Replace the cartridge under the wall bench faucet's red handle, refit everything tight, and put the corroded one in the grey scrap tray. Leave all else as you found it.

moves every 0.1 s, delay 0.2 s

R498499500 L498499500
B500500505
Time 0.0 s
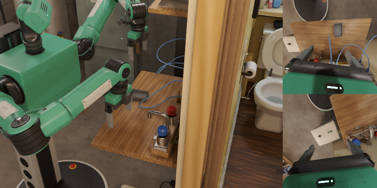C535 R476707501499600500554500584110e414666435 L495694609501600500554499584110e462644696

B500500519
B500500536
B500500551
R499499501 B500500562
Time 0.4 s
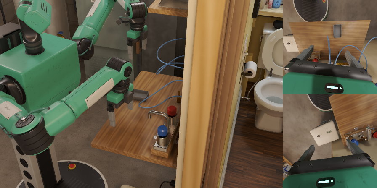C535 R478706503499600500553500585110e417666436 L494694612501600500553499585110e459644698

B500500566
B500500563
B500500554
B500500541
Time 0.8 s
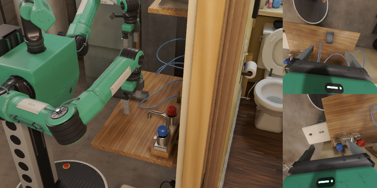C535 R489706525499600500535501594110e440666445 L484694634501600500535500594110e437645711

B500500523
hold
hold
hold
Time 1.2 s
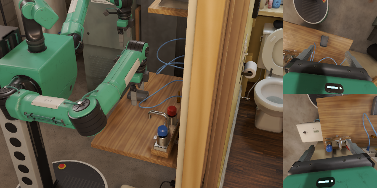C535 R494706537499600500526501597110e455666454 L478694645501600500526500597110e420644717

hold
hold
R506503505500503500460
R515508510500508500460
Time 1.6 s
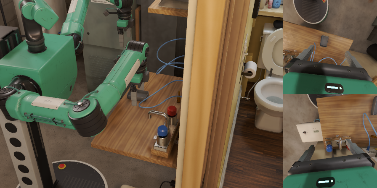C535 R494706537499600500526501597110e455666454 L478694645501600500526500597110e420644717

R525515517500513500460
R532519521500516499479
R536522523500517499500
R537523523501518499500
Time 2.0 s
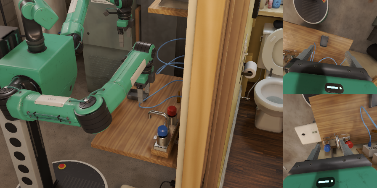C535 R502711542498600500538501592066e459667459 L478694645501600500526499597110e420644717

R536525522501518499500
R536526521500518499500
R536527520500518499500
R535527519500518499500
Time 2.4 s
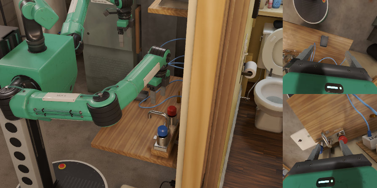C535 R518721552499600500561501579066e467672472 L478694645501600500526499597110e420644717

R528522515500515499500
R519515510500510498500
R509507504500505498500
hold
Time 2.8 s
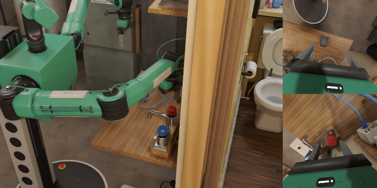C535 R531732559499600500577501563066e472677487 L478694645501600500526500597110e420644717

hold
hold
hold
hold
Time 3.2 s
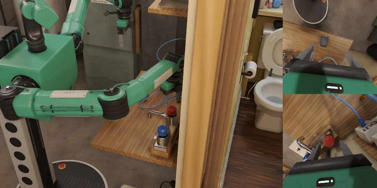C535 R533733560500600500579500561066e473678489 L478694645501600500526500597110e420644717

hold
R498498499
hold
R498498499
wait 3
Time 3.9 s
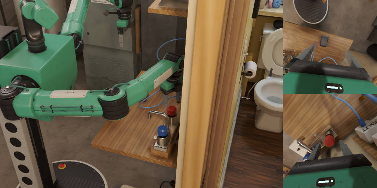C535 R532733560500600500579500561066e472678489 L478694645501600500526500597110e420644717

R499504499
R499511498
R499518497
R499520496
R499518497
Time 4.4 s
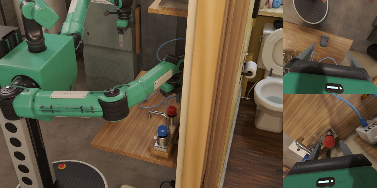C535 R532736559500600500579500561066e473679488 L478694645501600500526500597110e420644717

R498514498
R498507499
hold
R499499499
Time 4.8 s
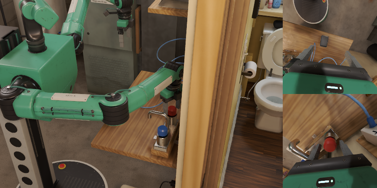C535 R532743558500600500579500561066e473684487 L478694645501600500526500597110e420644717

R499499499501500500460
R499499499500500500460
R499499499500500500460
R499499499500500500460
R498499499500500500490
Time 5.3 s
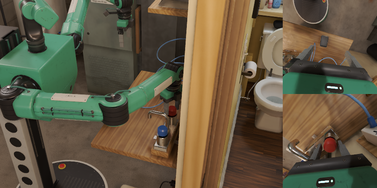C535 R532744558500600500579500561045e473684487 L478694645501600500526500597110e420644717

R498499499500500500490
R498499499500500500490
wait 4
R498491499
R498482499
R498474499
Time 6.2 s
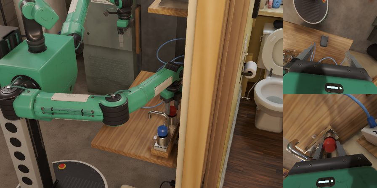C535 R533744558500600500579500561043e473684487 L478694645501600500526500597110e420644717

R498479499
R499487499
hold
hold
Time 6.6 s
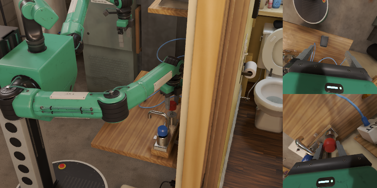C535 R532735558500600500579500561043e472680487 L477694645501600500526499597110e420644717

hold
hold
R489498505
R479499512
R467506518
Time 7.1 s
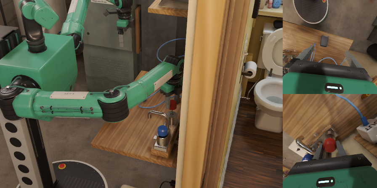C535 R532735558500600500579500561043e472680487 L478694645501600500526500597110e420644717

R459516521e500504498
R458526520e501509500
R459532519e501514500
R461536518e502518503
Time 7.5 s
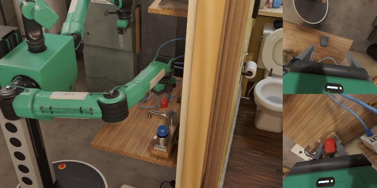C535 R520738565501600500579500561043e472680486 L478694645501600500526500597110e420644717

R462537518e502518505
R464537516
R469535514
R479528510501500500500
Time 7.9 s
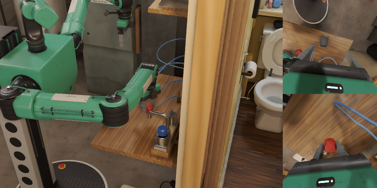C535 R504753573500600500579500561043e473686487 L478694645501600500526500597110e420644717

R488522504
R495518501
R497516500500500500523
R499509500
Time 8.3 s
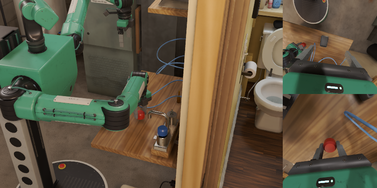C535 R495766578500600500579500561043e473693489 L478694645501600500526500597110e420645717

hold
R499499499
hold
hold
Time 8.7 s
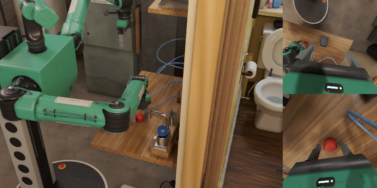C535 R495771578500600500579500561066e473695490 L478694645501600500526500597110e420645717

hold
R499491499500505500504
R500483499500511500500
R501476499500514500500
R504475497500514500500
R513477495500509500500
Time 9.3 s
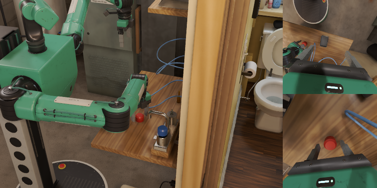C535 R495768578500600500583500555070e473694490 L478694645501600500526500597110e420645717

R524481493500504500500
R536483492
R544483491
R546482488500501500500
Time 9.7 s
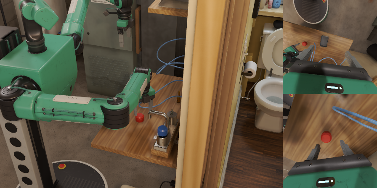C535 R501758576500600500590500543070e473689489 L478694645501600500526500597110e420645717

R544481484
R539479479
R532480474
R523488474
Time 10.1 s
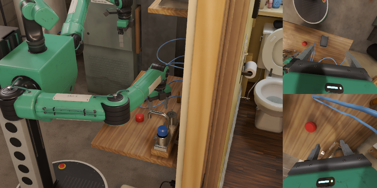C535 R517752572499600500591501542070e474687492 L478694645501600500526500597110e420645717

R515498478
R509508483
R505512488
R502509493
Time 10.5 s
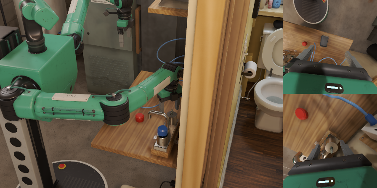C535 R531746561500600500591500542070e473685489 L478694645501600500526499597110e419645717

hold
hold
R499499500500501499460
R499499500500501500460
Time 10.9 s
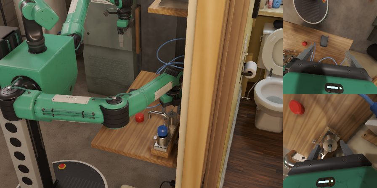C535 R532750558500600500591500542070e473687487 L478694645501600500526500597110e419645717

R499499500500500500460
R498499500500500500490
R498499499500500500490
R499499499500500500490
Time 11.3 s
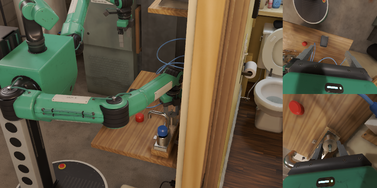C535 R533750558500600500591500542048e473687488 L478694645501600500526500597110e419645717

hold
hold
hold
hold
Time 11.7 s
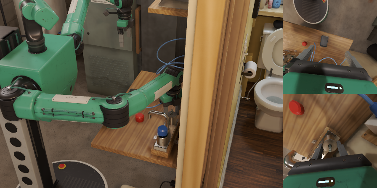C535 R533750558500600500591500542048e473687488 L478694645501600500526500597110e419645717

hold
R498488499
R498476499
R499460499
R498453500
R494455503
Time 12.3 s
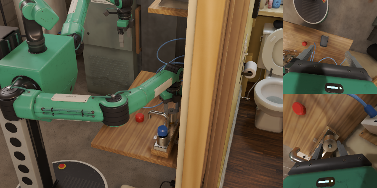C535 R532744558500600500591500542048e473685487 L478694645501600500526500597110e419645717

R489469506
R482485510
R476499514
R471516517
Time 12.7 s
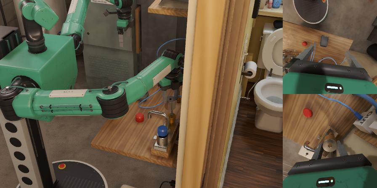C535 R530728560500600500591500542048e472676488 L478694645501600500526500597110e419645717

R471530517
R474542515
R478546511501500500500
R482545509e502522501
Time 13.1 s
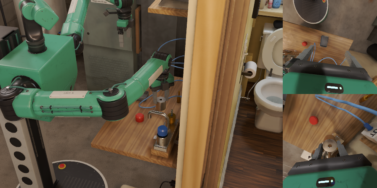C535 R519737567500600499591500542048e472678487 L478694645501600500526500597110e419645717

R485540507e502518504
R490532505
R494524502
R498517500
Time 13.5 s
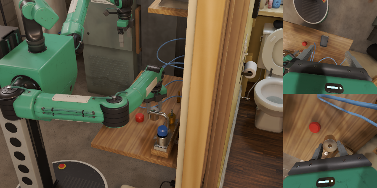C535 R512756571500600500591500542048e473687488 L478694645501600500526500597110e420644717

R498515499500500500522
R499508499
hold
R499499500
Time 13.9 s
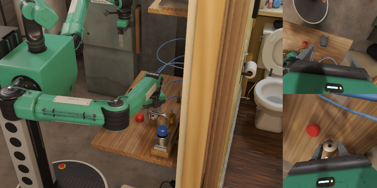C535 R511763572500600500591500542060e473692489 L478694645501600500526500597110e420644717

hold
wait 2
R499490499500506500500
R499482499500512500486
R501478498500515499500
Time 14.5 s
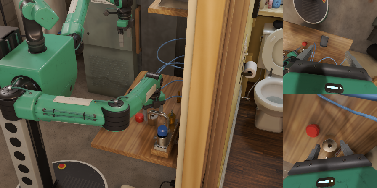C535 R511764572500600500591500542070e473692489 L478694645501600500526500597110e420644717

R506479497500516500500
R518484496501517500500
R529491496500517500500
R537493494500518500500
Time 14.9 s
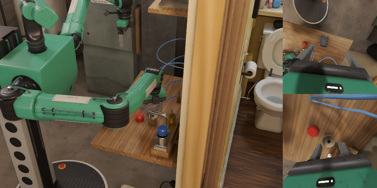C535 R512756571500600500597500523056e473688488 L478694645501600500526500597110e420644717

R538490493500518500500
R531486488500519499500
R521485484500518499500
R510488480500514499500
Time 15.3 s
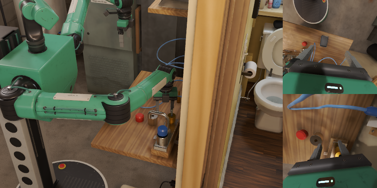C535 R527752569499600500600501497056e474687494 L478694645501600500526500597110e420644717

R502495480500510500500
R498505483
R496513487500502500500
R497511492
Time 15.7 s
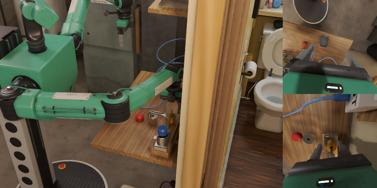C535 R533748562500600500597500476056e474685491 L478694645501600500526500597110e419644717

hold
hold
R498499500500500500460
R498499500500500500460
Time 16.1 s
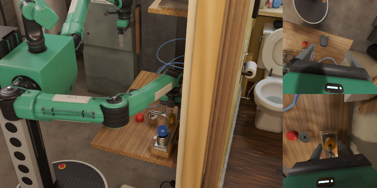C535 R533752558500600500596500474056e473687488 L478694645501600500526500597110e419645717

R499499500500500500460
R498499500500500500490
R498499500500500500490
R498499500500500500490
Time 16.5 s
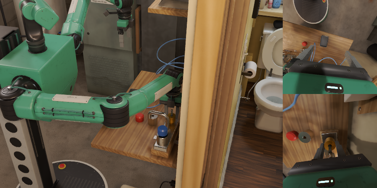C535 R533752558500600500596500473038e473687488 L478694645501600500526500597110e419645717

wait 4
R498499500500477500500
R498499500500455500500
R498499500500445500500
R498499500500444500500
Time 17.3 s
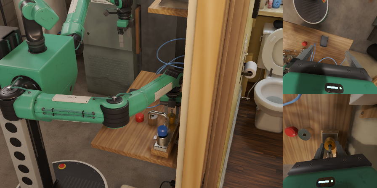C535 R533752558500600500600500494038e473687488 L478694645501600500526500597110e419645717

R498499500500444500500
R498499500500444500500
R498499500500443500500
R498499500499443500500
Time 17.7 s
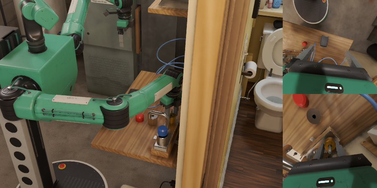C535 R533752558500600500574500567038e473688488 L478694645501600500526500597110e419645717

R498499500499443500500
R498498500499444500500
R498498500499444500500
R498498500499447500500
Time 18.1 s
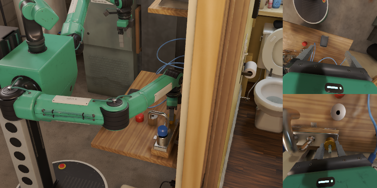C535 R533752558500600500502500600038e473689487 L478694645501600500526500597110e419645717

R498498500499464500500
R498498500499486500518
R498499500499517500500
R499499499500543500500
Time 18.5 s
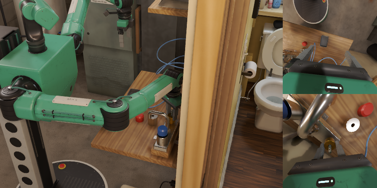C535 R533752558500600501445499583040e473690487 L478694645501600500526500597110e419645717

R500499498500555500500
R500499498500557500500
R499499499500557500500
R498498500501557499500e501495502
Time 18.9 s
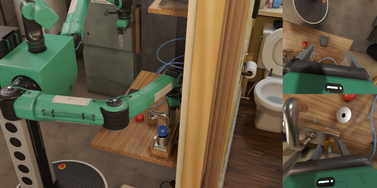C535 R533752558500600500501500600056e473690487 L478694645501600500526500597110e419645717

R498498500501557499500
R499499499501557500500
R499500499501557500500
R499499499500558500500
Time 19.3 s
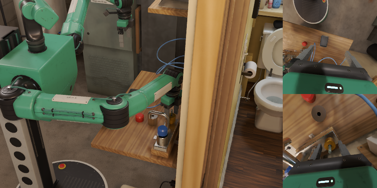C535 R532751558500600500575500566056e473688487 L478694645501600500526500597110e420644717

R498499500500558500500
R498499500501557500500
R499499499501557500500
R499499498500554500460
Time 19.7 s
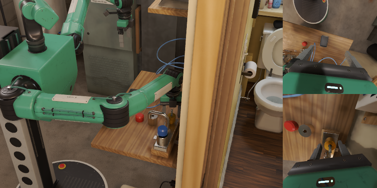C535 R532752559500600500599500489056e473687488 L478694645501600500526500597110e420644717

R499499499500536500460
R499499500500513500460
R499499500500482500462
R499498500500457500500
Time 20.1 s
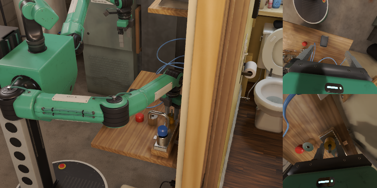C535 R533752558500600500575500434038e473687488 L478694645501600500526500597110e420644717

R499498500500444500500
R498498500500442500500
R498498500500442500500
R498498500500443500500
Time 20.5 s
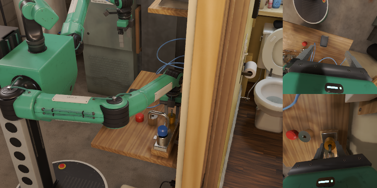C535 R533752558500600500599500487038e473687488 L478694645501600500526500597110e420644717

R498498500500443500500
R498498500500442500500
R498498500500442500500
R498498500499442500500
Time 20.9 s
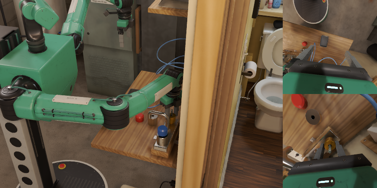C535 R533752558500600500583500556038e473688487 L478694645501600500526500597110e419644717

R498498500499442499500
R498498500499442500500
R498498500499443500500
R498498500499446500500
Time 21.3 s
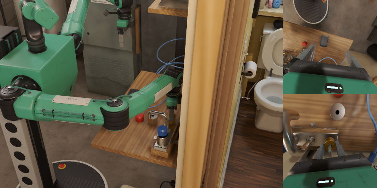C535 R533752558500600500503500600038e473689487 L478694645501600500526500597110e419644717

R498499500499464500500
R498499499499484500500
R498499499499495500500
hold
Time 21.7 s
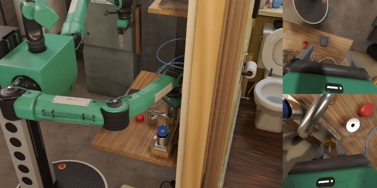C535 R533752558500600501444499583038e473690487 L478694645501600500526500597110e419644717

hold
R498499500500524499518
R498499500500547500500
R498499499500557500500
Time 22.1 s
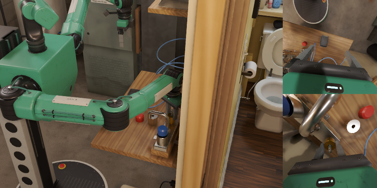C535 R533752558500600500444499583038e473690487 L478694645501600500526500597110e419644717

R499499499500557500500
R499499499500557500500e501494504
R499498499500558500500
R499498499500558500500
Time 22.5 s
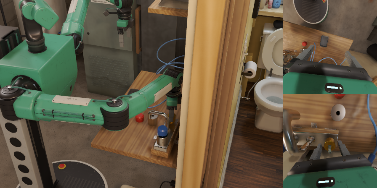C535 R532752559500600500521500598056e473690487 L478694645501600500526500597110e420644717

R499499499501557500500
R499499499501558499500
R499499499500557499500
R499499499500557500500
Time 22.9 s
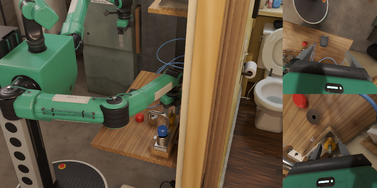C535 R533751558500600500587500549056e473688488 L478694645501600500526500597110e420644717

R499499500501558500500
R499499499501557500500
R498499499501554500460
R499499499500537500460
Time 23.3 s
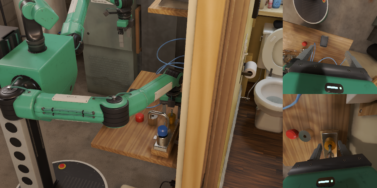C535 R533751558500600500595500469056e473687488 L478694645501600500526500597110e420644717

R499499500500513500460
R499499500500481499490
R499499500500457499490
R499499500500445500490
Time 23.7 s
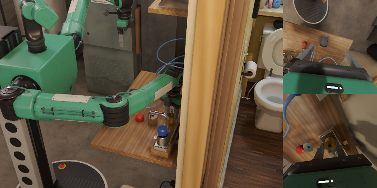C535 R533751558500600500576500435038e473686488 L478694645501600500526500597110e420644717

R499499500499442500500
R499499500499442499500
R499499500500442499500
R498499500500443500500
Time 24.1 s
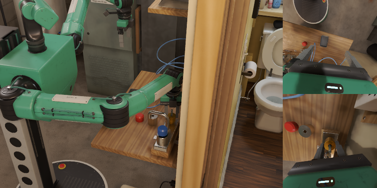C535 R533751558500600500600500508038e473687488 L478694645501600500526500597110e420644717

R498499500500442500500
R498499500500442500500
R498499500500442500500
R498499499499443500500
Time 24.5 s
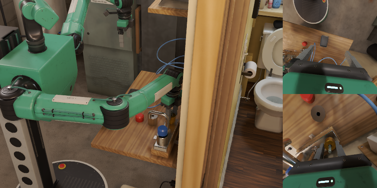C535 R533751558500600500570500572038e473688488 L478694645501600500526500597110e420644717

R498499499499442500500
R498499499499442500500
R498499499499446500500
R498499499499464500500
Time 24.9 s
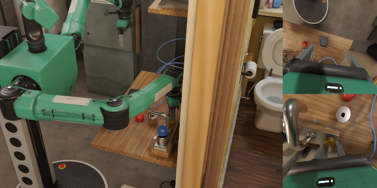C535 R533751558500600500482500598038e473689487 L478694645501600500526500597110e420644717

R498499499499487499518
R498499499499518499500
R499499499500543500500
R500499499500555500500
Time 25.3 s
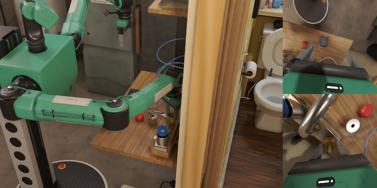C535 R532751558500600500446500584056e473690487 L478694645501600500526500597110e419644717

R499499499500558500500
R499498500501558500500
R499498500501557500500e500496502
R499499499501557500500
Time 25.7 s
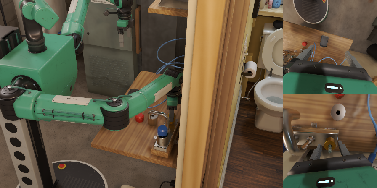C535 R533751558500600500522500598056e473689488 L478694645501600500526500597110e420644717

R498499499500557500500
R498500499500558500500
R499499500500557500500
R499499500501558500500
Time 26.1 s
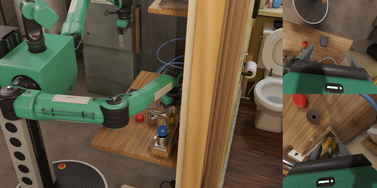C535 R533751558500600500581500558056e473688488 L478694645501600500526500597110e420644717

R499499499501557499500
R499499498500557499500
R498498499500554500460
R498499500501536500460
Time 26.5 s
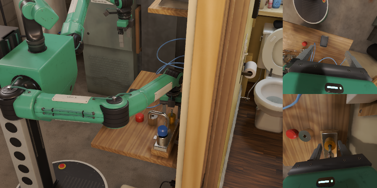C535 R533751558500600500595500469056e473687488 L478694645501600500526500597110e420644717

R499499500500513500460
R499499500500482500490
R499499500500457500490
R499499499500444500490
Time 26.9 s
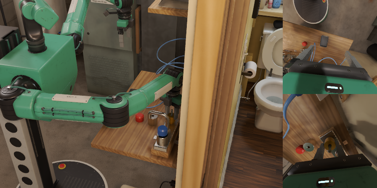C535 R533751558500600500576500435038e473687488 L478694645501600500526500597110e420644717

R499499499500442500500
R499499499500443500500
R499499499500443500500
R498499499499443500500
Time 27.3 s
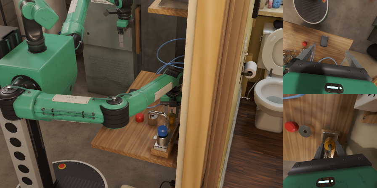C535 R533751558500600500600500508038e473688488 L478694645501600500526500597110e420644717

R498499500499442499500
R498499500499442500500
R498499500500442500500
R498499499500442500500
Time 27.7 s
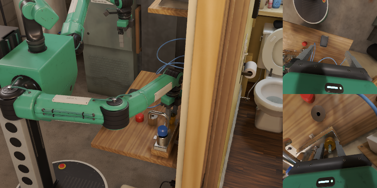C535 R533751558500600500562500579038e473688487 L478694645500600500526500597110e420644717

R498499499499443500500
R498499499499443500500
R499499499499446500500
R499499499499463500500
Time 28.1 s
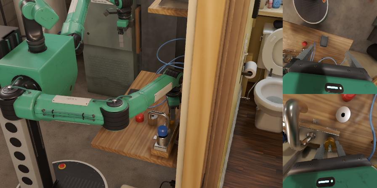C535 R533751558500600501483499599038e473689487 L478694645501600500526500597110e420644717

R499499499499483500500
R499499499499495500500
hold
hold
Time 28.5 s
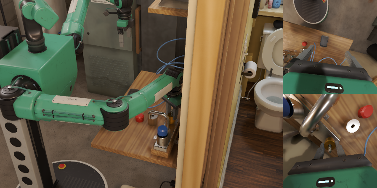C535 R533751558499600501442499582038e473690487 L478694645501600500526500597110e420644717

R498499499500523499518
R498499499500546499500
R499499499500557500500
R499499500500558500500
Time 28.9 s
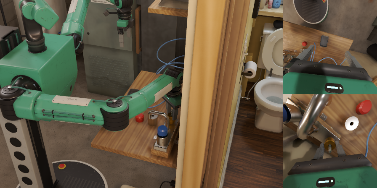C535 R533751558500600501460499592050e473690487 L478694645501600500526500597110e420644717

R499499500500558500500e500496503
R499499500500558500500
R499498499501557500500
R498499499501557500500
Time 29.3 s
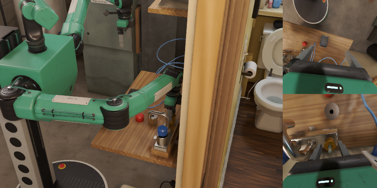C535 R533751558500600500542500591056e473689488 L478694645500600500526500597110e420645717

R499499499501558500500
R499499500500558500500
R499499500500557500500
R498499499500557500500
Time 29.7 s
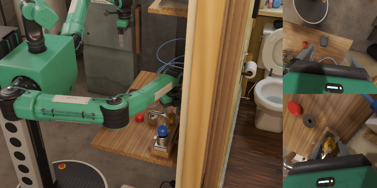C535 R533751558500600500595500530056e473688488 L478694645501600500526500597110e419645717

R499499499501558499500
R499499499501555499460
R499499499500537500460
R499499499500513500460
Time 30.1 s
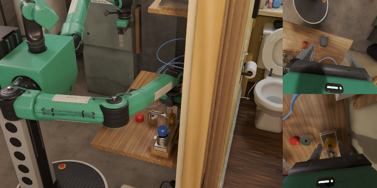C535 R533751558500600500591500459056e473687488 L478694645501600500526500597110e419645717

R499499499500481500490
R499499499500456500490
R499499499500445500490
R499499499499443500500
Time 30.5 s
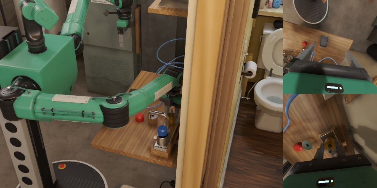C535 R533751558500600500586500448038e473687488 L478694645501600500526500597110e419645717

R499499499499442500500
R499499499499442500500
R499499499500443500500
R499499499500442500500
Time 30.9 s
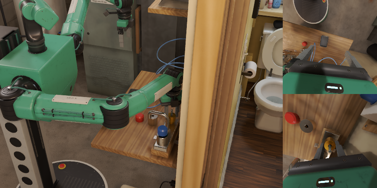C535 R533751558500600500596500528038e473688488 L478694645501600500526500597110e419645717

R499499499499442500500
R499499499499442500500
R499499499499442499500
R499499499499442499500
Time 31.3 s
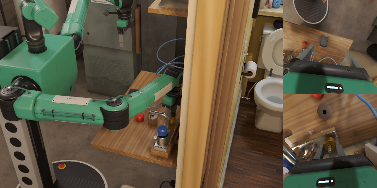C535 R533751558500600500543500590038e473689487 L478694645501600500526500597110e419645717

R499499499499443500500
R499499499499446500500
R499499499499464500500
R499499499499487499518
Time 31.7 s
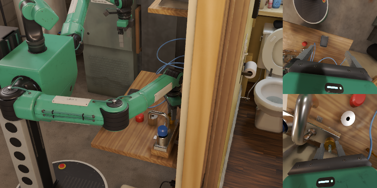C535 R533751558500600501463499593038e473690487 L478694645501600500526500597110e419645717

R499499499499518499500
R499499499500543500500e500496502
R498498500500556500500
R498498500500557500500
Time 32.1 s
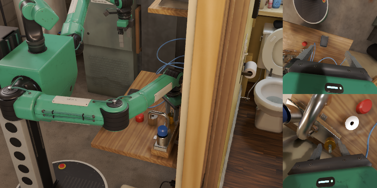C535 R533751558500600500461500592056e473690487 L478694645501600500526500597110e419645717

R498499500501558500500
R499499499501558500500
R499499499500558500500
R499499500500558500500
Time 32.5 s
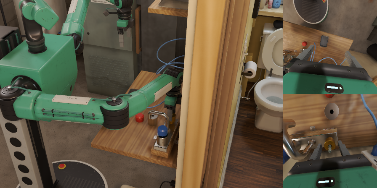C535 R533751558500600500541500591056e473688487 L478694645501600500526500597110e419645717

R499499500501558500500
R499499499501557499500
R498499499500557499500
R498499499500558500500
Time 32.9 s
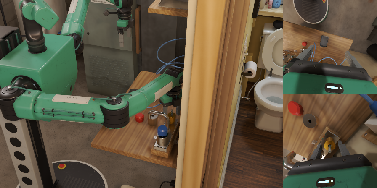C535 R533751558500600500595500530056e473688488 L478694645501600500526500597110e419645717

R499499500501558500500
R499499499501554500460e500497501
R499499499500536500460
R499499499500513500460
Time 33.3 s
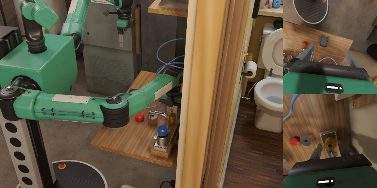C535 R533751558500600500591500458056e473687488 L478694645501600500526500597110e419645717

R499499500500481500490
R499499500500456499490
R499499500500445499490
R499499499499443500500
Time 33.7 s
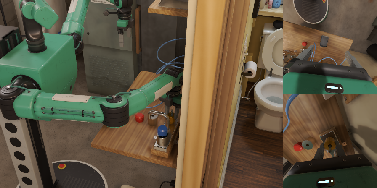C535 R533751558500600500580500440038e473686488 L478694645501600500526500597110e420644717

R499499499499442500500
R499499499500442500500
R499499500500442500500
R499499500500443500500
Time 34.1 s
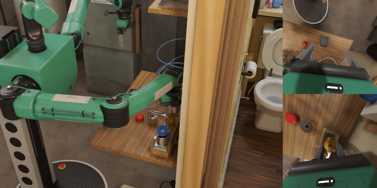C535 R533751558500600500596500528038e473687488 L478694645501600500526500597110e420644717

R499499500500442500500
R499499499500442500500
R499499499500442500500
R499499499499443499500
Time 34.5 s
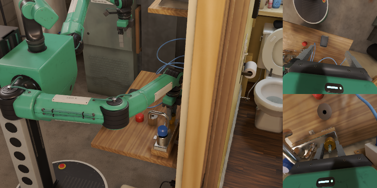C535 R533751558500600500544500590038e473688488 L478694645501600500526500597110e420644717

R499499499499443499500
R499499499499446500500
R499499499499463500500
R499499499499484500500
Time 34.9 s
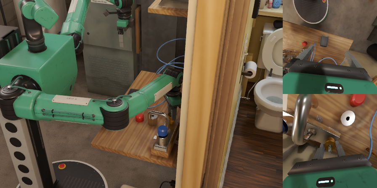C535 R533751558500600500473500596038e473689487 L478694645501600500526500597110e420644717

hold
hold
R499499499500522499518
R499499499500545500500
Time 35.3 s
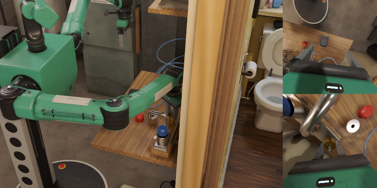C535 R533751558500600500442500582038e473689487 L478694645501600500526500597110e420644717

R499499499500555500500
R498499500500557500500
R498498500500557500500
R499498500500556500500
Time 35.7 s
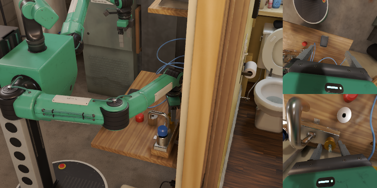C535 R533751558500600500500500600056e473689487 L478694645501600500526500597110e420644717

R499499499500556499500
R499499499501557499500e501496502
R499499499501557500500
R499499499501557500500
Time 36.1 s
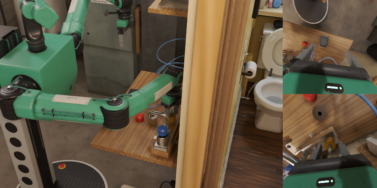C535 R533751558500600499573500568056e473689488 L478694645501600500526500597110e420644717

R498500500501556500500
R498499500500556500500
R498499499500557500500
R499498499500553500460
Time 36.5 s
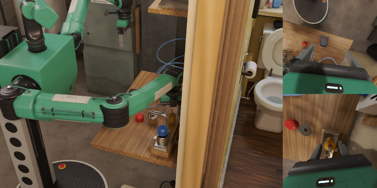C535 R533751558500600500600500492056e473687488 L478694645501600500526500597110e420644717

R499499499501536499460
R499499499500512499460
R498499499500482500462
R498499499500457500500
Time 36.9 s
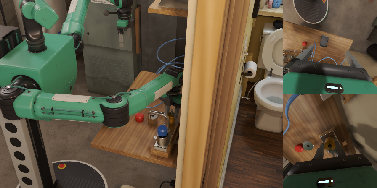C535 R533751558500600500577500436038e473686488 L478694645501600500526500597110e420644717

R498499499499445500500
R499499499499443500500
R499499499500444500500
R499499499500444500500
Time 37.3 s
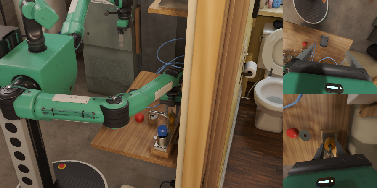C535 R533751558500600500600500491038e473687488 L478694645500600500526500597110e420644717

R499499499500444500500
R499499499500443500500
R499499499499443499500
R499499499499443499500
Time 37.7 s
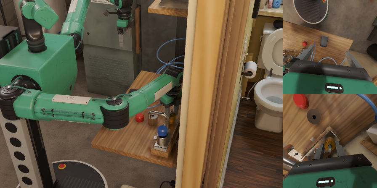C535 R533751558500600500575500566038e473688487 L478694645501600500526500597110e420644717

R499499499499443500500
R499499499499443500500
R499499499499443500500
R499499499499447500500
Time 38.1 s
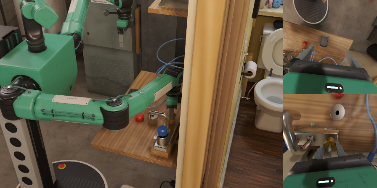C535 R533751558500600500513500599038e473689487 L478694645501600500526500597110e420644717

R499497500499464500500
R499495500500483500500
hold
hold
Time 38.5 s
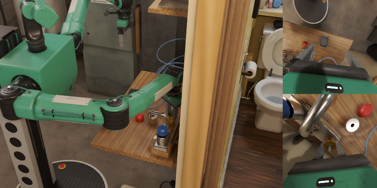C535 R533750558500600500443500582038e473689487 L478694645501600500526500597110e420644717

R498498499
hold
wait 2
R499487499
R499475499
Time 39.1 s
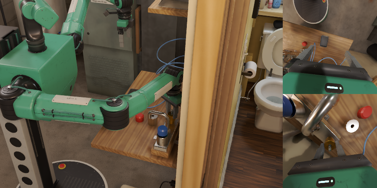C535 R533749558500600500442500581038e473689487 L478694645501600500526500597110e420644717

R497464500
R492460500
R482465499
R471476499
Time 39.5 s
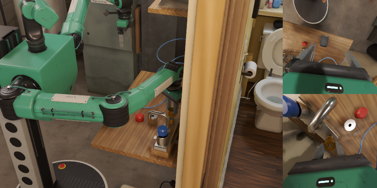C535 R532741558500600500442500581038e473684487 L478694645501600500526500597110e420644717

R458486499
R448489499
R443491496e490491474
R443493492
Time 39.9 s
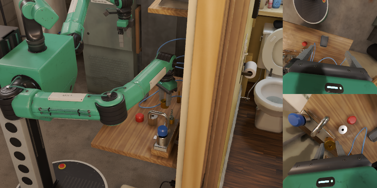C535 R521730558500600500442500581038e471678481 L478694645500600500526500597110e420644717

R443496485
R445499479
R449503473
R453505471
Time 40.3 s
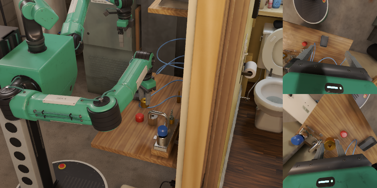C535 R498728555500600500442500581038e466675469 L478694645501600500526500597110e420644717

R461505474
R472504481e487501479
R485502489500499500500e492499488
hold
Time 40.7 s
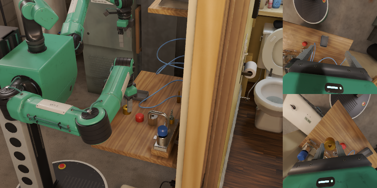C535 R479729545500600500442500581038e458676455 L478694645501600500526500597110e420644717

R498500499500500500500
hold
hold
hold
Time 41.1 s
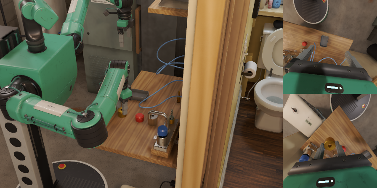C535 R475730542500600500441500581038e456676452 L478694645501600500526500597110e420644717

hold
L498500501499499500500
L498502503499498500500
L497504505498497500500
L496505505498496500500e499517508
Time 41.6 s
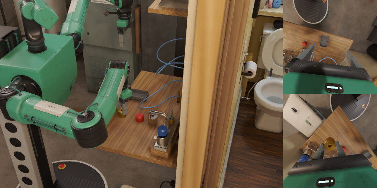C535 R475730542500600500442500581038e456676452 L478694645500600500525500597110e419645718

L496506505497495501500e500521510
L496508505496495501500e500524510
L496510505496495501500e502528510
L496512503496495501500e505531509
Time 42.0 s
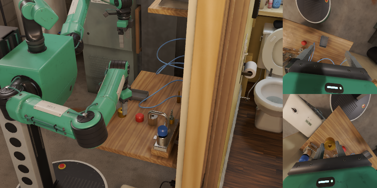C535 R475730542500600500442500581038e456676452 L477697647500600496520504598110e419652721

L497513500496495502500e508534510
L497514497496496502500e511535508
L498515495497497502500e515535506
L498515492497498502500e520537503
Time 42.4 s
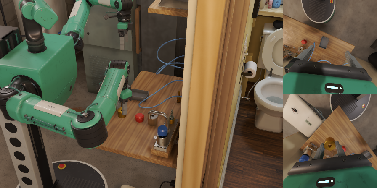C535 R475730542500600500442500581038e456676452 L476702649498599490512511599110e419665725

L499513488498499502500e527536500
L500512485499500502500e530532498
L500511483e532528496
R499499499 L500509482501501501500e533526492
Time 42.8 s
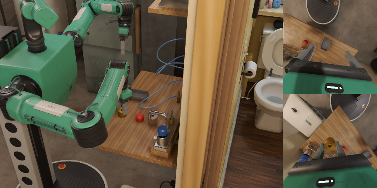C535 R475730542500600500442500581038e456676451 L476709646496599485509515598110e427679727

Re499500500 L501506481502502500500e535520490
L501505481503503499500e535515488
Re500500500 L501503481504503499500e534509487
L500503483504503499500e532505486
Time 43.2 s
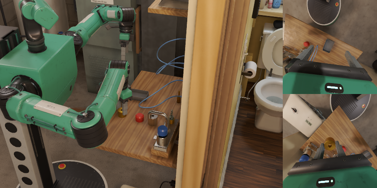C535 R475730542500600500442500581038e456675451 L477713639494599486510515598110e440690724

L501501485504503498500e528501487
L500500486504503497500e525499488
L500498488505502497500e524497488
L500498490504502498500e521496489
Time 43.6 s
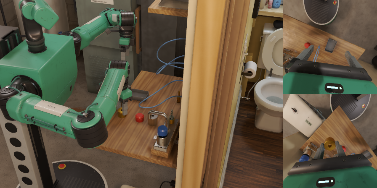C535 R475730542500600500442500581038e456675452 L478715632495600492514509599110e453692718

L500499492504502498500e516497491
Re500501500 L499499494503501498500e511496493
L499498496
L499498498501500499500
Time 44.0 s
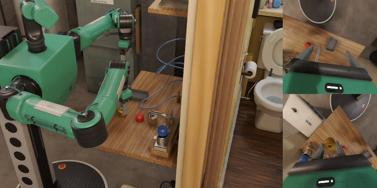C535 R475730542500600500442500581038e456675452 L478714628499600498517502598110e461691714

hold
hold
hold
hold
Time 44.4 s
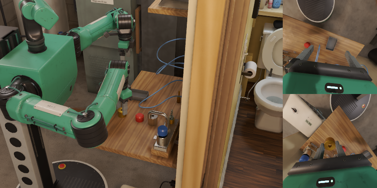C535 R475730542500600500442500581038e456675452 L478714627500600500518500598110e463690713

L498499499
L497498498
hold
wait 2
L505502492500501499460
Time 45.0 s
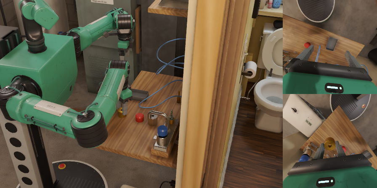C535 R475730542500600500442500581038e456675452 L478714626500600500517500598110e463689712

L512505483499502498460
L521508472499502497460
L527511464499502496460
L529513460499503496466
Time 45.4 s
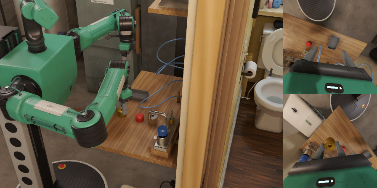C535 R475730542500600500442500581038e456675452 L482715622502600499519500598072e467690710

L530512460499503495500
L531512459499503495500
L531512459499503495500e528505466
L531513459499503495500e526506464
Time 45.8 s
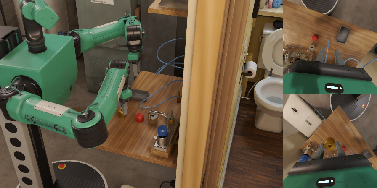C535 R475730542500600500442500581038e456675452 L495721606507600498523500597032e482694696

L531512459498503495500e523508464
L531513458498503495500e521508464
L531512459498503494500
L531512459498503494500
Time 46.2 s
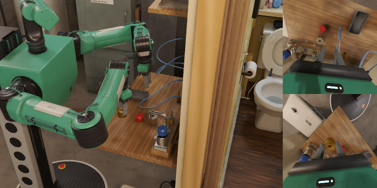C535 R475730542500600500442500581038e456676452 L508727588513599496527500596032e493697681

L531512459498504495500
L531512460498503495500
L530512462498503495500
L524509469499502496500
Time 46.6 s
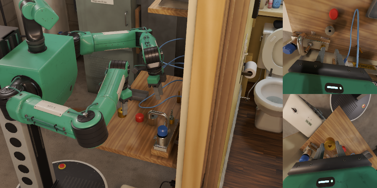C535 R475730542500600500442500581038e456675452 L522732571519598493532500595032e500699666

L517506478499502497500
L508502489
hold
hold
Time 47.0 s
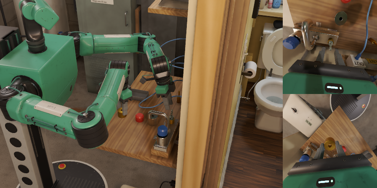C535 R475730542500600500442500581038e456675452 L531736559523597491535500594032e504701654

hold
R499499500
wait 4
R499499501 L500499501
hold
hold
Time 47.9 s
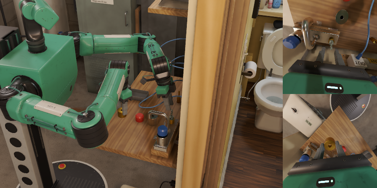C535 R475730542500600500442500581038e456675452 L531736559524597491535500594032e504702654

hold
L500504500
L503511500
L506518500
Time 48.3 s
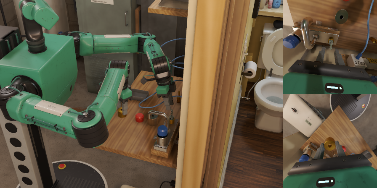C535 R475730542500600500442500581038e456675452 L532736559524597491535500594032e504702654

L507521500
L506519500e499507500
L504514500e499505501
L502507500e500503498
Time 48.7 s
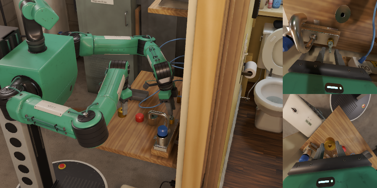C535 R475730542500600500442500581038e456675452 L534744559524597491535500594032e503705654

hold
hold
L499498500500500499468
hold
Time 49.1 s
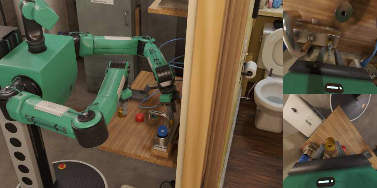C535 R475730542500600500442500581038e456675452 L536747560524597491535500594032e503706654

L499499500
hold
hold
L499499500500500500500
hold
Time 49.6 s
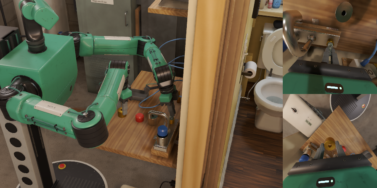C535 R475730542500600500442500581038e456675452 L535747559524597491535500594007e503706654

hold
L500491500
L500483500
L499475500
L499471501
L499477501
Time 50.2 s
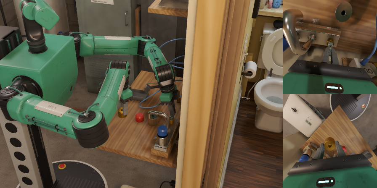C535 R476730542500600500442500581038e456675452 L536745559523597491535500594007e503706654

hold
hold
hold
L499500499
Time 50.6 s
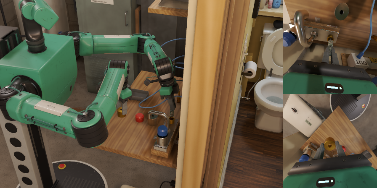C535 R475730542500600500442500581038e456675452 L535738560525596491535500594007e504702654

hold
hold
hold
L492498509500503500500
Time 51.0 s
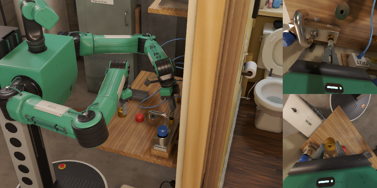C535 R475730542500600500442500581038e456675452 L536739559524597491535500594007e504703654

L484496520500507500500
L474493532500512500500
L467492540500515500500e483495547
L464491544500517500500
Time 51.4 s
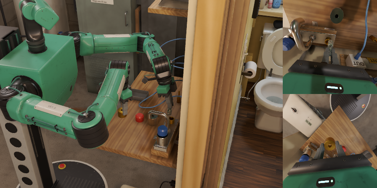C535 R475730542500600500442500581038e456675452 L532738565524596489541500591007e502703658

L464492545500517501500
L465495545500517501500
L466499546500517500500
L468504547501518500500
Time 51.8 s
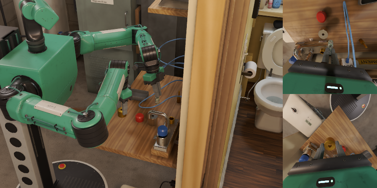C535 R475730542500600500442500581038e456675452 L517735583520596483562501578007e494701679

L470509548501518500500
L474514548500517501500
L476519549500517501500
L478521547500517500500
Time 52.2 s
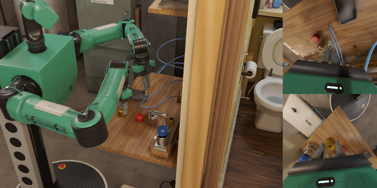C535 R475730542500600500442500581038e456675452 L504738603516596479580500560007e477700701

L479520545500516500500
L482516537500513500500
L487512527500510500500
L493506514
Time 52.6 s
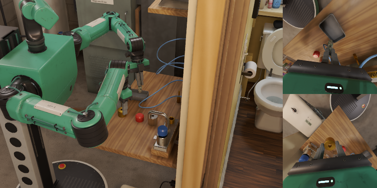C535 R475730542500600500442500581038e456675452 L496747623510596476592501540007e453697718

L497501504501502500500
hold
L499499499
hold
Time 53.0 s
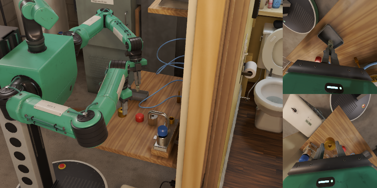C535 R475730542500600500442500581038e456675452 L493749628508597476594500533007e443693723

hold
hold
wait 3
L499499498
hold
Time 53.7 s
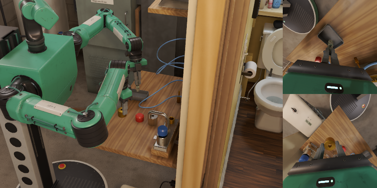C535 R475730542500600500442500581038e456675452 L494750628508597476594500533007e444694723

hold
hold
L499504500
L499511500
L499516501
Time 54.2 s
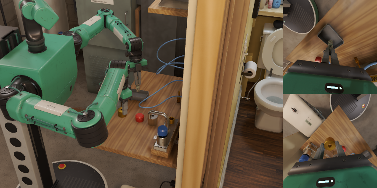C535 R475730542500600500442500581038e456675452 L494750628508597476594500533007e444694722

L499516501
L499516501
L499513500
L498507500
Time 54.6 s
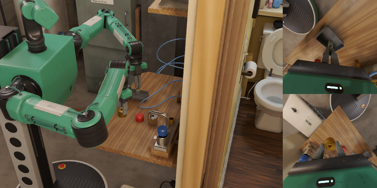C535 R475730542500600500442500581038e456675452 L494756629508597476594500533007e444695722

hold
hold
L499500499
hold
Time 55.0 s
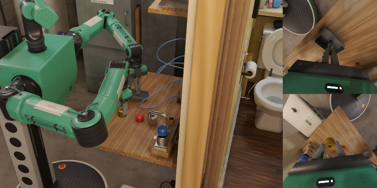C535 R475730542500600500442500581038e456675452 L494759629509597476594500533007e444695722

hold
L499501499500500500525
hold
hold
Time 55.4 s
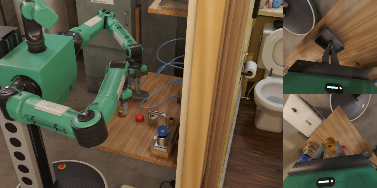C535 R475730542500600500442500581038e456675452 L494759629509597476594500533007e444695722

hold
L498492501
L497482504
L499473507
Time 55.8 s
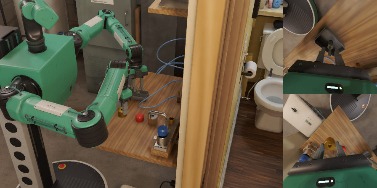C535 R475730542500600500442500581038e456675452 L494760629508597476594500533032e444695722

L504467508500499500500
L514466510500497500500
L527467512500495500500
L537467513500494500500
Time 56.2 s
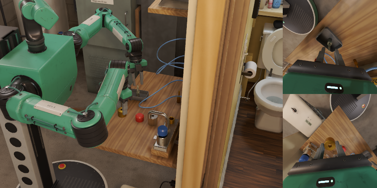C535 R475730542500600500442500581038e456675452 L494750631509597476594500534032e441693724

L542467513500494500500
L543471510500493500500
L544477505500492500500e529502488
L543488497500492499500
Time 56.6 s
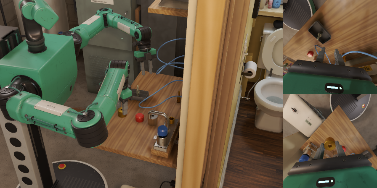C535 R475730542500600500442500581038e456675452 L508737637510597476591500541032e445693722

L543499488501492499500
L538514478501492500500
L535524471500493499500
L532529468500493499500
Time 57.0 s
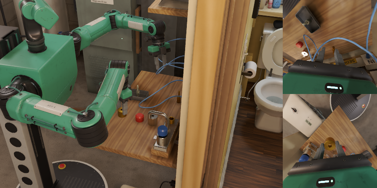C535 R475730542500600500442500581038e456675452 L527731636513597477586501551032e458695716

L530532466500493499500
L526529469500494499500
L520523475500495499500
L511513485
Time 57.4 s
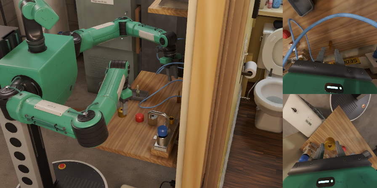C535 R475730542500600500442500581038e456675452 L542742624515597479580501560032e473701705

L503505494
L499500498
hold
L499499499
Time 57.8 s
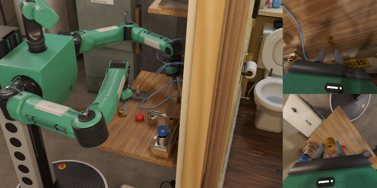C535 R475730542500600500442500581038e456675452 L548749617516597480577500563032e479705698

hold
hold
hold
L499505499500499500500
L501511498
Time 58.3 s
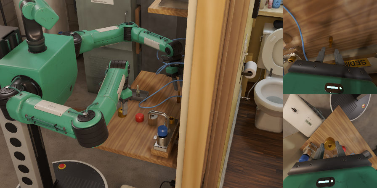C535 R475730542500600500442500581038e456675452 L548749617516596480578500563032e479705698

L502518496e504504495
L503521496
L502518496
L501514497
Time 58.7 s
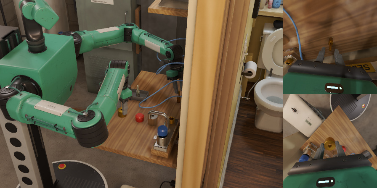C535 R475730542500600500442500581038e456675452 L549755616516597480577500564032e479706698

L500507498
hold
hold
L499498499500500500468
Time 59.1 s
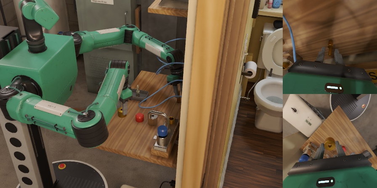C535 R475730542500600500442500581038e456675452 L550761615516597480577500564032e480708697

hold
hold
hold
hold
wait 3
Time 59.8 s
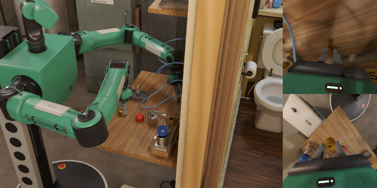C535 R475730542500600500442500581038e456675452 L550760615516597480577501564011e480708696

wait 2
L498489500
L495477502500501500500
L489463507500502500500
L481456510500502500500
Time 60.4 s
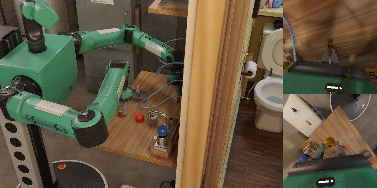C535 R475730542500600500442500581038e456675452 L550759615516597480577501564007e480708697

L477451513500502500500
L475451514501502500500
L474451514501502500500e487482514
L472453513e487482513
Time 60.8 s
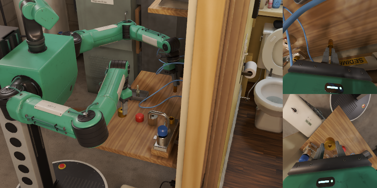C535 R475730542500600500442500581038e456675452 L543742619516596479579500562007e476702702

L469454512500499500500
L467456510500497500500
L465462504500497501500
L465471497500497501500
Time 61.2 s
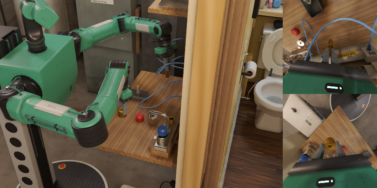C535 R475730542500600500442500581038e456675452 L532723625516597480579500561007e469695708

L469483487500496500500
L475493477500495500500
L484501465500491501500
L493505457500486501500e533498474
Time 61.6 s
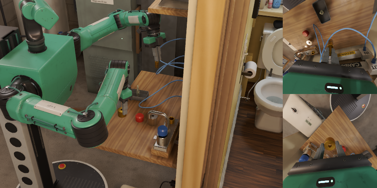C535 R475730542500600500442500581038e456675452 L518711625517596480576500565007e466691710

L502509453500483500500
L508511452500483500500
L512515452500485500500
L515518453500487500500
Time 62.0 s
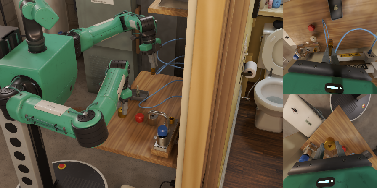C535 R475730542500600500442500581038e456675452 L515713608520597484563500578007e478691700

L517522454500490499500
L518524454500492499500
L518524455499494500500
L519525456499495500500
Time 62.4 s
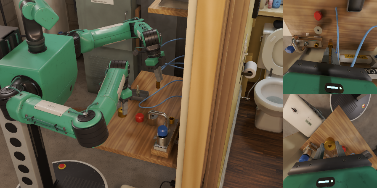C535 R475730542500600500442500581038e456675452 L522721589522597488547500588007e492694682

L520526457500495499500
L519524459500495499500e515507458
L515519466500496500500e511506465
L511513476
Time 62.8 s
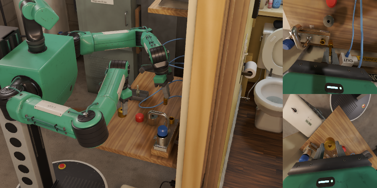C535 R475730542500600500442500581038e456675452 L530732570523597490539500592007e501699664

L505506488499499499500
hold
hold
hold
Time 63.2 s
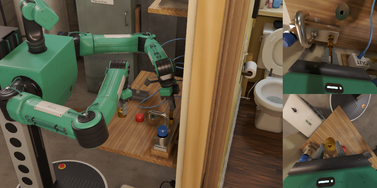C535 R475730542500600500442500581038e456675452 L535739559524597491535500594007e504701654

hold
hold
L499499500
hold
L499499501
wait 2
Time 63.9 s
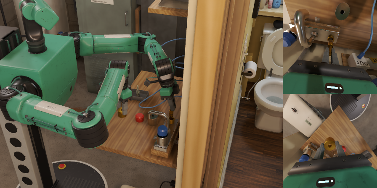C535 R475730542500600500442500581038e456675452 L536739559524597491535500594007e504701654

hold
L499505500
L499510500
L499513500
L499511500
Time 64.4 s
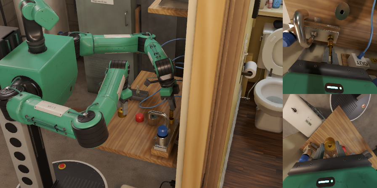C535 R475730542500600500442500581038e456675452 L536739559524597491535500594007e504701654

L498508500
hold
hold
hold
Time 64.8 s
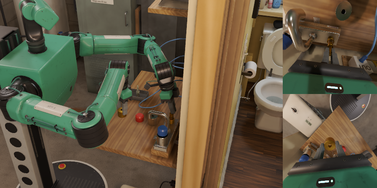C535 R475730542500600500442500581038e456675452 L536743559525596490535501594007e503704655

hold
L498511501
L498519501
L498524501
L498524501
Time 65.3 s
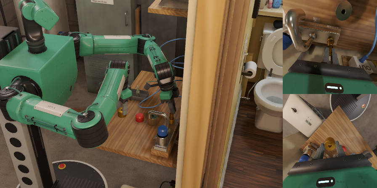C535 R475730542500600500442500581038e456675452 L536744559525596490535501594007e503704655

L498519501
hold
hold
hold
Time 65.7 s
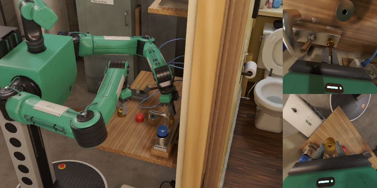C535 R475730542500600500442500581038e456675452 L536747559526596490535500594007e503706655

hold
L498513501
L498508501
L498502501
L498497501e501495498
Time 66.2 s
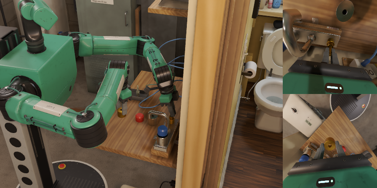C535 R475730542500600500442500581038e456676452 L536747559526596490535500594007e503706654

hold
L497496501
hold
hold
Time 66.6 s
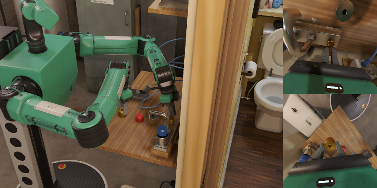C535 R476730542500600500442500581038e456675452 L536748559525596490535500594007e503705654

hold
L497496501501500501525
hold
L498497501
L499500500500500500500
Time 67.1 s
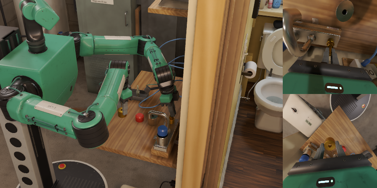C535 R475730542500600500442500581038e456675452 L536747559525596490535500594015e503705655

L498495500
L496484501
L492474505
L488469510
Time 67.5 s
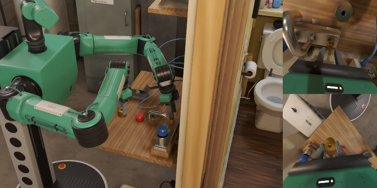C535 R475730542500600500442500581038e456675452 L535746559524597491535500594032e503705655

L485471520
L482475532
R505498502 L478478541
R514496505 L476479545e483490542
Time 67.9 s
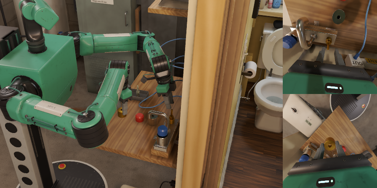C535 R475730542500600500442500581038e456675452 L531735564524597491535500594032e503700659

R527492508 L476479546
R540489512 L476478546
R548487514 L476479546
R551486515 L476478546
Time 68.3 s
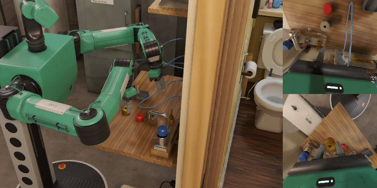C535 R482729544500600500442500581038e458674455 L522726582525596490535500594032e496696676

R551488515 L476478546
R551491515 L476478546
R551497515 L476478546
R551504515 L475478545
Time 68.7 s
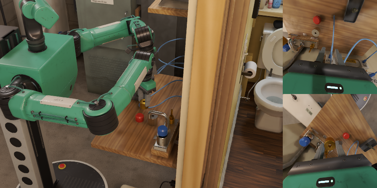C535 R503724550499600500442500581038e464673466 L512717601525596490535500594032e484692693

R546512513 L478481539
R538519510 L483485530
R527525506500500499500 L489490519
R516529503
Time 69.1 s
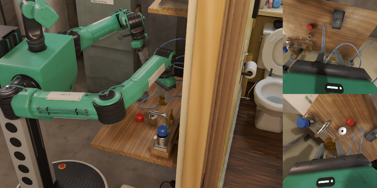C535 R524725556499600500442499581038e470676481 L503709620525596490535501594032e468689709

R507529501
R501526500
R499520500
R498517500 L498499500
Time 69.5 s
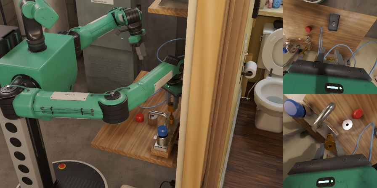C535 R533737558500600500442500581038e473682487 L500707625524597491535500594032e463688712

R498511499
R498504499
hold
hold
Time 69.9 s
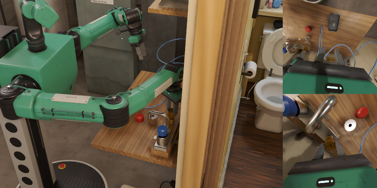C535 R533745559500600500441500581038e473686487 L500707625524597491535500594032e463688712

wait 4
L498498499
hold
hold
hold
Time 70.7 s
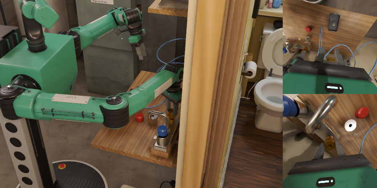C535 R533745559500600500442500581038e473686487 L500707625524597491535500594032e463688712

R499505499
R499511498
R499514499
R499512499
R498507499
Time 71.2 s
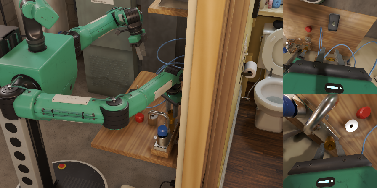C535 R533748558500600500442500581038e473688487 L500707625524597491535500594032e463688712

hold
L499499499
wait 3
R498502499500523500500
R498502499500546500500
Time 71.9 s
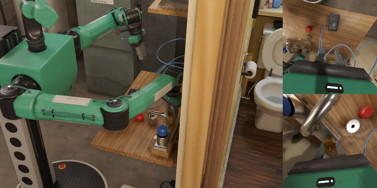C535 R533751558500600500442500581038e473689487 L500707625524597491535500594032e464688712

R499501499500557500500
R499501499500559500500
R499501499501558500500e500497502
R499501499501558500500 Le500499499
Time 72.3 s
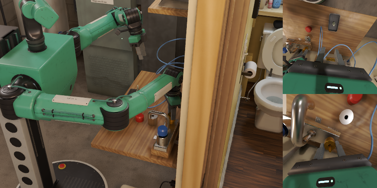C535 R533751558500600500490500599038e473689487 L500707625524597491535500594032e464688712

R499501499501559500500
R499501499501558500500
R499501499501558500500
R499501499501559499500
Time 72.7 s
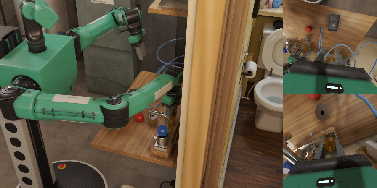C535 R533751558500600499567500574038e473688488 L500706625524597491535500594032e463688712

R499501499501559499500
R499500499501558499500
R499500499501558499500
R499500499500555499500
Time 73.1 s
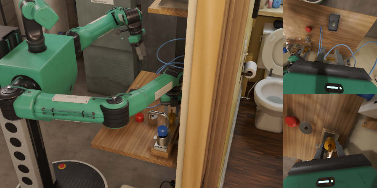C535 R533751558499600500600501500038e473687488 L500707625524597491535500594032e463688712

R499500499500538500500
R499500499500513500518
R499500499500482500500
R499500499500457500500
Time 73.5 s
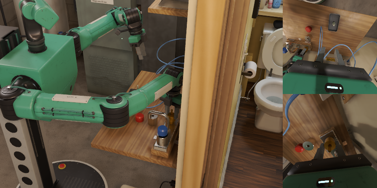C535 R533751558500600500575500434038e473687488 L500706625524597491535500594032e463688712

R498499499499445499500
R498498500499443499500 L498499499
R498498500500442500500
R499499499500442501500
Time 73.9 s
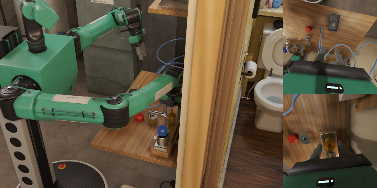C535 R533751558500600500597500476056e473687487 L500707625524597491535500594032e463688712

R499500499500442500500
R499499500500443500500
R499498499499443500500
R499498499499443499500
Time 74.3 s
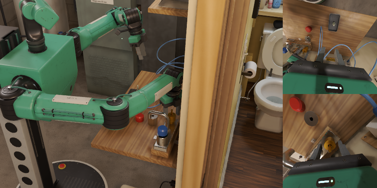C535 R533751558500600500588500548056e473688487 L500707625524597491535500594032e463688712

R498499500500443500500
R498499499500443500500
R499499499500443500500
R499499499499445500460
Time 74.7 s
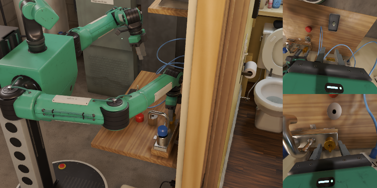C535 R533751558500600500513500599056e473689487 L500707625524597491535500594032e463688712

R499499500499464500460
R499499500500487500460
R499499499500518500490
R499499499500543499490
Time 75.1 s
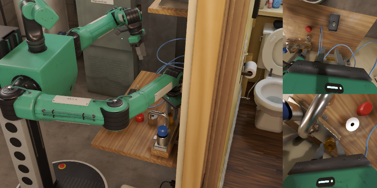C535 R533751558500600500445500584038e473690488 L500707625524597491535500594032e463688712

R499499499501556499490
R499499499501557500500
R499499499501557500500
R499499499501558500500e501497503
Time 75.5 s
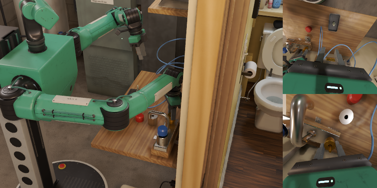C535 R533751558500600500491500600038e473689487 L500707625524597491535500594032e463688712

R499499499501558500500
R499500499501558499500
R499500499501557499500
R499500499501557499500
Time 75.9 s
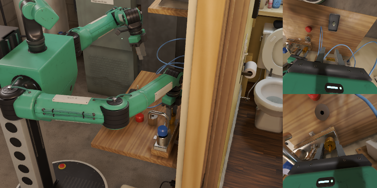C535 R533751558499600500568501574038e473688488 L500707625524597491535500594032e463688712

R499500499501557499500
R499500499501558499500
R499500499500558499500
R499500499500554499500
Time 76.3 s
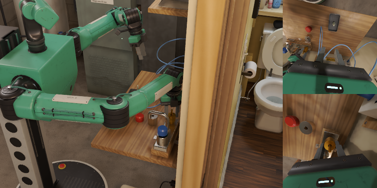C535 R533751558499600500600501500038e473688488 L500707625524597491535500594032e463688712

R499500499500537499500
R499500499500517499500
hold
hold
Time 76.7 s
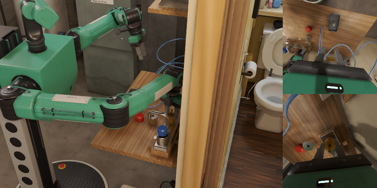C535 R533751558500600500575501434038e473687488 L500707625524597491535500594032e463688712

hold
R499500499499476499518
R499500499499453499500
R499499500499442500500
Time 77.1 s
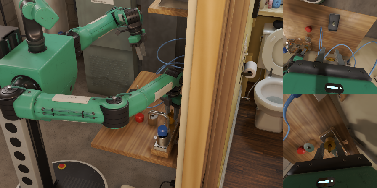C535 R533751558500600500572501430038e473687487 L500707625524597491535500594032e463688712

R499498500500442500500
R498499500500442500500
R498499499500443500500
R499499499500442500500
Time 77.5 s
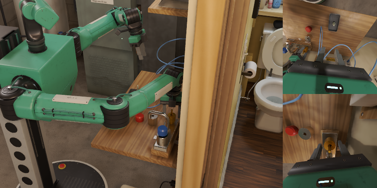C535 R533751558500600500600500497056e473688488 L500707625524597491535500594032e463688712

R499499499500443499500
R499499499500442499500
R499498499499443500500
R499498499499442500500
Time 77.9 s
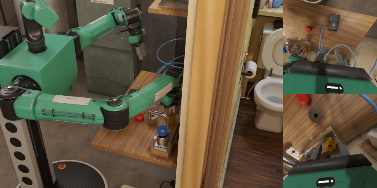C535 R533751558500600500569500572056e473689487 L500707625524597491535500594032e463688712

R499498500500442500500
R499499500500443500500
R498499499499447500460
R498499499499464500460
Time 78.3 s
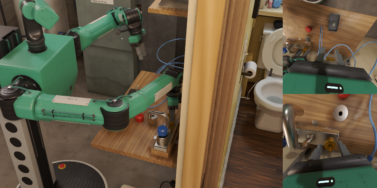C535 R533751558500600500492500600056e473689487 L500707625524597491535500594032e463688712

R499499499500487500460
R499499499500518500490
R499499499500543500490
R499499499501555500490
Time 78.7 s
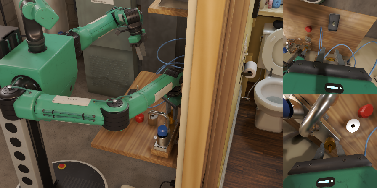C535 R533751558500600500444500583038e473690487 L500707625524597491535500594032e463688712

R499499499501558499500
R499499499501558499500e501498502
R499499499501558500500
R499500499501558500500
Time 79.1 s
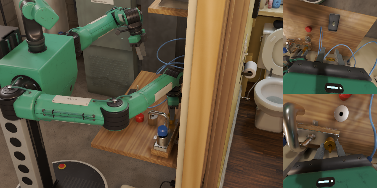C535 R533751558500600500511500599038e473690487 L500707625524597491535500594032e463688712

R499500499501558500500
R499500499501557499500
R499500499501558499500
R499500499501558499500e501498502
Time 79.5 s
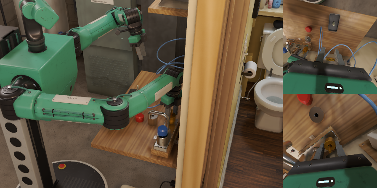C535 R533751558499600500581501559038e473689488 L500707625524597491535500594032e463688712

R499500499501558499500
R499500499500557499500
R499500499500554499500
R499500499500537499500
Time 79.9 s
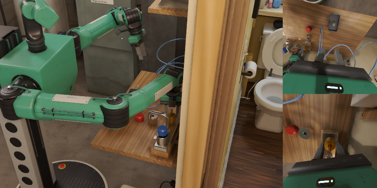C535 R533751558499600500598501478038e473688488 L500707625524597491535500594032e463688712

R499500499500513499518
R499500499500481499500
R499499500500456499500
R498498500499445500500
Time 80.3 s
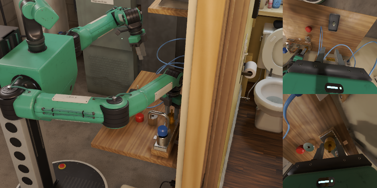C535 R533751558500600500574501432040e473687488 L500707625524597491535500594032e463688712

R498499499499443500500
R499499499500442500500
R499499499500442500500
R499499499500443500500
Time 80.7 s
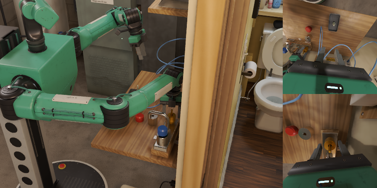C535 R533751558500600500600500497056e473688488 L500707625524597491535500594032e463688712

R499499500500442500500
R499498500500442499500
R498498500499443499500
R498498499499443500500
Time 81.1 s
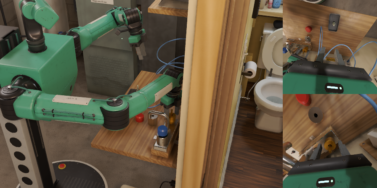C535 R533751558500600500576500565056e473689487 L500707625524597491535500594032e463688712

R499499499499443500500
R499499499500442500500
R499499499500445500460
R499499499500463500460
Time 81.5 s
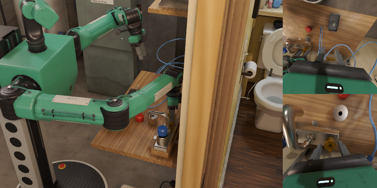C535 R533751558500600500493500600056e473689487 L500707625524597491535500594032e463688712

R499499499500487500460
R499499499500519500490
R499499499500544500490
R499500499500556500490
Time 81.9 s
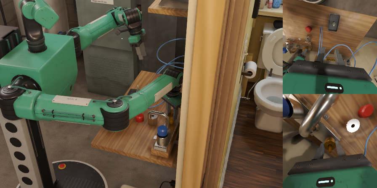C535 R533751558500600500443500582038e473690487 L500707625524597491535500594032e463688712

R499500499500557500500
R499500499501557500500
R499500499501558500500
R499500499501558500500e501497503
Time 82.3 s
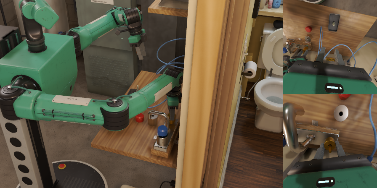C535 R533751558500600500511500599038e473689487 L500707625524597491535500594032e463688712

R499500499501558500500
R499500499501557499500
R499500499501557499500
R499500500501558499500
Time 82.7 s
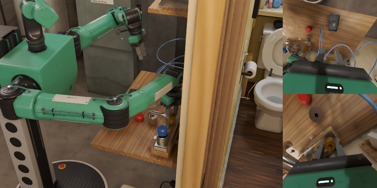C535 R533751558500600500581501558038e473688488 L500707625524597491535500594032e463688712

R499500500501558499500
R499500500500558499500
R499500499500553499500
R499500499500536499500
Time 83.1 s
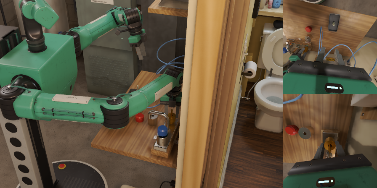C535 R533751558499600500598501478038e473688488 L500707625524597491535500594032e463688712

R499500499500517499500
hold
hold
hold
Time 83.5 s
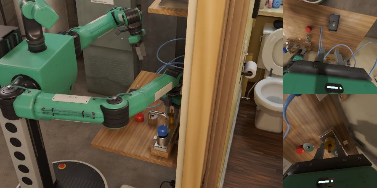C535 R533751558500600500573500431038e473687488 L500707625524597491535500594032e463688712

R499500499500477499518
R499500499500453499500
R499500500499442500500
R499499500499442500500
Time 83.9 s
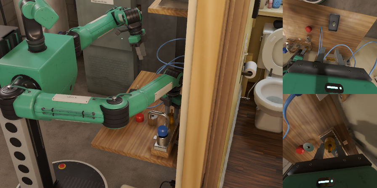C535 R533751558500600500574500432038e473687487 L500707625524597491535500594032e463688712

R499498500500442500500
R499498499500443500500
R498499499500443499500
R498499499500443499500
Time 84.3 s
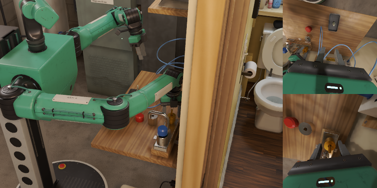C535 R533752558500600500598500518056e473688488 L500707625524597491535500594032e463688712

R499498499499443500500
R499498499499442500500
R499499500500443500500
R499499500500443500500
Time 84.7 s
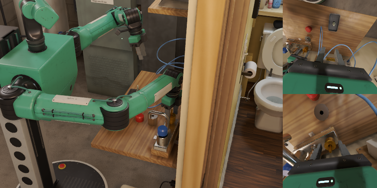C535 R533751558500600500553500585056e473689487 L500707625524597491535500594032e463688712

R499499499499443500500
R498499499499446500460
R498499499500463500460
R499499499500487500460
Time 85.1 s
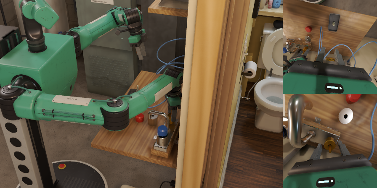C535 R533751558500600500483500599056e473689487 L500707625524597491535500594032e463688712

R499499499500518500490
R499499499500544500490
R499499499501556500490
R499500499501558500500
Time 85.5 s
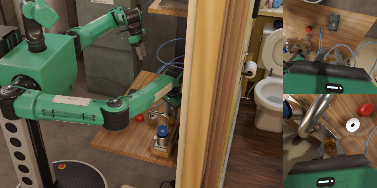C535 R533751558500600500446500584038e473690487 L500707625524597491535500594032e463688712

R499500499501558500500
R499500499501557500500
R499500499501558499500
R499500499501558499500e500497501
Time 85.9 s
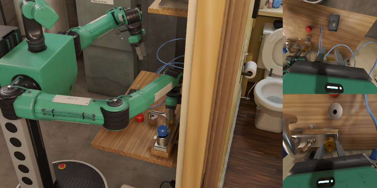C535 R533751558500600499532501595038e473689488 L500707625524597491535500594032e463688712

R499500499501557499500
R499500499501557499500
R499500499501558499500
R499500499501558499500
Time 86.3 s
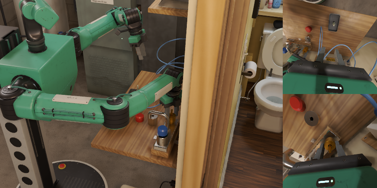C535 R533751558499600499592501540038e473688488 L500707625524597491535500594032e463688712

R499500499501558499500
R499500499500554499500
R499500499500536499500
R499500499500513499518
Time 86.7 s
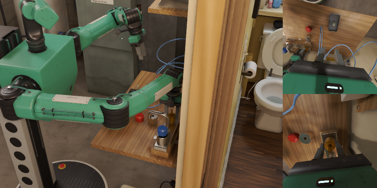C535 R533751558499600500591501459038e473688488 L500707625524597491535500594032e463688712

R499500499499482499500
R499500499499456499500
R498499500500444500500
R498498500500443500500
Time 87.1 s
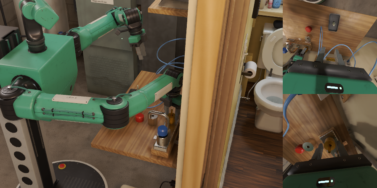C535 R533752558500600500580500440056e473688487 L500707625524597491535500594032e463688712

R499498499499443500500
R499499499499442500500
R499499500500442500500
R499499500500443500500
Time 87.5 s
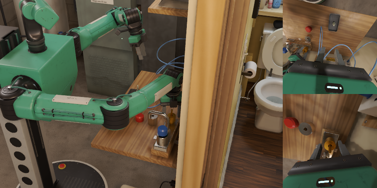C535 R533752558500600500598500517056e473688487 L500707625524597491535500594032e463688712

R499499499500442500500
R499499499500442500500
R499498499500443499500
R498498499500443499500
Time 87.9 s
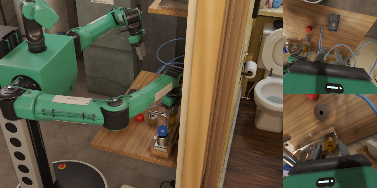C535 R533752558500600500561500579056e473689488 L500707625524597491535500594032e463688712

R498499499499442500500
R499499499499446500460
R499499500500464500460
R499499500500487500460
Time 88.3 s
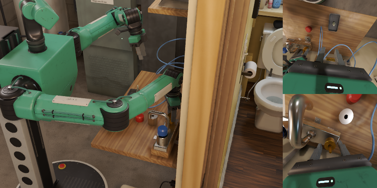C535 R533751558500600500472500596056e473690487 L500707625524597491535500594032e463688712

R499499499500518500490
R499499499500543500490
R499500499500556500490
R499500499501557500500
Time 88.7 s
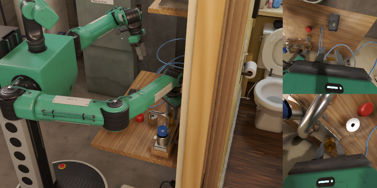C535 R533751558500600500452500588038e473690487 L500707625524597491535500594032e463688712

R499500499501557500500
R499500499501558500500
R499500499501558500500e501497503
R499500499501557499500
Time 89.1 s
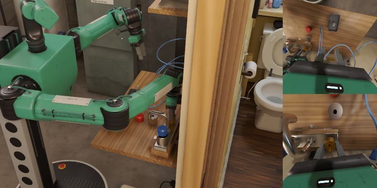C535 R533752558500600500531500595038e473690488 L500707625524597491535500594032e463688712

R499500499501557499500
R499500499501558499500
R499500500501557499500
R499500500501558499500
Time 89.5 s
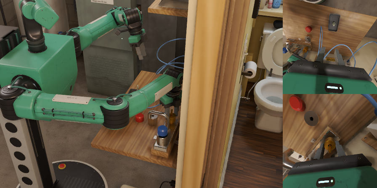C535 R533752558499600500592501540038e473688488 L500707625524597491535500594032e463688712

R499500500500558499500
R499500499500555499500
R499500499500537499500
R499500499500517499500
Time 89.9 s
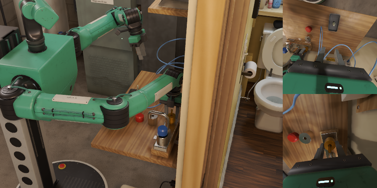C535 R533752558499600500591501459038e473688488 L500707625524597491535500594032e463688712

hold
hold
hold
R499500499500478499518
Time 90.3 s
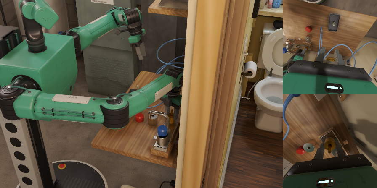C535 R533752558500600500572500430038e473688488 L500707625524597491535500594032e463688712

R499500499500457499500
R499500500499447500500
R499499500499446500500
R498498500500446500500
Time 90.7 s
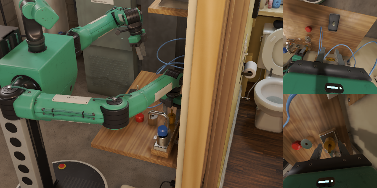C535 R533752558500600500589500454056e473688487 L500707625524597491535500594032e463688712

R498498499500446499500
R499498499500447499500
R499499499500447500500
R499499499499447500500
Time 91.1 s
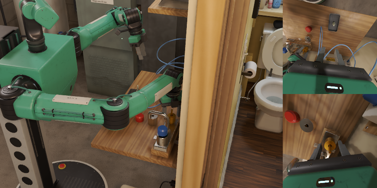C535 R533752558500600500595500531056e473689487 L500707625524597491535500594032e463688712

R499499499499447500500
R499498500500447500500
R499499500500450500460
R499499499500466500460
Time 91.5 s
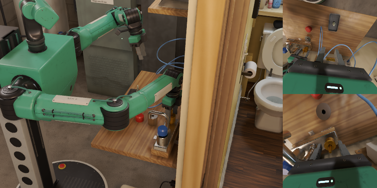C535 R533752558500600500547500588056e473689487 L500707625524597491535500594032e463688712

R498499499500488500460
R498499499500516500490
R498499499500540500490
R498499499500552500490
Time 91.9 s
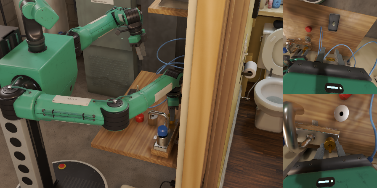C535 R533752558500600500500500600038e473690487 L500707625524597491535500594032e463688712

R498499499500554500500
R499499499501553500500
R499499500501553500500
R499499500501554500500e500498502
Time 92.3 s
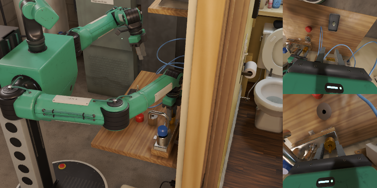C535 R533752558500600500561500579038e473689487 L500707625524597491535500594032e463688712

R499499500500554499500
R499499500500553499500
R499499500501554499500
R499499500501554499500
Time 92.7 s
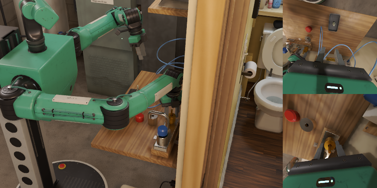C535 R533752558500600500599500514038e473688488 L500707625524597491535500594032e463688712

R499500499501550499500
R499500499500535500500
R499499499500517500500
R499499499500506500500
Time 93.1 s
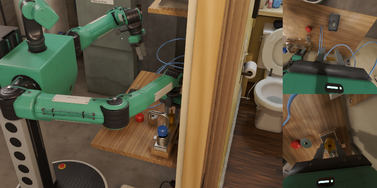C535 R533752558500600500582500443039e473688488 L500707625524597491535500594032e463688712

hold
hold
hold
hold
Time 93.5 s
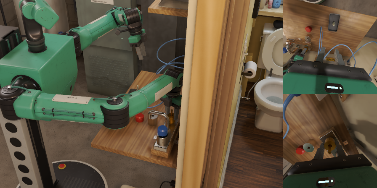C535 R533752558500600500573500432038e473688488 L500707625524597491535500594032e463688712

R499499499500502499520
hold
R498499499500501500500
hold
R499499500500488500500
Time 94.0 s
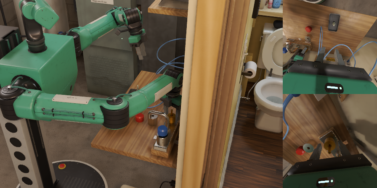C535 R533752558500600500572500431058e473688487 L500707625524597491535500594032e463688712

R499499500500465500500
R498498500500449500500
R498498499500443500500
R499493499500452499512
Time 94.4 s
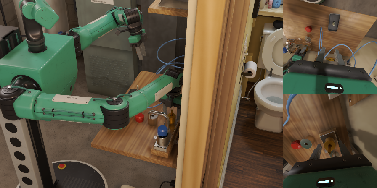C535 R533752558500600500590500457058e473688488 L500707625524597491535500594032e463688712

R499486499500468499500
R497481502500481500500
R494482506500485500500
R487490513500487500500
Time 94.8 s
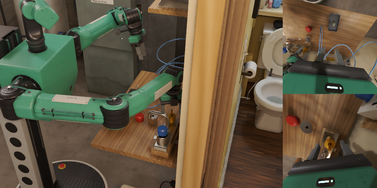C535 R533748558500600500599500515070e473687487 L500707625524597491535500594032e463688712

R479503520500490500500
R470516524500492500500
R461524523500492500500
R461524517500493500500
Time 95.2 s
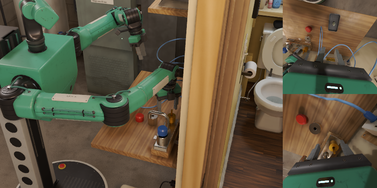C535 R526747565500600500595500532070e473686489 L500707625524597491535500594032e463688712

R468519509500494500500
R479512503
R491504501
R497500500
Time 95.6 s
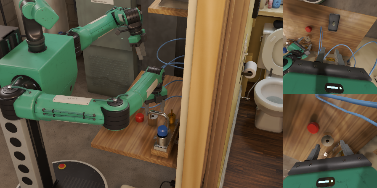C535 R512756571500600500591500542070e473690488 L500707625524597491535500594032e463688712

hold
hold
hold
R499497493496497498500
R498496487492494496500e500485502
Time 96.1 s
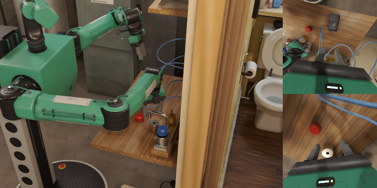C535 R511757572500600500591500541070e473691488 L500707625524597491535500594032e463688712

R497495482489492494500e500483502
R498496480489491493500e499485499
R499497480489491493500
R499497484491493494500
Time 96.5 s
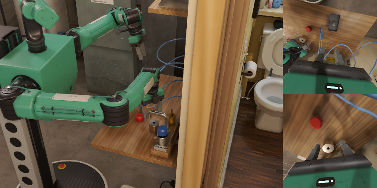C535 R511756566507599488587500549070e473686488 L500707625524597491535500594032e463688712

R499497490494496496500
hold
hold
hold
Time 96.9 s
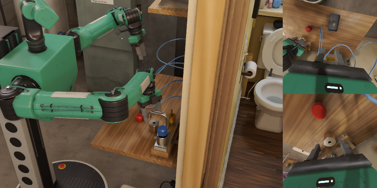C535 R511755561515597479582500557070e472681487 L500707625524597491535500594032e463688712

hold
R500507497
R501515495
R501518494
R501517495
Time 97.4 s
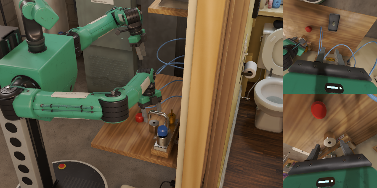C535 R511757560515597478582500557070e473681487 L500707625524597491535500594032e463688712

R500510497
hold
hold
R499499499500500500460
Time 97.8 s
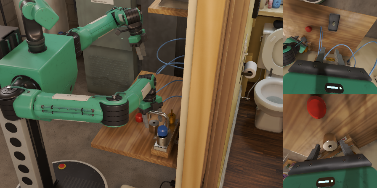C535 R512763558515597479582500557070e473685487 L500707625524597491535500594032e463688712

R499499499500500500460
R499499499500500500460
R498499499500500500490
R499499499500500500490
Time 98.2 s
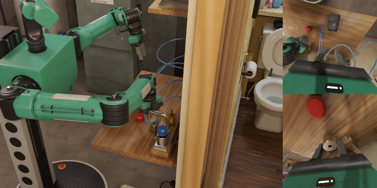C535 R512763558515597478582500557048e473685487 L500707625524597491535500594032e463688712

R499499499500500500490
hold
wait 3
R499489500
R500477501
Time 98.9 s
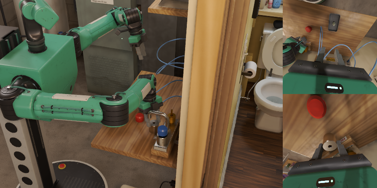C535 R512763558515597478582500557048e473685486 L500707625524597491535500594032e463688712

R503462503500502500500
R505452506500505500500
R509447506500506500500
R515448505500506500500
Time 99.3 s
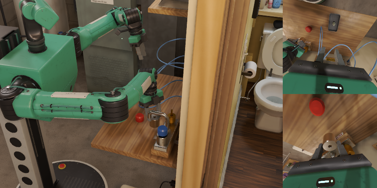C535 R513752559514597478583500555048e472681487 L500707625524597491535500594032e463688712

R523454500500506500500
R529462496500507500500
R531476493500506499500
R528489492500504499500
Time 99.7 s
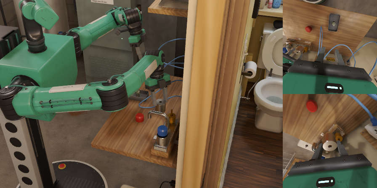C535 R521732561512597477588501547048e472671491 L500707625524597491535500594032e463688712

R520505493
R511517495500501500500
R504523497
R501520499
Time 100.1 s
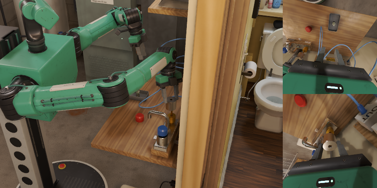C535 R532730558511597477591500543048e472670495 L500707625524597491535500594032e463688712

R499512500
hold
R498499499
hold
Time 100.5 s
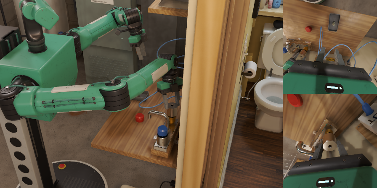C535 R533737558510597476591500542048e473675496 L500707625524597491535500594032e463688712

hold
hold
R499504499
R499509499
R498512500
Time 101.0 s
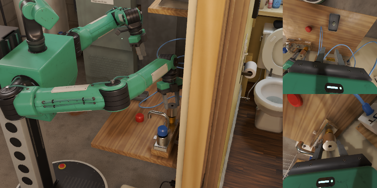C535 R533737558511597476591500542048e473675496 L500707625524597491535500594032e463688712

R498511500
hold
R499501499
hold
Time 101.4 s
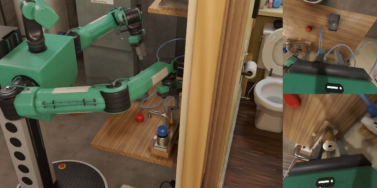C535 R533742558510597476591501542048e474677496 L500707625524597491535500594032e463688712

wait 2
R499506499
R499514499
R499519500
R498518499
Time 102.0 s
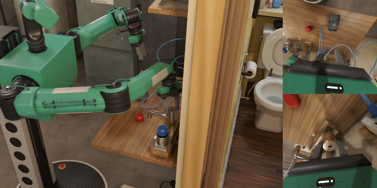C535 R533743558511597476591500542048e474678496 L500707625524597491535500594032e463688712

R498510499
hold
R499501500
hold
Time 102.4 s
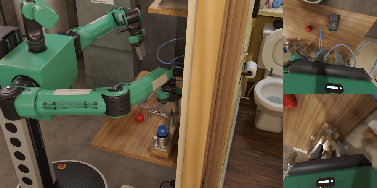C535 R533750558510597476591501542048e474682496 L500707625524597491535500594032e463688712

hold
R499501499500500499518
hold
hold
hold
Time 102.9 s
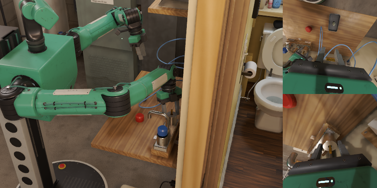C535 R533750558511597476591500542054e474682496 L500707625524597491535500594032e463688712

R498495500501497500500
R498490500501492500500
R497486502500488500500
R494484505500486501500
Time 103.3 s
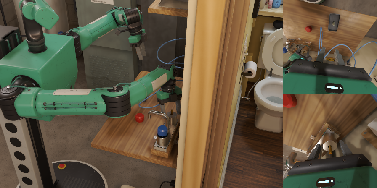C535 R533750558512597477589500545066e474682496 L500707625524597491535500594032e463688712

R486486511502489502500
R477493516504494503500
R468502521505497503500
R461511522506499504500
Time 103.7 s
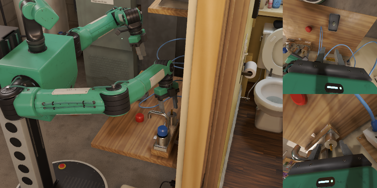C535 R529744561513597481581500559066e473678494 L500707625524597491535500594032e463688712

R457517521507500505500
R457521519507500505500
R458523517507499505500
R458525515507499505500
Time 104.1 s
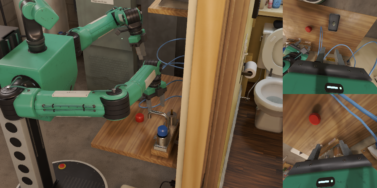C535 R513750571508599490580500560066e473681492 L500707625524597491535500594032e463688712

R463522513506500505500
R472516509504500504500
R484509505
R493503502501500501500
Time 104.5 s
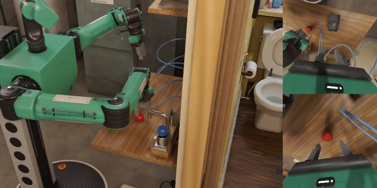C535 R497760577501600499579500561066e473689489 L500707625524597491535500594032e463688712

hold
R499499499
hold
hold
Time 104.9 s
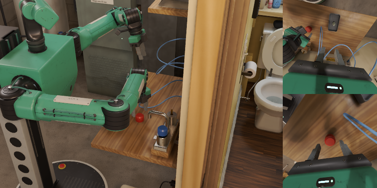C535 R495761578500600500579500561066e473692489 L500707625524597491535500594032e463688712

R499508500
R498516501
R498521502
R498519502
R498512501
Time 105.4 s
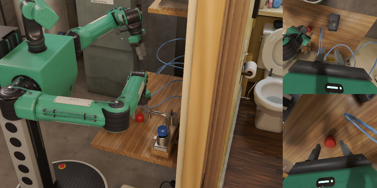C535 R494766578500600500579500561066e473694490 L500707625524597491535500594032e463688712

hold
hold
R499499499500500500460
R499499499500500500460
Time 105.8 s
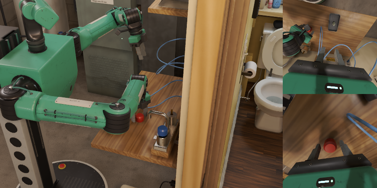C535 R494770579500600500579500561066e474697491 L500707625524597491535500594032e463688712

R499499500500500500460
R499499500500500499490
R499499499500500499490
R499499499500500500490
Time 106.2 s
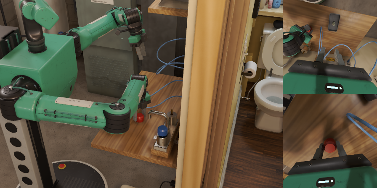C535 R494770579500600500579500561043e474697491 L500707625524597491535500594032e463688712

hold
hold
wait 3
R500490499
R503481497
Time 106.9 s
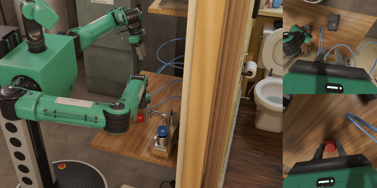C535 R494770579500600500579500561043e474697491 L500707625524597491535500594032e463688712

R512473493
R520469489
R527466484
R531465482
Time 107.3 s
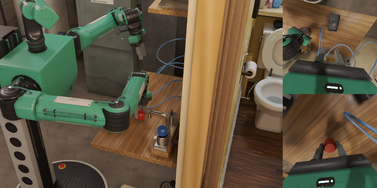C535 R497764578500600500579500561043e473693490 L500707625524597491535500594032e463688712

R532465482
R533465483
R533466482
R533467481
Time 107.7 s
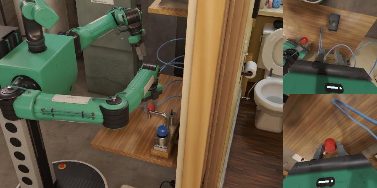C535 R510750571500600500579500561043e473686487 L500707625524597491535500594032e463688712

R533474480
R532482481
R525492484
R516500489
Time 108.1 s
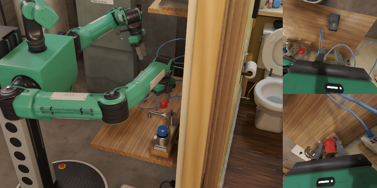C535 R524737564500600500579500561043e472680486 L500707625524597491535500594032e463688712

R508503494
hold
hold
hold
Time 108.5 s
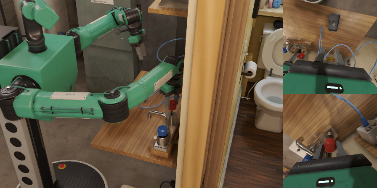C535 R532736559500600500579500561043e472681488 L500707625524597491535500594032e463688712

R498499499
hold
hold
hold
R499503499
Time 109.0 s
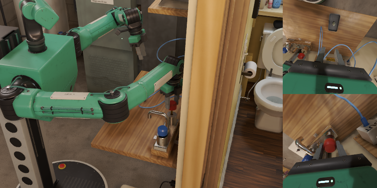C535 R532736559500600500579500561043e472681487 L500707625524597491535500594032e463688712

R499508499
R499511499
R499509499
R499505499
hold
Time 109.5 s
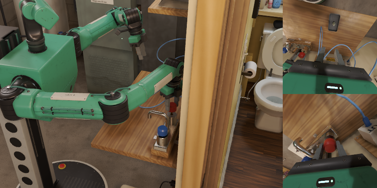C535 R532739559500600500579500561043e473682487 L500707625524597491535500594032e463688712

hold
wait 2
R499503499
R499508499
R499513499
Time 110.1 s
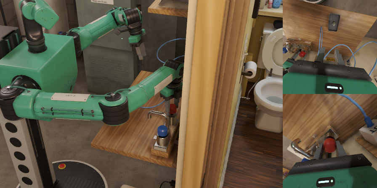C535 R532741559500600500579500561043e473683487 L500707625524597491535500594032e463688712

R499515499
R499516499
R499520499
R499521499
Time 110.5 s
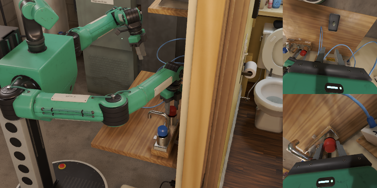C535 R532743559500600500579500561043e473685487 L500706625524597491535500594032e463688712

hold
hold
hold
hold
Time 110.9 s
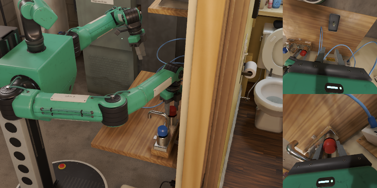C535 R532745559501600500579500561043e473686488 L500707625524597491535500594032e463688712

R499511499
R499506499
R499501499
R498497499
R498496499
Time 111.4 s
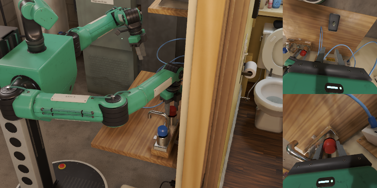C535 R532745559500600500579500561043e473686488 L500707625524597491535500594032e464688712

hold
hold
hold
hold
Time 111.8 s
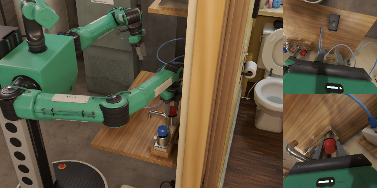C535 R532745559500600500579500561043e473685487 L500707625524597491535500594032e463688712

R499496499500499500532
hold
hold
R498500500
R498494500
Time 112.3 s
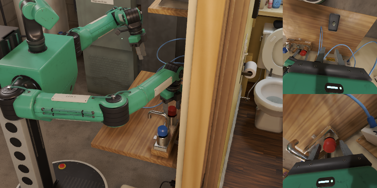C535 R533744558501600500579500561075e473685487 L500706625524597491535500594032e463688712

R497483500
R492473500
R483469502
R470469505e495480490
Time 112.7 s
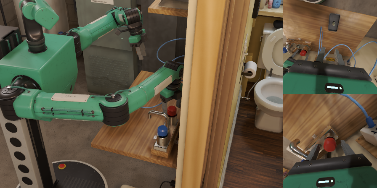C535 R532742559500600500579500561075e473683487 L500707625524597491535500594032e463688712

R458472507
R451474508
R449475509
R453477509
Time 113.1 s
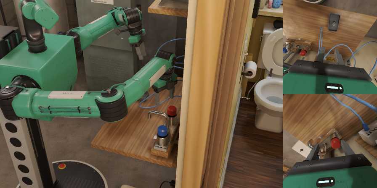C535 R521729561501600500579500561075e471675483 L500707625524597491535500594032e463688712

R463483506
R476489503
R488495501
hold
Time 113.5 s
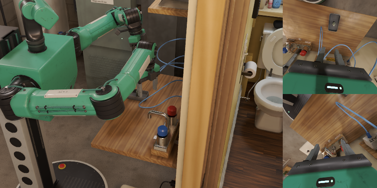C535 R503720564501600500579500561075e468669479 L500707625524597491535500594032e463688712

hold
hold
hold
hold
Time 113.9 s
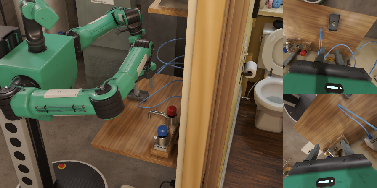C535 R500719565500600500579500561075e468668478 L500707625524597491535500594032e463688712

hold
hold
hold
hold
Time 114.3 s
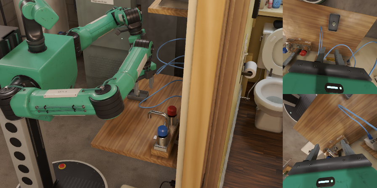C535 R500719565500600500579500561075e468668478 L500707625524597491535500594032e463688712

hold
hold
hold
hold
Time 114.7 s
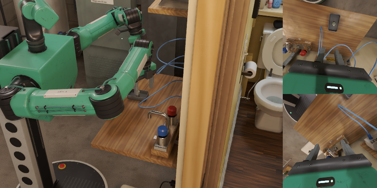C535 R500719565500600500579500561075e468668478 L500707625524597491535500594032e463688712

done
